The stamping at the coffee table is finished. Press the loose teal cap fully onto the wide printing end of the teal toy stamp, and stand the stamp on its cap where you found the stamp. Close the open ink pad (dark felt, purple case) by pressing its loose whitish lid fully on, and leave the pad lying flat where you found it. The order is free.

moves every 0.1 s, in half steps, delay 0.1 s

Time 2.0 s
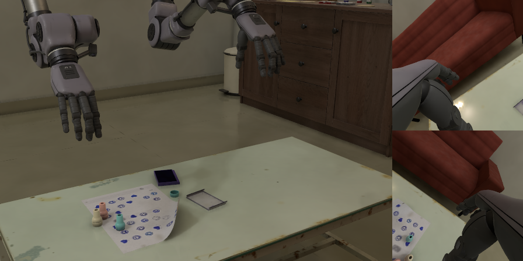C518 R439577496500600500552500414096t515488623i526605624m505606625r484606622l460602603e397550588 L536556550500600500448500586096t515512623i526395624m505394625r484394622l460398603e477543624

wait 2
Rr501490501l500498501
Rr504458494l505476507
Rr505437467l511447495
Rr503449447l512440467
Rr501478457l507462454
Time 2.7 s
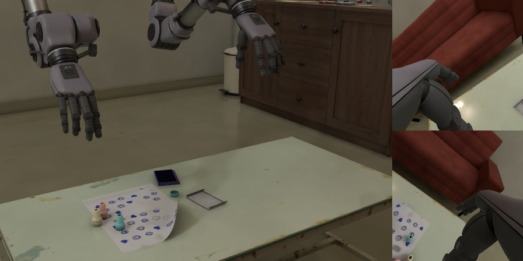C518 R439577496500600500552500414096t515488623i526605624m505606625r489543591l472548597e397550588 L537556550500600500448500586096t515512623i526395624m505394625r484394622l460398603e477543624

Rr500496479l501490466
Rr500499493l499502485
Rr500500495l500501494
Rl500500496
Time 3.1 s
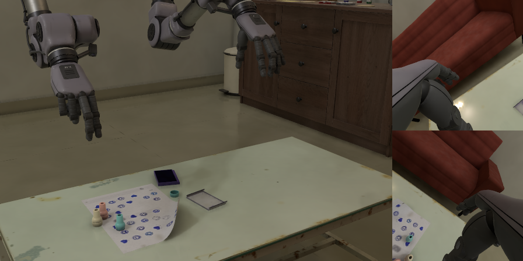C518 R439577495500600500552500414096t515488623i526605624m505606625r489539568l473538562e397550588 L537556550500600500448500586096t515512623i526395624m505394625r484394622l460398603e477543624

Lr501511501l501502501
Lr504542494l505524507
Lr505563467l511553495
Lr503550447l512560467
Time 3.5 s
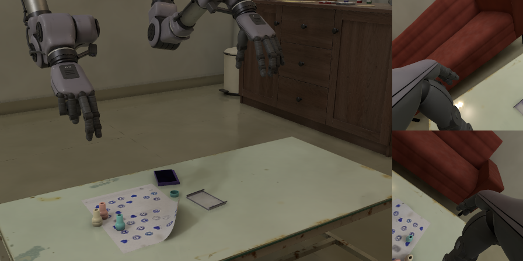C518 R439577495500600500552500414096t515488623i526605624m505606625r489540566l473538559e397550588 L537556550500600500448500586096t515512623i526395624m505394625r488438613l466426609e477543624

Lr501522457l507538454
Lr500504479l501510466
Lr500501493l499498485
Lr500500495l500499494
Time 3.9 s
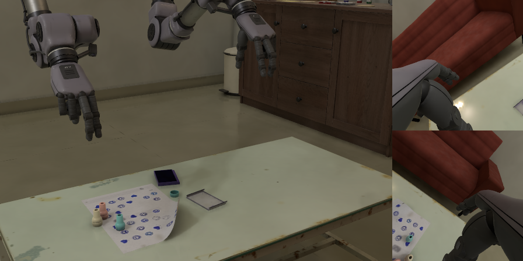C518 R439577495500600500552500414096t515488623i526605624m505606625r489540566l473538559e397550588 L537556550500600500448500586096t515512623i526395624m505394625r489461570l473463564e477543624

Ll500500496 B500500504
B500500514
B500500527
B500500540
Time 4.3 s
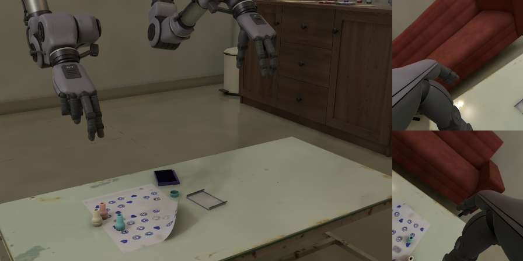C518 R445577496500600500555500416096t515488623i526605624m505606625r489540566l473538559e399550587 L540556555500600500445500584096t515512623i526395624m505394625r489460566l473462559e478543627

B500500552
B500500562
B500500571
B500500574
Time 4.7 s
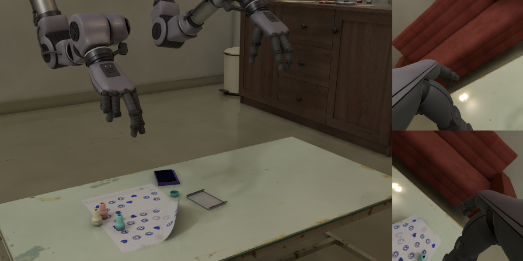C518 R467577502500600500567500426096t515488623i526605624m505606625r489540566l473538559e411550585 L553556574500600500433500574096t515512623i526395624m505394625r489460566l473462559e481543638

B500500576
B500500577
B500500573
B500500568
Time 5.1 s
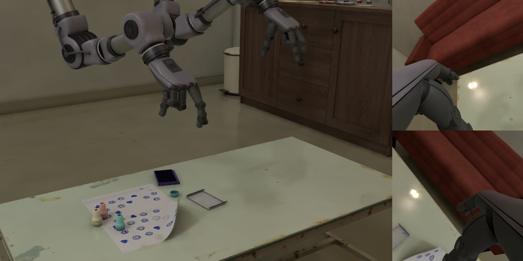C518 R499577518500600500582500442096t515488623i526605624m505606625r489540566l473538559e426550585 L567556607500600500418500558096t515512623i526395624m505394625r489460566l473462559e482543653

B500500559
B500500550
B500500539
B500500524
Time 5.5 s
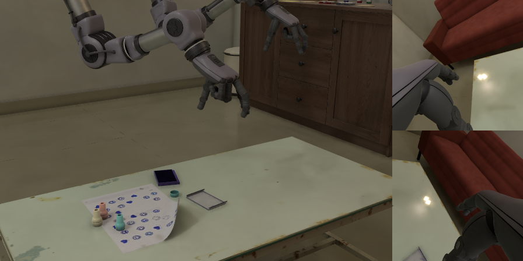C518 R520577533500600500590500457096t515488623i526605624m505606625r489540566l473538559e435550587 L572556633500600500410500543096t515512623i526395624m505394625r489460566l473462559e481543663

B500500510
hold
hold
hold
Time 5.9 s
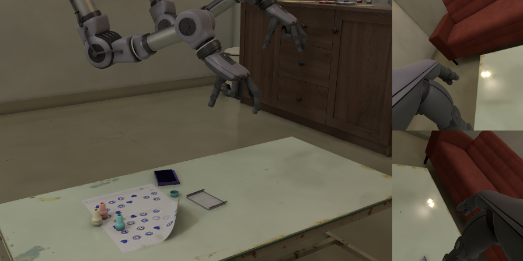C518 R523577536500600500591500460096t515488623i526605624m505606625r489540566l473538559e436550588 L572556637500600500409500540096t515512623i526395624m505394625r489460566l473462559e480543664

hold
R482512491500492500500t500501500i500499500m500499500
R460526478500484500500t500504501i500496501m500495500
R435538464500476500500t500508501i499493501m500492500
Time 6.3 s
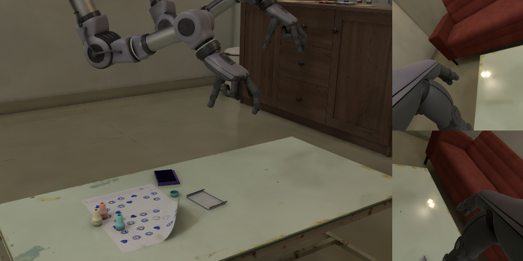C518 R520580534500600500594500465096t515489623i526604625m505605625r489540566l473538559e432551585 L572556637500600500409500540096t515512623i526395624m505394625r489460566l473462559e481543664

R424546456500472500500t500510501i499491501m500490500
R420550454500468500500t500511500i499489500m500489500
R418550453500466500500t500510500i499490500m500489500
R418550453502468501500t500510500i499490500m500489500
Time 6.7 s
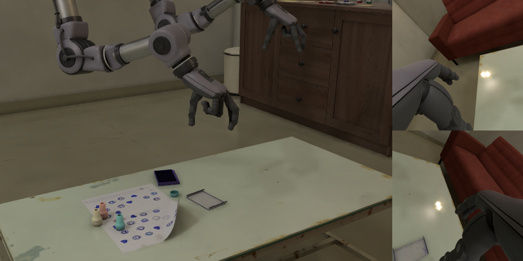C518 R503590525500600499599500487073t515502624i524590626m505591625r489540566l473538559e412553570 L572556637500600500409500540096t515512623i526395624m505394625r489460566l473462559e481543664

R418550455503468499500t500511500i499490500m500489500
R416548454501468498500t500511500i499490500m500489500
R418546453500468500500t500511500i499490500m500489500
R417548452500466500500t500503500i500499500m500498500
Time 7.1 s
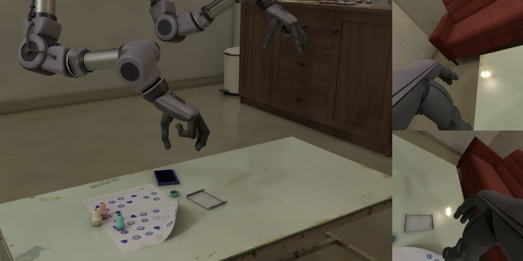C518 R488599516500600499600500508051t515514624i523579626m505579625r489540566l473538559e394546555 L572556637500600500409500540096t515512623i526395624m505394625r489460566l473462559e481543664

R417546452500466500500t501513499i500494499m500494499r500501498l500500498
R417546452502466501500t500499500i500497500m500498500r500501500l500499500
R418546455502468501500t500502500l500500501
R419550456501468498500t500506499i500496499m500496499r500499500l500500501
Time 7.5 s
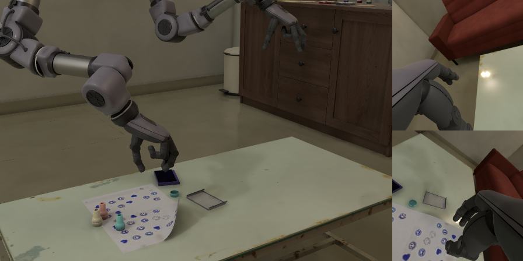C518 R470609506500600500595501532038t516521624i523574625m505573625r489541565l473537559e387538544 L572556637500600500409500540096t515512623i526395624m505394625r489460566l473462559e480543664

R426552459500470500500t500501500i500499500m500499500r500499500
R443550467500476500500m500501500
R461546479500482500500m500502501
R482528491i500501500
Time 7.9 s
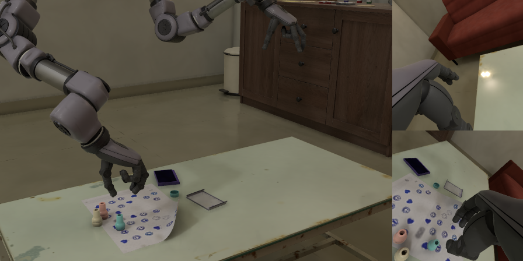C518 R456619498500600500587500550036t515522624i523573626m505573625r489540566l473538559e392536540 L572556637500600500409500540096t515512623i526395624m505394625r489460566l473462559e480543664

hold
hold
hold
R499518506t500501500i500498500m500498500
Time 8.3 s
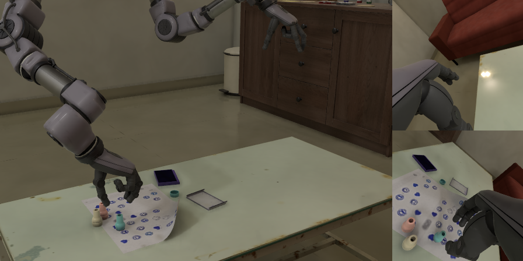C518 R454622498500600500586500552037t515521624i523573625m505573626r489540566l473538559e393536540 L572556637500600500409500540096t515512623i526395624m505394625r489460566l473462559e480543664

R501538512t500503500
R501548512t500509499i500495499m500496499r500501499l500500499
R500548509t499500500i500499500m500499500r500500501l500499500
R499538502499498502500t500504499i500497499m500497499r500501500l500500499
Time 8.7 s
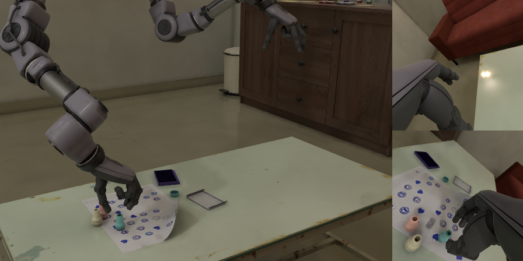C518 R454630500500600500586500552029t515526624i523570625m505570625r489540565l473538559e400539542 L572556637500600500409500540096t515512623i526395624m505394625r489460566l473462559e480543664

R500526500t500497500i500501500m500501500r500500501l500500501
R500514500
Rt500497501m500501501
R500500500
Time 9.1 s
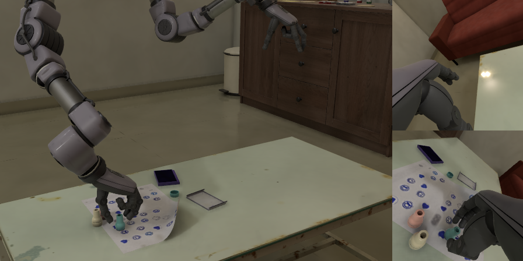C518 R454635500500600500585500552031t515524624i523570625m505571625r489540566l473537560e405539542 L572556637500600500409500540096t515512623i526395624m505394625r489460566l473462559e480543664

hold
hold
hold
Rt500504500i500498501m500496500
Rt500506500i500497501m500494500
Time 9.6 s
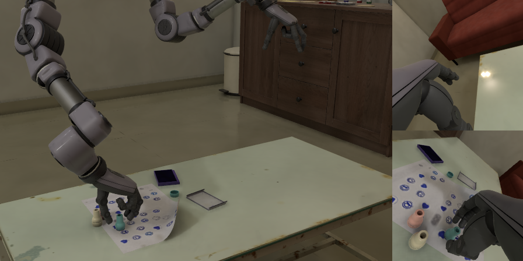C518 R454634500499600500585501552031t515524625i523570625m505570626r489540566l473537560e405539542 L572556637500600500409500540096t515512623i526395624m505394625r489460566l473462559e480543664

Ri500496500m500494500
Rt500505500i499493500m500494500
Rt500504500i499494500m500494500
Rt500504500i499494500m500494500
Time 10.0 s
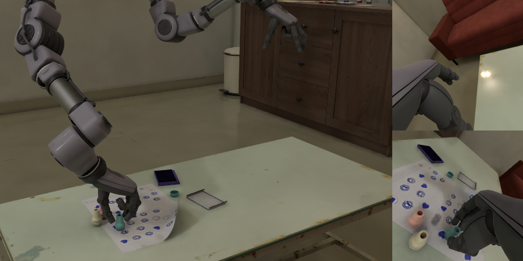C518 R454634500499600500585501552017t515530625i522563626m505562626r489540566l473537560e405539542 L572556637500600500409500540096t515512623i526395624m505394625r489460566l473462559e480543664

Rt500505500i499493500m500494500
Rt500505500i499493500m500494500
Rt500501500m500494500
Rt500507498i500495498m500496498l500500499
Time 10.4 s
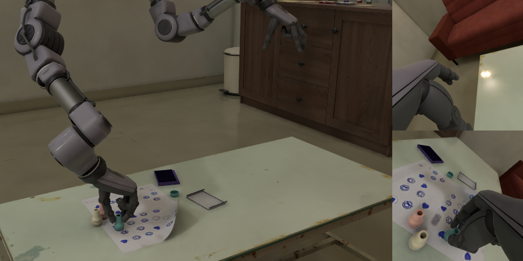C518 R454634500499600500585501552010t515532625i521558626m505555627r489540566l473537560e405539542 L572556637500600500409500540096t515512623i526395624m505394625r489460566l473462559e480543664

Rt502520493i499491496m500492495r500500497l500500498
Rt504531486i499487493m500489492l500500497
Rt504532485i499485493m500487492r500500497
Rt503530486i499483493m500485492r500500497l500500498
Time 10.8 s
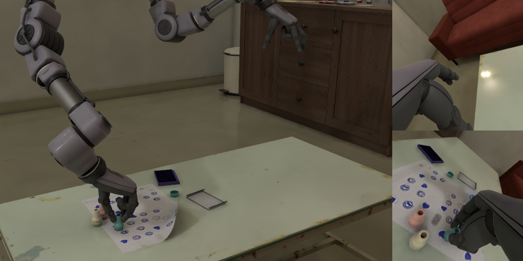C518 R454634500499600500585501552006t516537624i521558625m505556625r489540563l473537557e405539542 L572556637500600500409500540096t515512623i526395624m505394625r489460566l473462559e480543664

Rt503528488r500500497l500500498
Rr500500497l500500498
Rr500500497l500500498
R500494500
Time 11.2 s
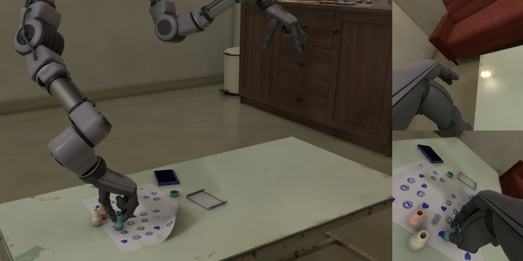C518 R454634500499600500585501552006t516536624i521558626m505555626r489540559l473537555e405539542 L572556637500600500409500540096t515512623i526395624m505394625r489460566l473462559e480543664

R500480500t503528487r500501497l500501498
R506468510
R520460528
R536466549r500501499l500501498
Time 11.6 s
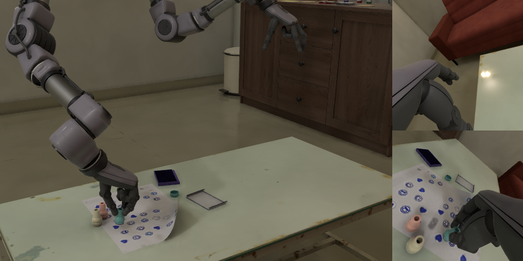C518 R456628502499600500585501552005t516537624i521558626m505555626r488541557l473538553e397540543 L572556637500600500409500540096t515512623i526395624m505394625r489460566l473462559e481543664

R551478568
R559490578
R562494582
R560494581
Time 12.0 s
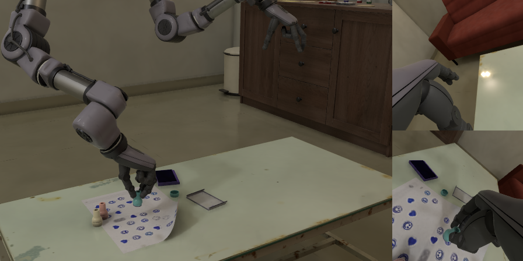C518 R469625520499600500585501552005t516537624i521558626m505555626r488542556l472539551e394545552 L572556637500600500409500540096t515512623i526395624m505394625r489460566l473462559e480543664

R559494578
R557494575
R558494576
R551494568
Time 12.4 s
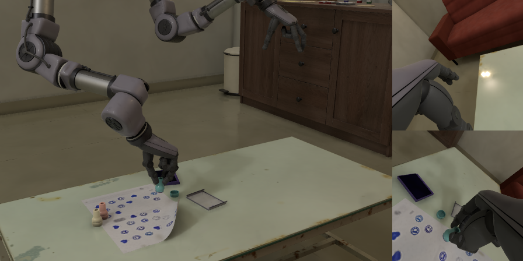C518 R480624534499600500585501552005t516537624i521558626m505555626r488542556l472539551e400551564 L572556637500600500409500540096t515512623i526395624m505394625r489460566l473462559e480543664

R543496557
R527496536
R513498515
hold
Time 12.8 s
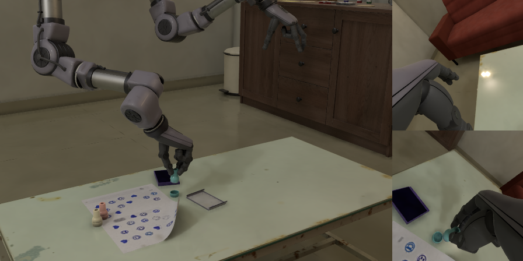C518 R486623542499600500585501552005t516537624i521558626m505555626r488542556l472539551e404554571 L572556637500600500409500540096t515512623i526395624m505394625r489460566l473462559e480543664

hold
Rt502528487r500501500l500501500
R500508504496500503500
R499520511492500507500
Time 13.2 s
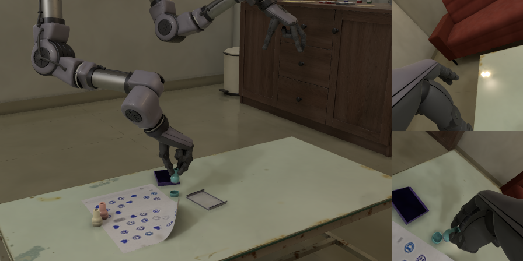C518 R486624542499600499585502552005t515537624i521558626m505555626r488543556l472540551e404554572 L572556637500600500409500540096t515512623i526395624m505394625r489460566l473462559e480543664

R499528515488500512500
R498532517486500511500
R499528511488500507500
R498520504
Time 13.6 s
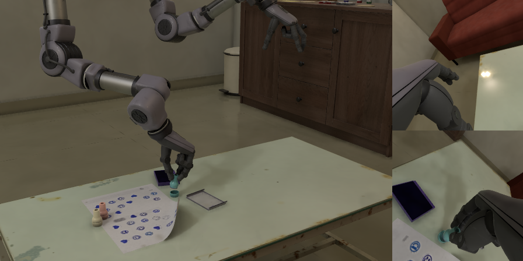C518 R486630545492599490585512552005t515537624i521558626m505555626r488543556l472540551e408555578 L572556637500600500409500540096t515512623i526395624m505394625r489460566l473462559e480543664

R500510500496500503500
R502506501499500502500
R505502503
R505500503
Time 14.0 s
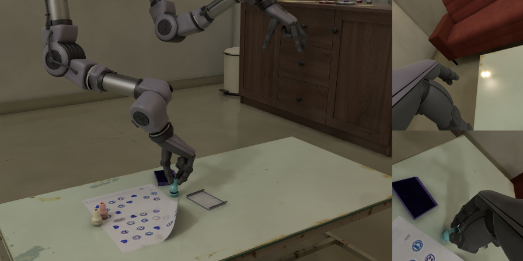C518 R486631545491599489585513551005t515537624i521558626m505555626r488543556l472540551e409555579 L572556637500600500409500540096t515512623i526395624m505394625r489460566l473462559e480543664

R504500502501500498500
R500502500503500495500
R495504497508500488500
R491504496512500481500
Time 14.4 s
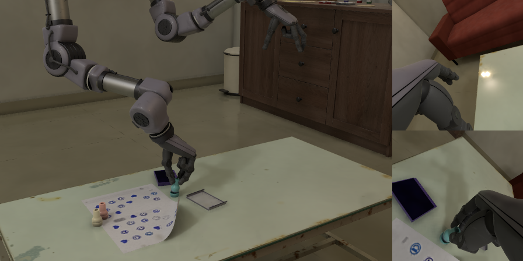C518 R487632545495600492585509552005t515537624i521558626m505555626r488543556l472540551e408555578 L572556637500600500409500540096t515512623i526395624m505394625r489460566l473462559e480543664

R486504493513500478500
R486506493514500476500
R489508495512500479500
R493512496
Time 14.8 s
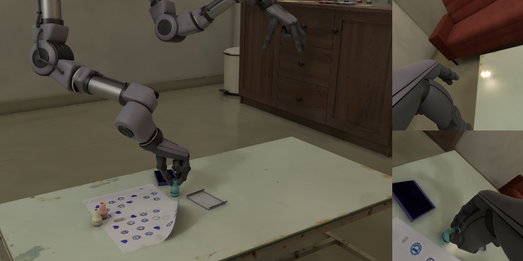C518 R485632544512599501585489552005t515537624i521558626m505555626r488543556l472540551e401554572 L572556637500600500409500540096t515512623i526395624m505394625r489460566l473462559e480543664

R496516500t503527488i499482493m500484491
R496520504
R492522507
R491520505
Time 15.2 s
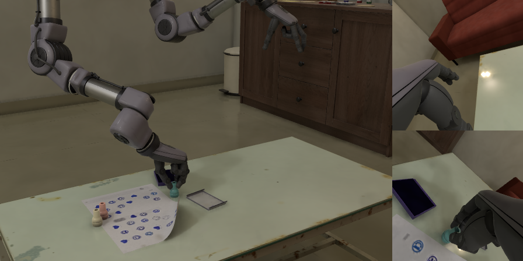C518 R485634544512599501585489552005t515536624i521557626m505555625r488543556l472540551e402553571 L572556637500600500409500540096t515512623i526395624m505394625r489460566l473462559e480543664

R488522505
R488528507t504529487m500485492
R486528506
R486526506
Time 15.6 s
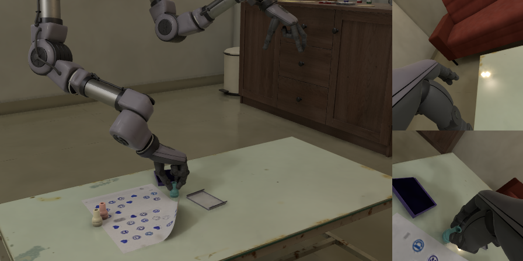C518 R485635544513599501585488552005t515536624i521558626m505555625r488543556l472540551e402553571 L572556637500600500409500540096t515512623i526395624m505394625r489460566l473462559e480543664

hold
hold
R490514506
R493504505
R497494505
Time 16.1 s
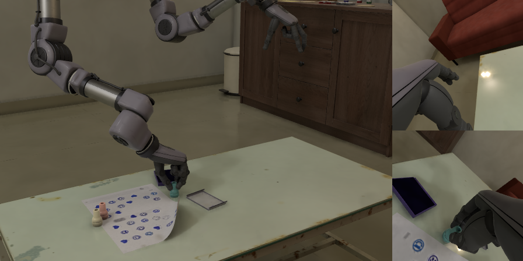C518 R485635544513599501585489552005t515536624i521558626m505555625r488543556l472540551e401554571 L572556637500600500409500540096t515512623i526395624m505394625r489460566l473462559e480544664

R500486504
R504478502
R504474497
R502468496
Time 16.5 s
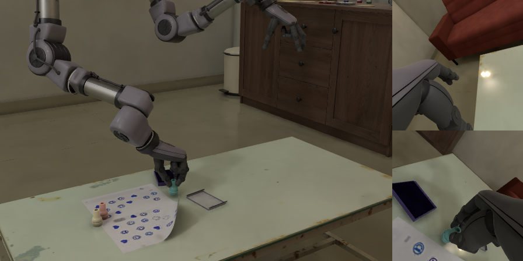C518 R485631545512599502585489552005t515536624i521558626m505555625r488543556l472540551e400554572 L572556637500600500409500540096t515512623i526395624m505394625r489460566l473462559e481543664

R500466500
R499476502
hold
hold
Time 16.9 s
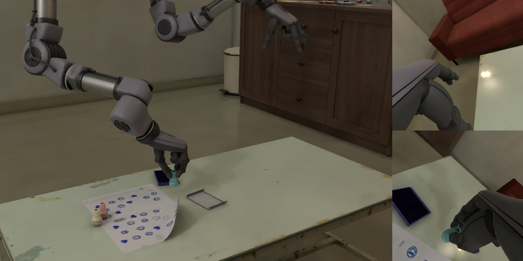C518 R485626544512599502585489552005t515536624i521558626m505555625r488543556l472540551e397553572 L572556637500600500409500540096t515512623i526395624m505394625r489460566l473462559e480543664

hold
R486500479
R469500458
R453500432501500498500
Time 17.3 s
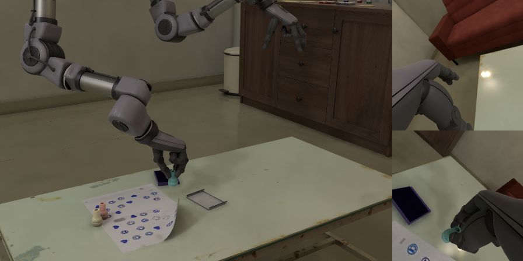C518 R482626540512599502585489552005t515536624i521558626m505555625r488543556l472540551e395552568 L572556637500600500409500540096t515512623i526395624m505394625r489460566l473462559e481543664

R444500419
R439500412
R439502412498500499500
R439502412499500497500
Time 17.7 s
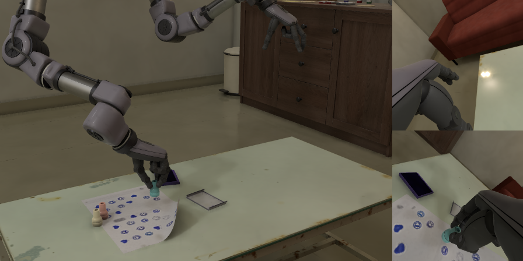C518 R470626522513599501585488552005t515536624i521558626m505555625r488543556l472540551e389545554 L572556637500600500409500540096t515512623i526395624m505394625r489460566l473462559e480543664

R438500413
R438500409
R443506416498500499500
R460524440
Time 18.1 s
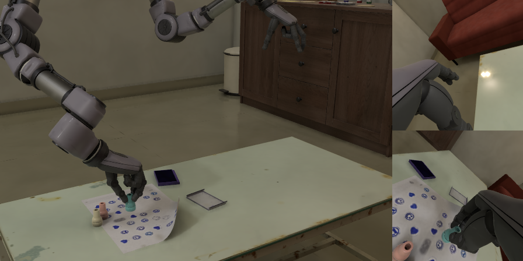C518 R455627502514599501585487552005t515536624i521558626m505555625r488543556l472540551e390538543 L572556637500600500409500540096t515512623i526395624m505394625r489460566l473462559e480543664

R478540469
R492540489
R498528499
R498514499
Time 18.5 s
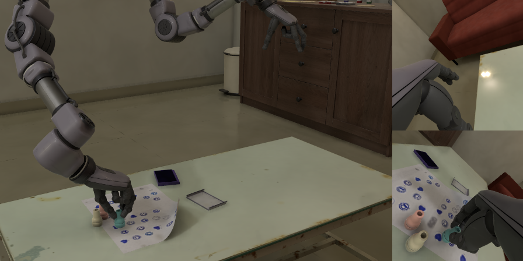C518 R454633500515599501585487552005t515536624i521558626m505555625r488543556l472540551e402537540 L572556637500600500409500540096t515512623i526395624m505394625r489460566l473462559e480543664

hold
R500502500500500500500
hold
R502500501
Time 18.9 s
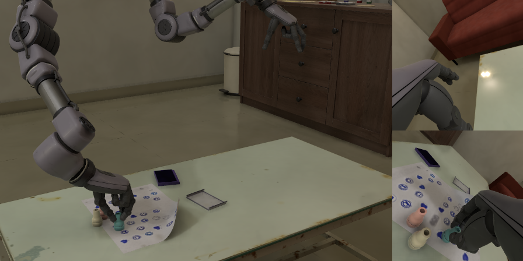C518 R454634500515599501585487552005t515536624i521558626m505555625r488543556l472540551e403537540 L572556637500600500409500540096t515512623i526395624m505394625r489460566l473462559e480543664

Rt502522491i499487495m500488494
Rt501508497i500495498m500496498
Rt500499500i500501500m500501500
hold
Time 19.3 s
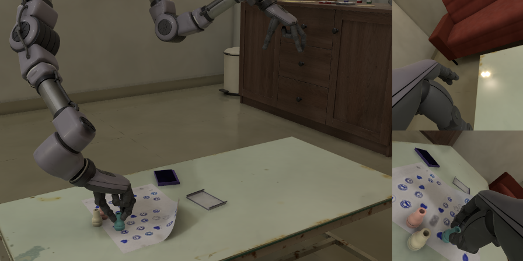C518 R454634500515599501585487552008t515535624i521559626m505556625r488543556l472540551e403537540 L572556637500600500409500540096t515512623i526395624m505394625r489460566l473462559e480543664

Ri500501500m500501500
Rt500500499m500501500
Rt500498500i500502500m500503500
Rt500494500i501506500m500509500r500499503l500499502
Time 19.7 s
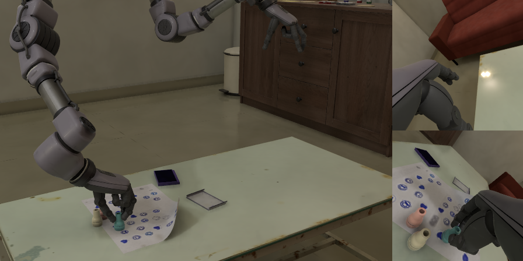C518 R454634500515599501585487552013t515533624i522561626m505559625r488543556l472540551e403537540 L572556637500600500409500540096t515512623i526395624m505394625r489460566l473462559e480543664

Rt500490500i501510499m500513499r500499505l500498505
Rt500489500i501510499m500512499r500499505l501498506
Rt500489500i501509499m500510500r500499505l500499505
Rt500490500i501509500m500509500r500499505l500500503
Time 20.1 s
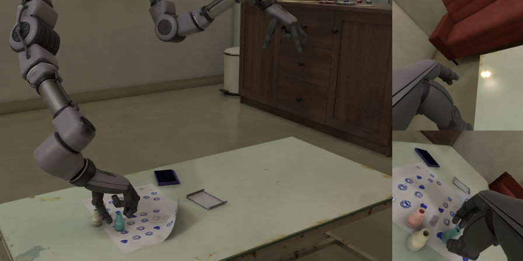C518 R454634500515599501585487552039t515520624i523573625m505573625r489541563l473538558e403537540 L572556637500600500409500540096t515512623i526395624m505394625r489460566l473462559e480543664

Rt500489500i501510500m500510500r500499504l500500502
Rt500489500i501511500m500511500
Rt500488500i501511500m500511500
Rt500489500i501511500m500511500
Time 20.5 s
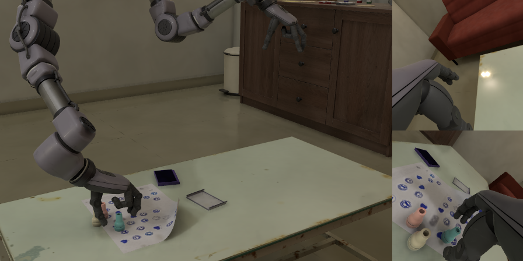C518 R454634500515599501585487552062t515508624i524585625m505585625r489540566l473538559e403537540 L572556637500600500409500540096t515512623i526395624m505394625r489460566l473462559e480543664

Rt500489500i501511500m500511500
Rt500489500i501510500m500511500
Rt500489499i501509500m500511500
Rt500491499i501510499m500511500
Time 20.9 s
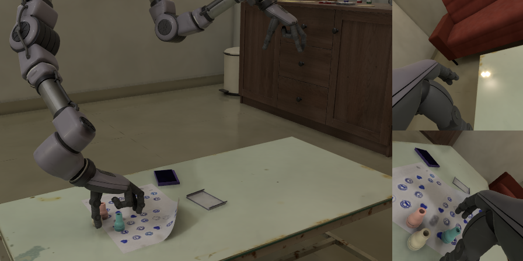C518 R454634500515599501585487552091t515494624i525599625m505599625r489540566l473538559e403537540 L572556637500600500409500540096t515512623i526395624m505394625r489460566l473462559e480543664

Rt500494499m500507500
hold
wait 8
R500498500
R498488499
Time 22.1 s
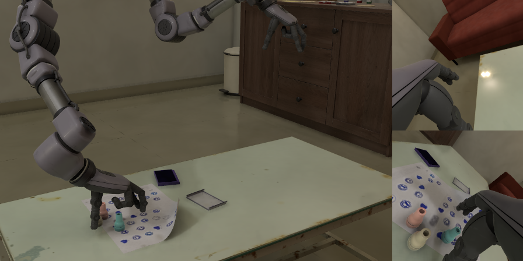C518 R454634500515599501585487552096t515488623i526606624m505606625r489540566l473538559e403537540 L572556637500600500409500540096t515512623i526395624m505394625r489460566l473462559e480543664

R498474499
R500454500500502500500
R505438503500506500500
R520432514502516501500
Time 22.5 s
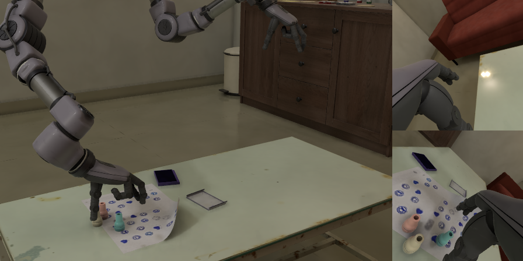C518 R454623500514599500586488549096t515488623i526606624m505606625r489540566l473538559e390536540 L572556637500600500409500540096t515512623i526395624m505394625r489460566l473462559e481543664

R534434526504528502500
R542446532504534502500
R545458531504536502500
R545474531504538502500
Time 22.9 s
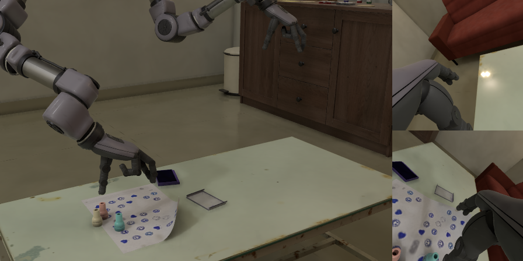C518 R462613505512599499595489530096t515488623i526606624m505606625r489540566l473538559e377535543 L572556637500600500409500540096t515512623i526395624m505394625r489460566l473462559e481543664

R545490531502538501500
R545500531501538503500
R545502531503536504500
R546500529503536504500
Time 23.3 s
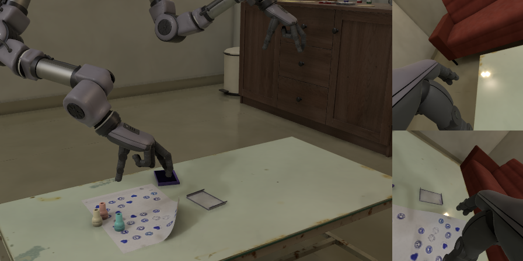C518 R471612512509600498600491503096t515488623i526606624m505606625r489540566l473538559e379542554 L572556637500600500409500540096t515512623i526395624m505394625r489460566l473462559e480543664

R544500528501536503500
R542500528501538503500
R543500530501536503500
R544500528503536504500
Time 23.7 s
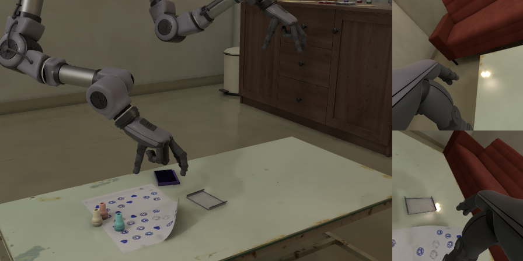C518 R481612519506600498596493473096t515488623i526606624m505606625r489540566l473538559e387551567 L572556637500600500409500540096t515512623i526395624m505394625r489460566l473462559e480543664

R544500528503538504500
R542500528501536503500
R544504528501536503500
R542512528501536503500
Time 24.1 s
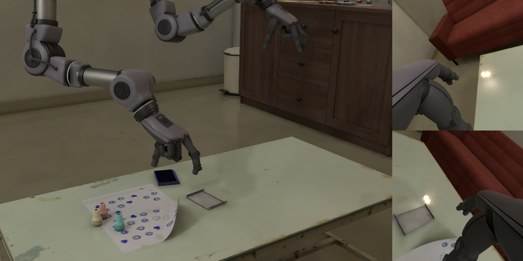C518 R489612524504600499587496451096t515488623i526606624m505606625r489540566l473538559e399555580 L572556637500600500409500540096t515512623i526395624m505394625r489460566l473462559e480543664

R542520528501536503500
R544538528503536504500
R542550528503534504500
R539552526501532503500
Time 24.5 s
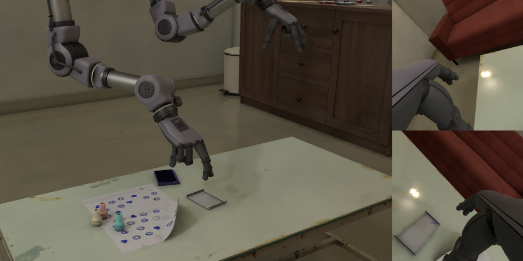C518 R498619530502600500571499430096t515488623i526606624m505606625r489540566l473538559e413556590 L572556637500600500409500540096t515512623i526395624m505394625r489460566l473462559e480543664

R530542521501526503500
R516526512499514502500
hold
hold
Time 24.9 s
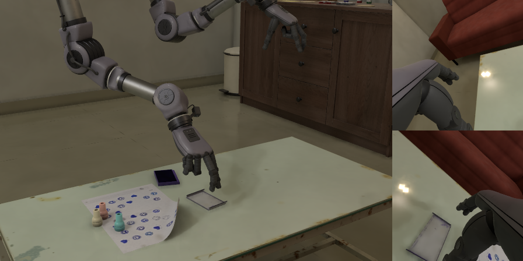C518 R503625533500600500562499422096t515488623i526606624m505606625r489540566l473538559e420555592 L572556637500600500409500540096t515512623i526395624m505394625r489460566l473462559e480543664

hold
hold
hold
R508512506
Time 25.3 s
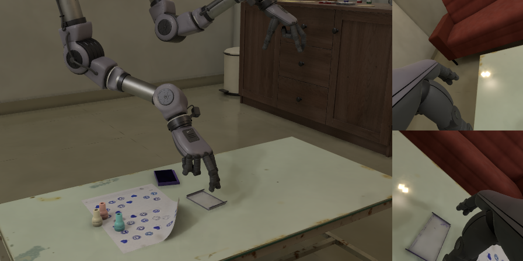C518 R502625533500600500562499422096t515488623i526606624m505606625r489540566l473538559e420555592 L572556637500600500409500540096t515512623i526395624m505394625r489460566l473462559e480543664

R514528512
R521544517502500501500
R522552518
R516546512
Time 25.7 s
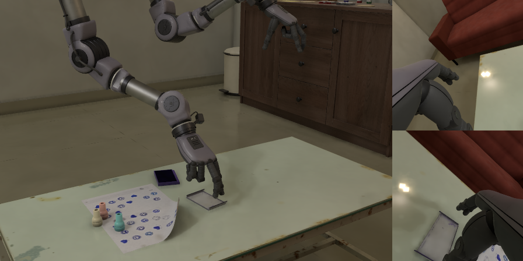C518 R506634536500600500562500422096t515488623i526606624m505606625r489540566l473538559e426554591 L572556637500600500409500540096t515512623i526395624m505394625r489460566l473462559e480543664

R505536507
R500524500
R498518499
R500510500
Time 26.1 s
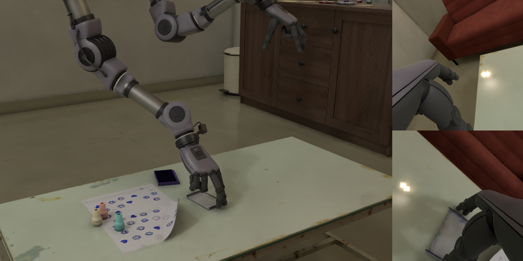C518 R507640536500600500562500422096t515488623i526606624m505606625r489540566l473538559e430552589 L572556637500600500409500540096t515512623i526395624m505394625r489460566l473462559e480543664

hold
hold
hold
Rt500503501i500497501m500496500
Rt500505501i500495501m500494500
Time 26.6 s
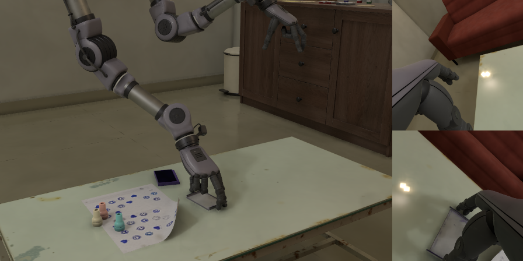C518 R507640536500600500562500422096t515488623i526605624m505606625r489540566l473538559e430552589 L572556637500600500409500540096t515512623i526395624m505394625r489460566l473462559e480543664

Rt500504501m500494500
Rt500504500i500495500m500494500
Rt500506500i499495500m500493501
Rt500501500i500499500
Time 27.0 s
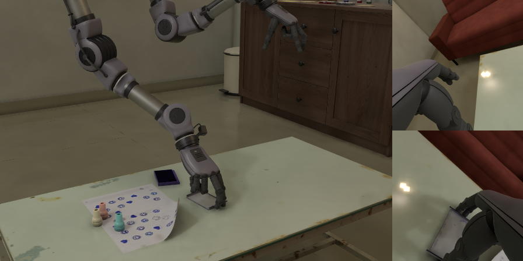C518 R507640536500600500562500422092t515492623i525599625m505600625r489540566l473538559e430552589 L572556637500600500409500540096t515512623i526395624m505394625r489460566l473462559e480543664

Rt500505502i500498501m500498501
Rt500510502i500495501m500496500r500500499l500500499
Rt500512502r500500497l500500497
Rt500510502
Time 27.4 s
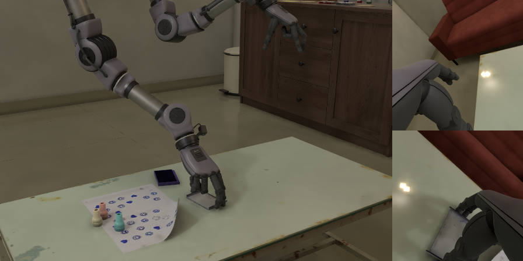C518 R507640536500600500562500422091t514494624i525600625m505600625r489541564l473538557e429552589 L572556637500600500409500540096t515512623i526395624m505394625r489460566l473462559e480543664

Rt501509502m500495501r500500497
Rr500500497l500500498
Rl500500498
R500494500r500500497l500500498 L496504494496498507500t500497501i500503501m500503500
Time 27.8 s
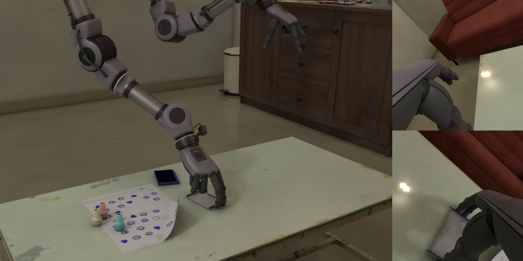C518 R507640536500600500562500422091t515493624i525599625m505600625r489541560l473538555e429552589 L572556637500600500408500540096t515512623i526395624m505394625r489460566l473462559e480543664

R500482500 L490512484488494519500t500493501i499507501m500507500
R502458501501498498500r500501498l500501498 L487518476482490527500t500490501i499509501m500510500
R504436506503496495500 L488520474481488529500t500496500i500505500m500505500
R508432515508494488500 L486522473480490530500t500496500i500503500m500504500
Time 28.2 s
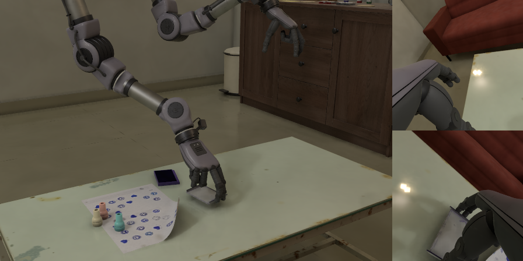C518 R508630538503600502564499423091t515493624i525599625m505600625r488541558l473539553e425554593 L569560631481597487407487534085t515504624i525404626m505403625r489460566l473462559e484542664

R514446525512488479500 L484522474482490531500t500495501m500503500
R520456532515484474500 L485522472482488531500t500498500m500501500
R521460535516482472500 L485522472480488530500m500501500
R521462535519482471500 L486522473480490530500
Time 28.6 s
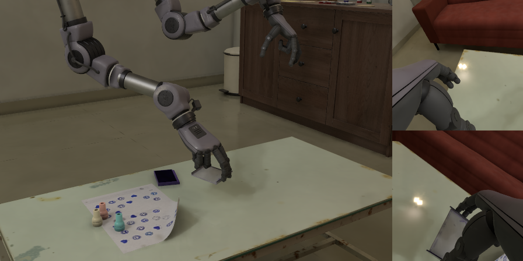C518 R512621544518598512571495429091t515493624i525599625m505600625r488541558l473539553e418555596 L565564626463589474409472530081t515501624i525405626m505405625r489460566l473462559e487541667

R520464532519484471500 L486522475481490529500
R520464532517484470500 L485524472480488530500
R520464532517482470500 L483526471480488530500
R519466534519482471500 L484524474480488530500
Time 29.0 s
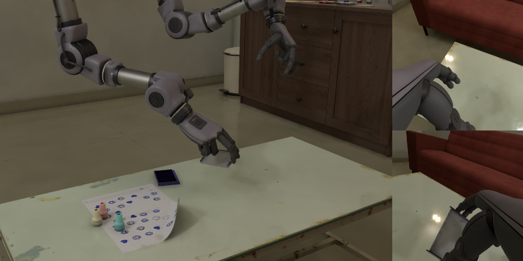C518 R517613551536589527577488438091t515493624i525599625m505600625r488541558l473539553e413556596 L561568619447575459415456529081t515501624i525405626m505405625r489460566l473462559e489541669

R523464534519482471500 L484524474480488530500
R522464533519482471500 L485524472481490529500
R522464533519482471500 L485524472480490530500
R520466532519484471500 L485524472480488530500
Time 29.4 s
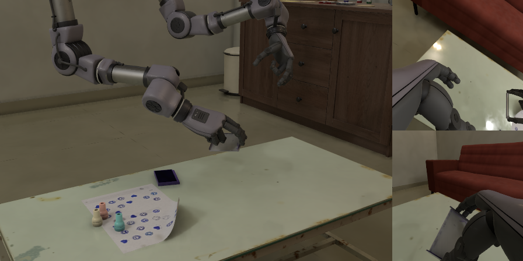C518 R522605559549576543581479446091t515493624i525599625m505600625r488541558l473539553e410556592 L557573613436555445424441530081t515502624i525405626m505405625r489460566l473462559e491541672

R523466534519484471500 L482526473480488530500
R523466534519482471500 L482526473481488529500
R522468533518482473500 L482526473481488529500
R522468531519482471500 L483526471483490530500
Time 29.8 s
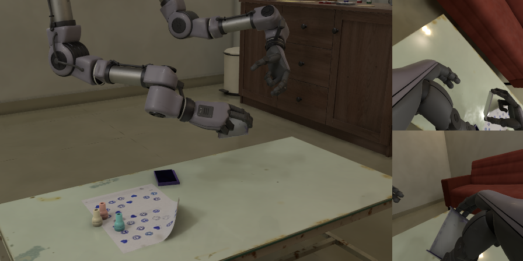C518 R527597568556559558582468453091t515493624i525599625m505600625r488541558l473539553e411556587 L553577606432531434436430533081t515502624i525405626m505405625r489460566l473462559e492541674

R524468532519482471500 L482526473483490530500
R526466533519482471500 L483524471480488530500
R525466535519482471500 L480526472480488530500
R523468534518482473500 L480526472480488530500
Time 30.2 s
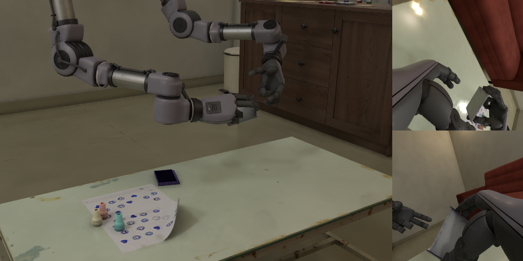C518 R533588576558536573579455459091t515493624i525599625m505600625r488541558l473539553e416555581 L548582599434503425452421539081t515502624i525405626m505405625r489460566l473462559e493541674

R522470531515484474500 L481526471480488530500
R518476522512488479500 L481526471483488530500
Ri500494501r500501499l500501499 L481526471483490530500
L482520478487492522500
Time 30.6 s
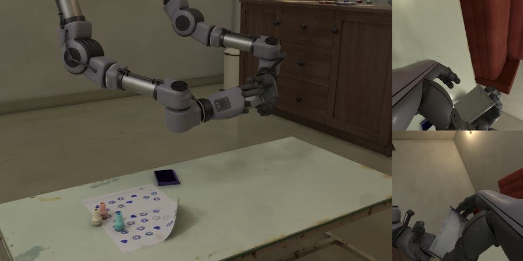C518 R536584580557524579576448461091t515493624i525599625m505599625r488542558l472539552e423553578 L545587593442478421467418547081t515502624i525405626m505405625r489460566l473462559e496538672

L490510488
hold
L502500501500500500500
R502500501
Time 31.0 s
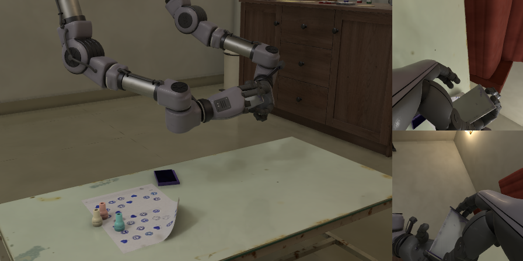C518 R536584580557524579576448461091t515493624i525599625m505599625r488542557l472540552e423553578 L544587592444476421468418548081t515502624i525405626m505405625r489460566l473462559e497537671

hold
hold
L489496486506498496500t500496500i500502500m500504500
L480492472512494493500t500494500i500504500m500505500
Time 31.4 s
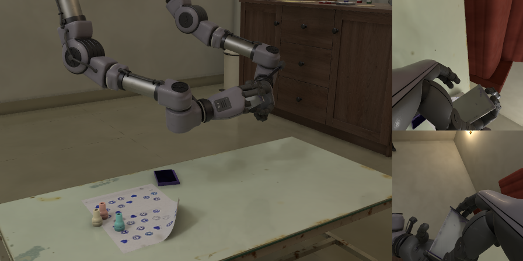C518 R536584581557524579576448461091t515493624i525599625m505599625r488542557l472540552e423553578 L543587591444480420466417545078t515499624i525406626m505407625r489460566l473462559e495538671

L473490464512492495500m500505500
L475490465508494497500i500504500m500503500
L483492471t500498500i500499500m500501500
L491494482t500493500i500502500m500503500r500500499l500500499
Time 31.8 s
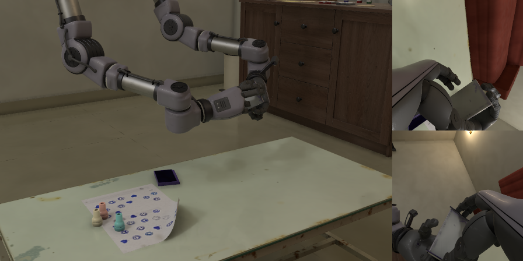C518 R536584580556524579576448461091t515493624i525599625m505599625r488542557l472540552e423553578 L538585584446485417463416539070t515495624i525409626m505411625r489460566l473462559e484543667

L495498491t500499500m500501500r500499500l500501500
Lt500501500
Lm500499500r500500501l500500501
hold
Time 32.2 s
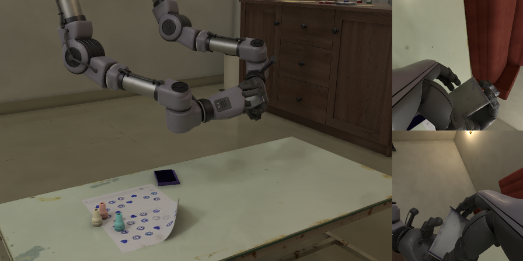C518 R536584580557524579576448461091t515493624i525599625m505599625r488542557l472540552e423553578 L538585583446485417463416539068t515495624i524411626m505411625r489460566l473463560e484543667

Lt500498500m500502500
Lt500494500i500504500m500505500
hold
Lt500495500i500504500m500505500
Lt500495500i500504500m500505500
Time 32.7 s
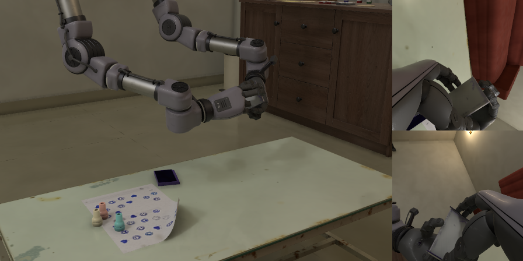C518 R536584580556524579576448461091t515493624i525599625m505599625r488542557l472540552e423553578 L538585583446485417463416539057t515489624i524416626m505417626r489460567l473462560e484543667

Lt500501500i500504500m500501500
Li500504500
Lt500498500i500499500m500501500
Lt500492500i500501500m500503500r500500498l500500499
Lt500488499i500503499m500506499r500500497l500500497
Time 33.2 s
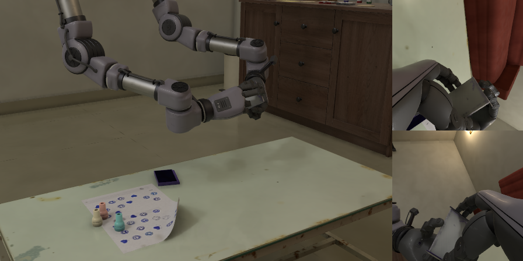C518 R536584580556524579576448461091t515493624i525599625m505599625r488542557l472540552e423553578 L538585583446485417463416539057t515489624i524417626m505417626r489460565l473462559e484543667

Li500505500r500500497
Li500505500m500507499r500500497l500500497
Lt501490499i500505500r500500497l500500498
Lr500500497l500500498
Lr500500497l500500498
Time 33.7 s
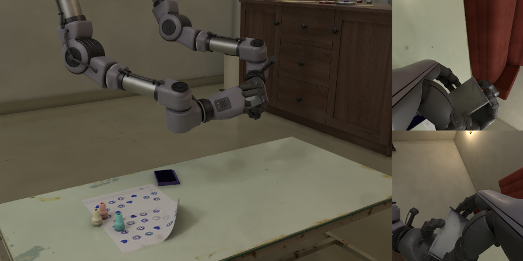C518 R536584580556524579576448461091t515493624i525599625m505599625r488542557l472540552e423553578 L538585583446485417463416539055t515488624i524417626m505418625r489460561l473462555e484543667

Rt500507501i500496501m500497500
Rt500502500i500499500m500499500 Lr500499497l500499498
Rt500499500i500501500m500501500
hold
Ri500501500m500501500 Lr500499499l500499498
Rt500499500i500501500m500501500
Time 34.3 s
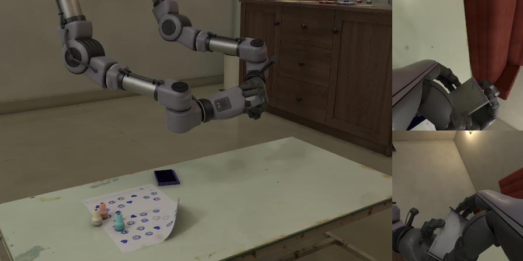C518 R536584580557524579576448461094t515491624i525600625m505600625r488542557l472540552e423553578 L538585583446485417463416539055t515488624i524417626m505418625r488458557l473461552e484543667

Rt500498499i500503500m500503500
Rt500497499i500503500m500506500r500499503l500499502 Lr500499499l500499499
Ri500503500m500505500r500499505l500499504
Ri500503500r500499505l500499505
Rr500499505l500499505
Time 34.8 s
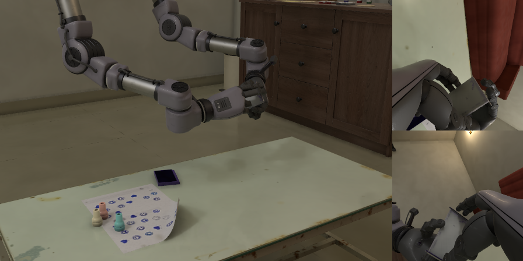C518 R536584580556524579576448461096t515488623i526605624m505606625r488541562l473539555e423553578 L538585583446485417463416539055t515488624i524417626m505418625r488457556l472460551e484543667

Rr500499504l500499504
hold
hold
hold
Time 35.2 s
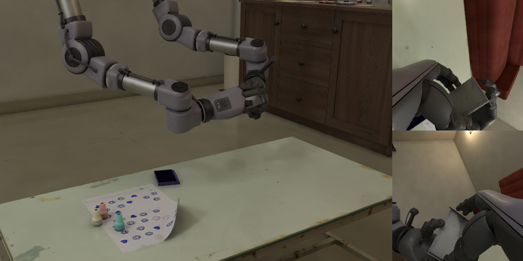C518 R536584580556524579576448461096t515488623i526605625m505606625r489540566l473538559e423553578 L538585583446485417463416539055t515488624i524417626m505418625r488457556l472460551e484543667

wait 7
R498498499
R492496489
R483494476
R471488459
R461484447
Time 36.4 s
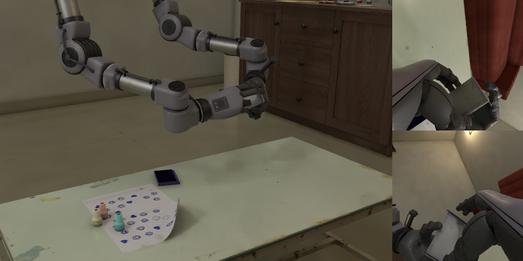C518 R532582576556524579576448461096t515488623i526605625m505606625r489540566l473538559e419553575 L538585583446485417463416539055t515488624i524417626m505418625r488457556l472460551e484543667

R461484447
R469488455
R482492473
hold
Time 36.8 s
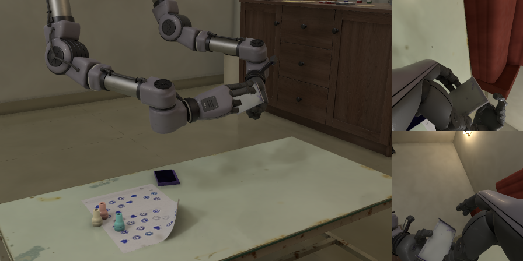C518 R526580566556524579576449461096t515488623i526605625m505606625r489540566l473538559e413552569 L538585583446485417463416540055t515488624i524417626m505418625r488457556l472460551e484543667

hold
hold
B500500499
B500500494
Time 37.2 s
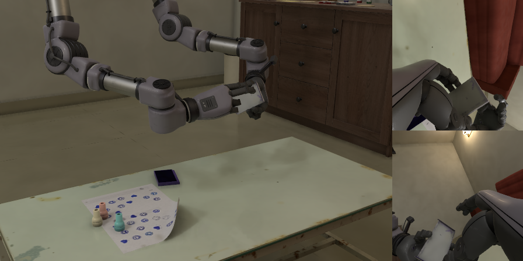C518 R526579567557524579576448461096t515488623i526605625m505606625r489540566l473538559e413552569 L538585583446485417463416539055t515488624i524417626m505418625r488457556l472460551e484543667

B500500486
B500500475
B500500464
B500500453
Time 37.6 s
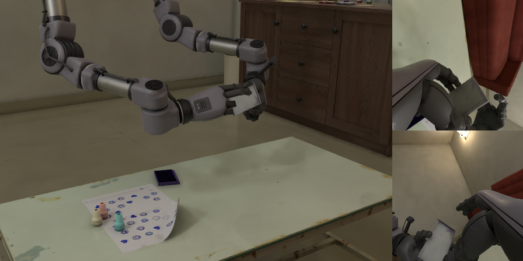C518 R520579560562524575573448456096t515488623i526605625m505606625r489540566l473538559e408552569 L533585575441485421466416542055t515488624i524417626m505418625r488457556l472460551e485543662

B500500446
B500500437
B500500432
B500500425
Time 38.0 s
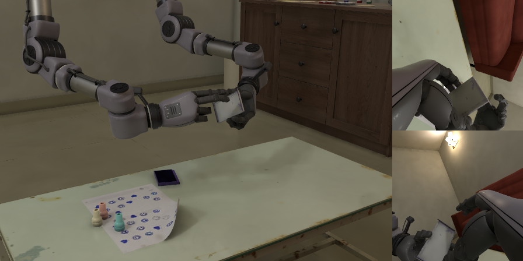C518 R499579540576524561563448442096t515488623i526605625m505606625r489540566l473538559e393552572 L516585553426485435475416548055t515488624i524417626m505418625r488457556l472460551e486543650

B500500423
B500500418
B500500418
B500500417
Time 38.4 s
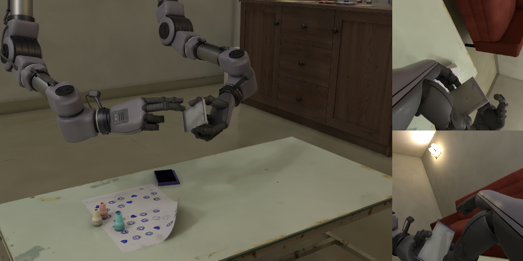C518 R475579525587524544550448430096t515488623i526605625m505606625r489540566l473538559e376552579 L493585534414485452486416552055t515488624i524417626m505418625r488457556l472460551e484543634

B500500420
B500500425
B500500430
B500500433
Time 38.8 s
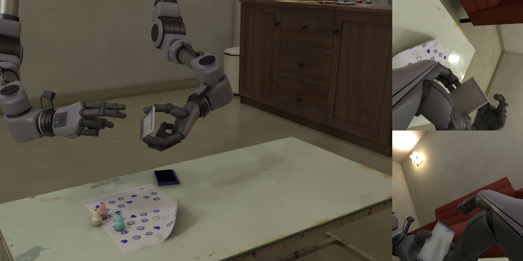C518 R445579515594524523533448421096t515488623i526605625m505606625r489540566l473538559e361552590 L465585520405485472498416554055t515488624i524417626m505418625r488457556l472460551e479543619

B500500441
B500500449
B500500460
B500500470
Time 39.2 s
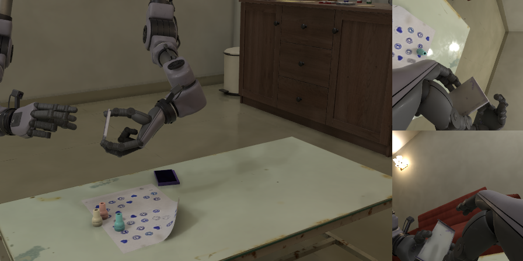C518 R424579513597524508520448417096t515488623i526605625m505606625r489540566l473538559e353552600 L445585514402485487506416554055t515488624i524417626m505418625r488457556l472460551e473543610

B500500480
B500500491
hold
hold
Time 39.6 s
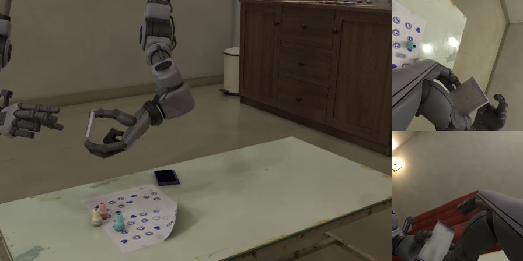C518 R419579512597524505517448416096t515488623i526605625m505606625r489540566l473538559e351552602 L440585513402485491508416554055t515488624i524417626m505418625r488457556l472460551e472543608

hold
hold
hold
L508506506488506492500
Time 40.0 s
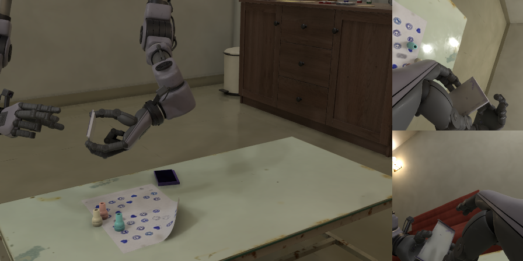C518 R419579512597524505517448416096t515488623i526605625m505606625r489540566l473538559e351552602 L440585513402485491508416554055t515488624i524417626m505418625r488457556l472460551e472543608

L517512515478514485500
L522516518474516480500
L521516517472518480500
L518516518474518480500
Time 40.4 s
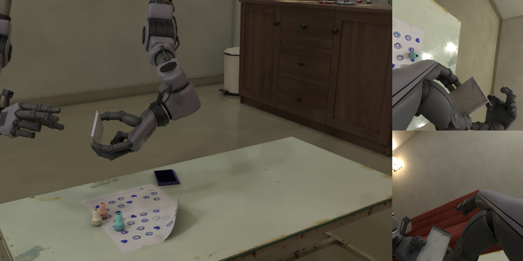C518 R419579513597524505517448416096t515488623i526605625m505606625r489540566l473538559e351552602 L444589517400497503504426567055t515488624i524417626m505418625r488457556l472460551e474543608

L518514518474518480500
L520516519474518480500
L520516519474518480500
L520514519474518480500
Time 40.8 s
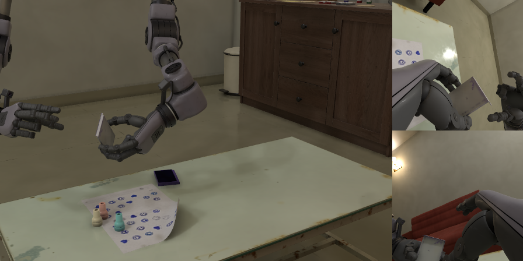C518 R419579512597524505517448416096t515488623i526605625m505606625r489540566l473538559e351552602 L448593522403515517505441581055t515488624i524417626m505418625r488457556l472460551e476544608

L517514520474520480500
L517516520476520481500
L517516520476520481500
L517514520475522483500
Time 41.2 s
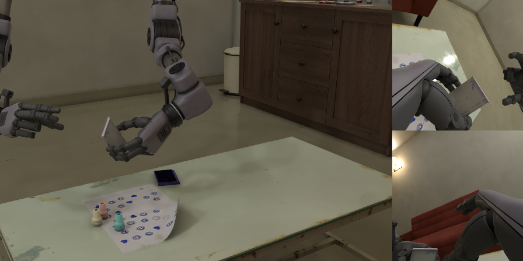C518 R419579512597524505517448416096t515488623i526605625m505606625r489540566l473538559e351552602 L452597526409532526510456589055t515488624i524417626m505418625r488457556l472460551e477544610

L517514520475522483500
L517516520476522481500
L517516520476522481500
L517516520475522483500
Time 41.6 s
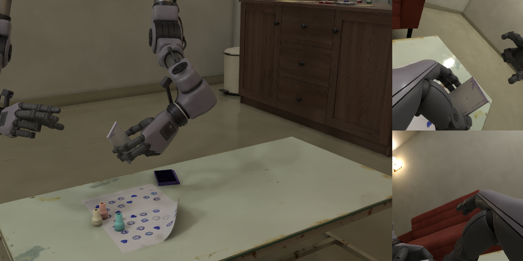C518 R419579512597524505517448416096t515488623i526605625m505606625r489540566l473538559e351552602 L456601531419549533520471594055t515488624i524417626m505418625r488457556l472460551e478545611

L517514520475522483500
L517514520477524484500
L516516521478524482500
L516516521477524484500
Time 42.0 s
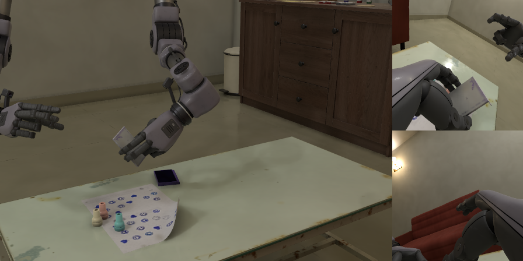C518 R419579512597524505517448416096t515488623i526605625m505606625r489540566l473538559e351552602 L461605535432564535534484593055t515488624i524417626m505418625r488457556l472460551e479546613

L516516521477524484500
L516516521477524484500
L516516521477526484500
L516516521478526485500
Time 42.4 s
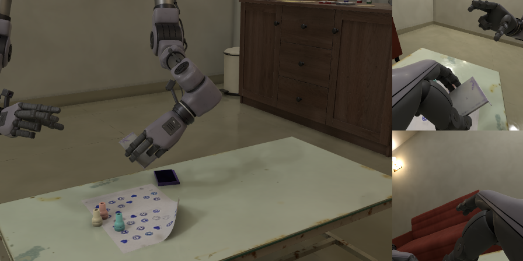C518 R419579512597524505517448416096t515488623i526605625m505606625r489540566l473538559e351552602 L464608539445576535547494588055t515488624i524417626m505418625r488457556l472460551e479548616

L518516522479526483500
L516516521478526485500
L515518523480526486500
L515518523480526486500
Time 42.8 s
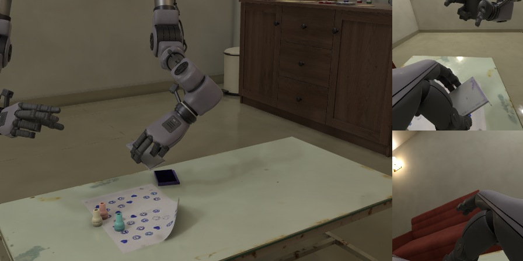C518 R419579512597524505517448416096t515488623i526605625m505606625r489540566l473538559e351552602 L468612544460586531563501578055t515488624i524417626m505418625r488457556l472460551e478549618

L516516521480528486500
L518518522480528486500
L517518524480528486500
L517518524480528486500
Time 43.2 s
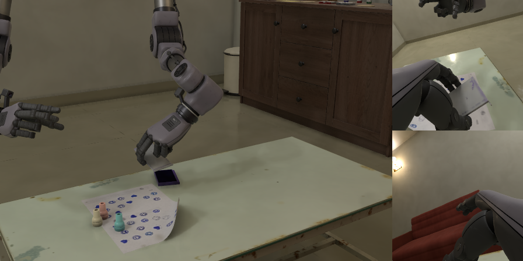C518 R419579512597524505517448416096t515488623i526605625m505606625r489540566l473538559e351552602 L473617549478595523579504561055t515488624i524417626m505418625r488457556l472460551e478550622

L515518523479528488500
L517518524479530488500
L517518524482530487500
L517518524484530488500
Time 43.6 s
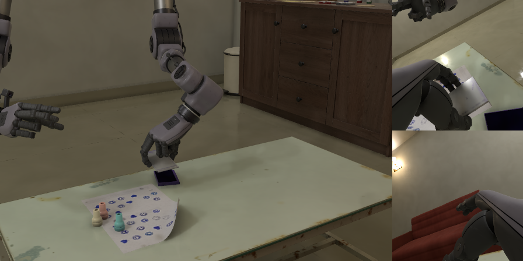C518 R419579512597524505517448416096t515488623i526605625m505606625r489540566l473538559e351552602 L477620553489598513590504544055t515488624i524417626m505418625r488457556l472460551e477552626

L515518523483530489500
L517518524481530488500
L516518521483526489500
L511512514490516493500
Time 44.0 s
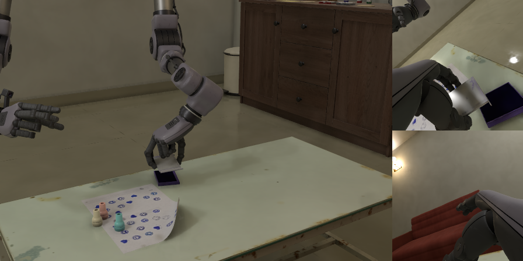C518 R419580513597524505517448416096t515488623i526605625m505606625r489540566l473538559e351552602 L481624557499600501597501523055t515488624i524417626m505418625r488457556l472460551e477553630

hold
hold
hold
L495508515496500500500
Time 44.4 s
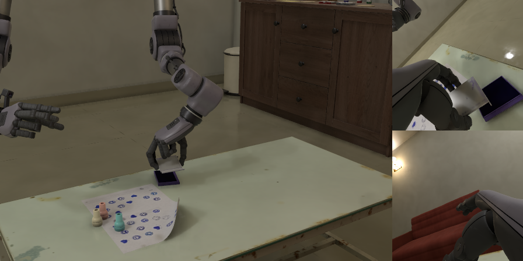C518 R419579512597524505517448416096t515488623i526605625m505606625r489540566l473538559e351552602 L481625558500600500598500521055t515488624i524417626m505418625r488457556l472460551e477553630

L489518535492502498500
L483530556487502498500
L481538566483502498500
L482542558484502496500
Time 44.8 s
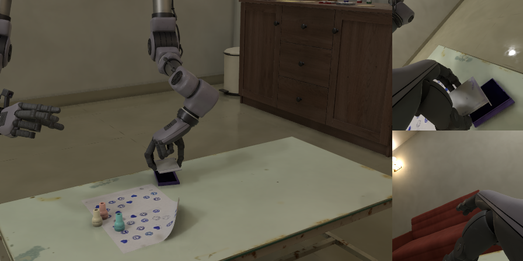C518 R419580513597524505517448416096t515488623i526605625m505606625r489540566l473538559e351552602 L478631569501599490598501519055t515488624i524417626m505418625r488457556l472460551e474556643

L489538539487500498500
L494528517492500498500
L501520503
L500512496
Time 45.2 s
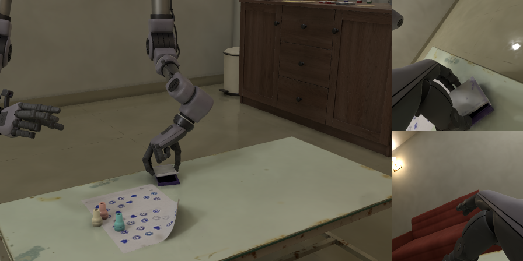C518 R419579512597524505517448416096t515488623i526605625m505606625r489540566l473538559e351552602 L477637573503599485598500519055t515488624i524417626m505418625r488457556l472460551e472557649

L501504494
L501500494
L501500494
L500500491509498495500
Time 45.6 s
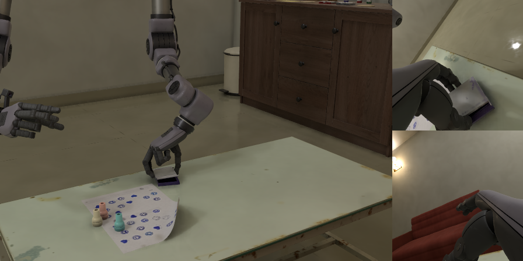C518 R419580513597524505517448416096t515488623i526605625m505606625r489540566l473538559e351552602 L477637572503599486598500519055t515488624i524417626m505418625r488457556l472460551e473556647

L498500490518498491500
L495502491519498489500
L498504495517498488500
L500502500512498493500
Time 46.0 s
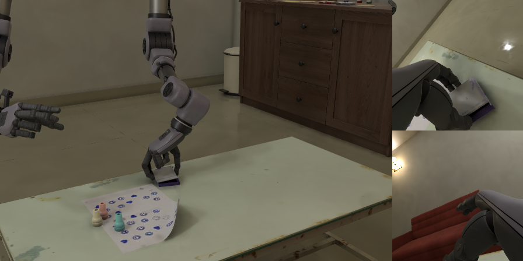C518 R419579512597524505517448416096t515488623i526605625m505606625r489540566l473538559e351552602 L477638570510599497598491520055t515488624i524417626m505418625r488457556l472460551e469556641

L505500503
L508500502
L508500502
L504502500500500504500
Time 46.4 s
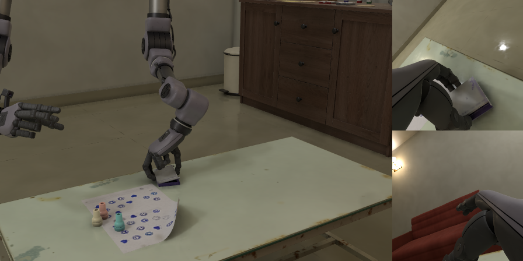C518 R419580513597524505517448416096t515488623i526605625m505606625r489540566l473538559e351552602 L478638571511599500597490520055t515488624i524417626m505418625r488457556l472460551e470556640

L503504499500500509500
L504502500
hold
hold
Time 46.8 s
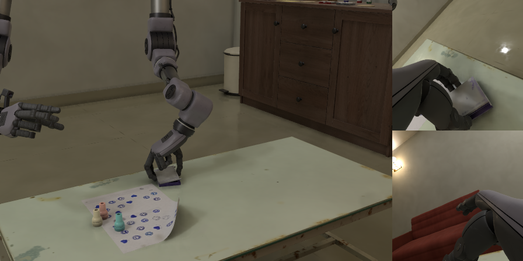C518 R419579512597524505517448416096t515488623i526605625m505606625r489540566l473538559e351552602 L479638571507600500598493520055t515488624i524417626m505418625r488457556l472460551e472555639

hold
hold
hold
L500502500502500501500
L500502500503500499500
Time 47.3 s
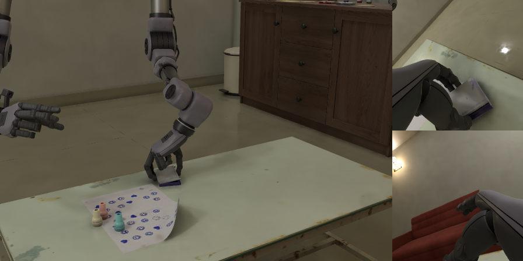C518 R419579512597524505517448416096t515488623i526605625m505606625r489540566l473538559e351552602 L479638571507600500598493520055t515488624i524417626m505418625r488457556l472460551e472555639

L500502500503500499500
hold
hold
hold
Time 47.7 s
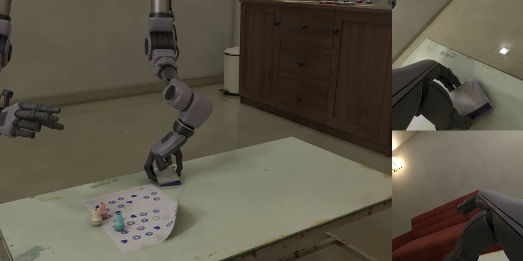C518 R419579512597524505517448416096t515488623i526605625m505606625r489540566l473538559e351552602 L478639571507600501598493520055t515488624i524417626m505418625r488457556l472460551e472555639

Lt499509500i500501500m500501500
Li500501500m500501500
Lt499508500i500499500m500499500
Lt499506499i500499500m500499500
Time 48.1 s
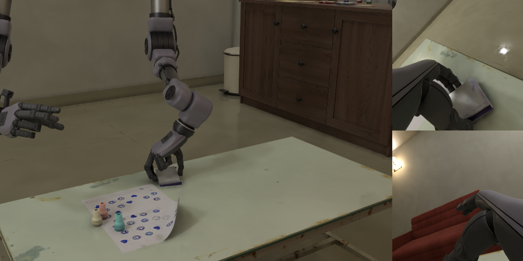C518 R419579512597524505517448416096t515488623i526605625m505606625r489540566l473538559e351552602 L478639571507600501598493520062t514496624i524418626m505418626r488457556l472460551e472555639

Lt500502500
Lt500499500
hold
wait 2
Lt501497501i500496500m500495500r500502507l501502506
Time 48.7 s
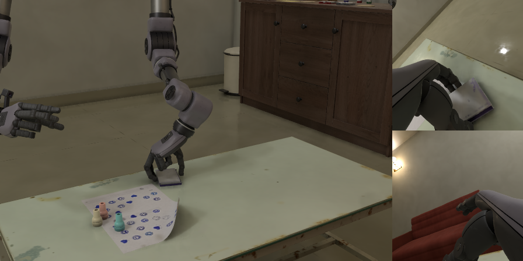C518 R419579512597524505517448416096t515488623i526605625m505606625r489540566l473538559e351552602 L479639571507600501598493520064t514496624i524417626m505417625r488457556l472460551e472555639

Lt501500501i501492500m500492500
Lt501501500r500501506
Lr500501505l500501504
Li500499500
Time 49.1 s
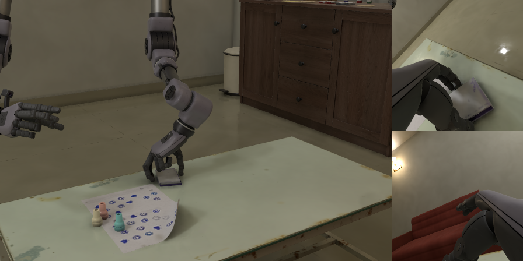C518 R419579512597524505517448416096t515488623i526605625m505606625r489540566l473538559e351552602 L479639571507600501598493520072t515497624i524410626m505410625r489460565l473463558e472555639

hold
L501498498
L501492498500500504500
L500486500499500506500
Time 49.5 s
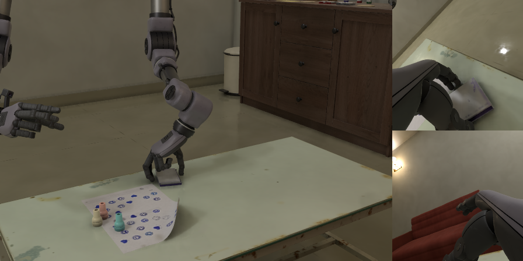C518 R419579512597524505517448416096t515488623i526605625m505606625r489540566l473538559e351552602 L478638571506600501598494520072t515497624i524409626m505410625r489460566l473463559e473555639

L504480502498500508500
L507480504497500510500
L505486503498500508500
hold
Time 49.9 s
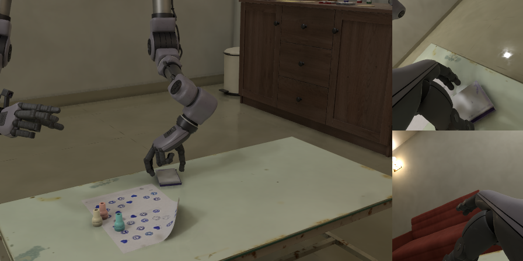C518 R419580513597524505517448416096t515488623i526605625m505606625r489540566l473538559e351552602 L479634571500600500598500520072t515497624i524410626m505410625r489460566l473463559e475556641

hold
hold
L500502500t500496500i500503500m500503500
Lt500492500i499506500m500507500
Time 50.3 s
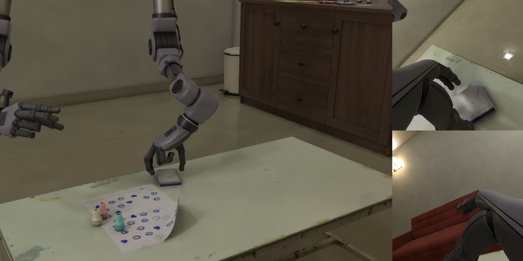C518 R419579512597524505517448416096t515488623i526605625m505606625r489540566l473538559e351552602 L479634571500600500598500520068t515495624i524411626m505411625r489460566l473463559e475556641

L502504501t500489500i499509500m500510500
Lt500489500i499510500m500511500
L500504500t500489500i499511500m500511500
Lt500491500i499511500m500505500
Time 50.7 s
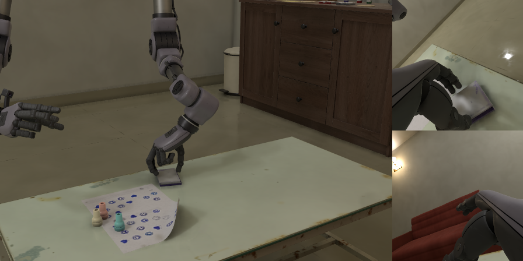C518 R419579512597524505517448416096t515488623i526605625m505606625r489540566l473538559e351552602 L479635571500600500598500520045t515483624i523422626m505423626r489460566l473463559e476556640

L500504500t500498500i500505500m500505500
Lt500498500i500504500m500504500
L500504500m500502500
Lt501491499i499506499m500504499r500500498l500499499
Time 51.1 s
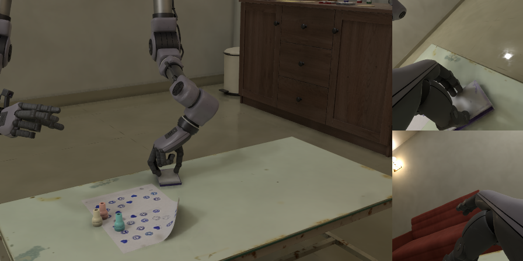C518 R419579512597524505517448416096t515488623i526605625m505606625r489540566l473538559e351552602 L479636571500600500598500520035t515479624i523429626m505428626r489460566l473463559e476556640

L501502498t500499500i500501500m500501500r500499500l500500501
L503504499t499500500i500499500r500500501l500500501
L502510501t499502500r500500501
L502514505
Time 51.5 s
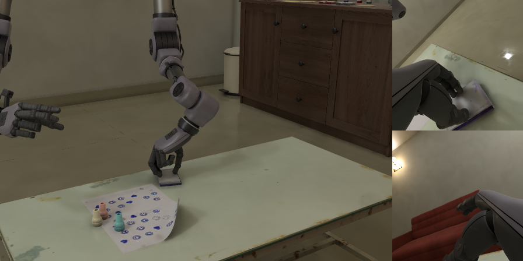C518 R419579512597524505517448416096t515488623i526605625m505606625r489540566l473538559e351552602 L479636571500600500598500520030t515475624i522431625m505429625r489460566l473463560e476555640

L503520508t500502500
L505524509t500503501i500499500
L505530512t499503501
L505534513
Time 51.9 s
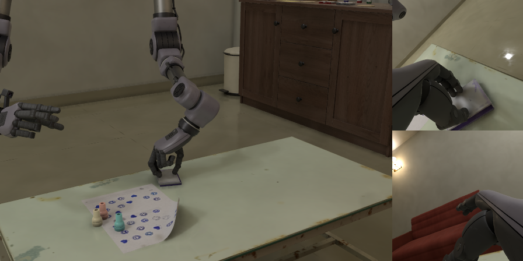C518 R419579512597524505517448416096t515488623i526605625m505606625r489540566l473538559e351552602 L480637571499600500598501520030t516474623i523429625m505428625r489460566l473463560e476555640

Lt500499500i500502500m500503499r500500499l500500499
Lt500494499i500505499m500505499r500500497l500500497
L502526510t500491498i499507499m500507498
L499516506t500490498m500505499r500500497l500500497
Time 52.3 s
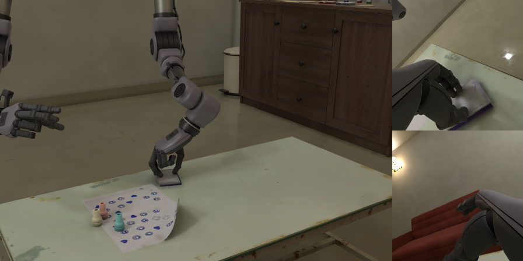C518 R420580512597524505517448416096t515488623i526605625m505606625r489540566l473538559e351552602 L480637571499600500598501520027t516472623i523427624m505433624r489460564l473463557e477555639

L496508504r500500497l500500498
L499498502t500496500l500500498
L504490502t499512503i500498501m500495502r500500504l500500504
L504484502501500498500i500495502m500494502l500500504
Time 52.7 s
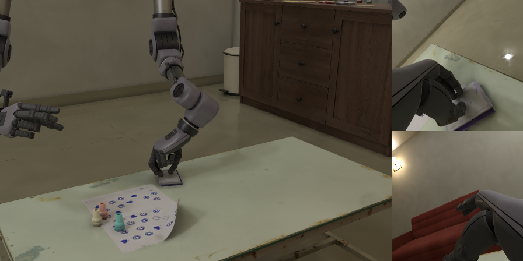C518 R419580513597524505517448416096t515488623i526605625m505606625r489540566l473538559e351552602 L479636571500600500598500520017t515466622i522434624m505434624r489460562l473463556e476556640

hold
hold
L498500499
hold
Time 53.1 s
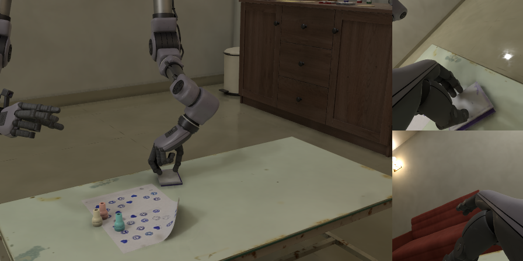C518 R419579512597524505517448416096t515488623i526605625m505606625r489540566l473538559e351552602 L479635571500600501598500520032t515476624i523429626m505430625r489460566l473463559e476556640

L502498501t500501500
L500486500t500504500i500496499m500496500
L501468503t500508500i501493499m500492500
L513446511t501510500i501490500m500490500
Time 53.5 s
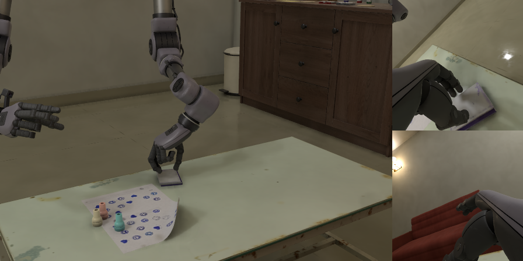C518 R419579512597524505517448416096t515488623i526605625m505606625r489540566l473538559e351552602 L479631571500600500598500520039t514480624i523426625m505426625r489460566l473463559e475556642

L528430520t501511500i501489500m500489500
L548428535t500512500i501489500m500489500
L563434544t500512500i501489500m500489500
L569438550t500512500i501489500m500489500
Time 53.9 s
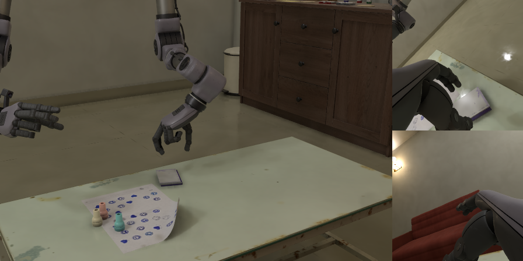C518 R419579512597524505517448416096t515488623i526605625m505606625r489540566l473538559e351552602 L490615579500600500598500520071t515496624i524410625m505410625r489460566l473463559e483556652

L568440552t500511500i501490500m500489500
L558448544t500511500i501490500m500489500
L546460534t500510499i501490499m500489500
L527478518t500507499
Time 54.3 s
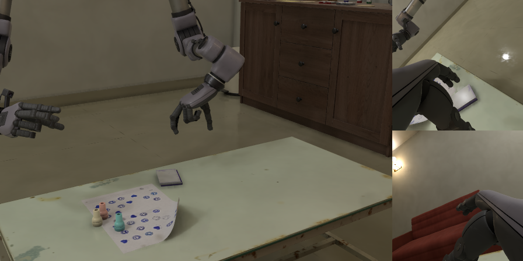C518 R419579513597524505517448416096t515488623i526605625m505606625r489540566l473538559e351552602 L501605587500600500598500520096t515509624i526398625m505397626r489460566l473463559e499552664

L508494506
Li500499500
L498500499
hold
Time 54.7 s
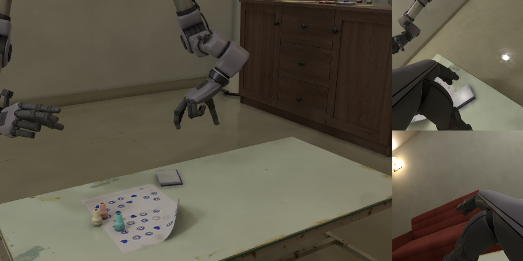C518 R419579512597524505517448416096t515488623i526605625m505606625r489540566l473538559e351552602 L501605588500600501598500520096t515512623i526395624m505394625r489460566l473463559e501551665

hold
hold
hold
hold
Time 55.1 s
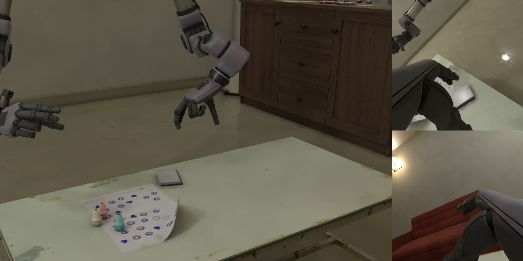C518 R419579512597524505517448416096t515488623i526605625m505606625r489540566l473538559e351552602 L502605588500600501598500520096t515512623i526395625m505394625r489460566l473463559e501551665

hold
hold
hold
hold
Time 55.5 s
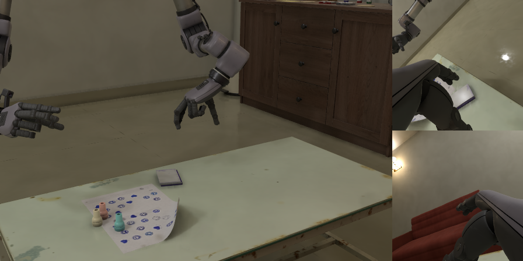C518 R419579512597524505517448416096t515488623i526605625m505606625r489540566l473538559e351552602 L502605588500600501598500520096t515512623i526395625m505394625r489460566l473463559e501551665

hold
hold
hold
hold
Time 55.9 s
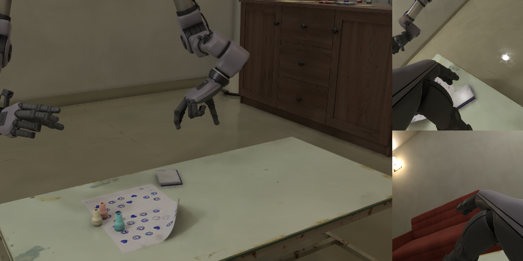C518 R419579512597524505517448416096t515488623i526605625m505606625r489540566l473538559e351552602 L502605588500600501598500520096t515512623i526395625m505394625r489460566l473463559e501551665

done
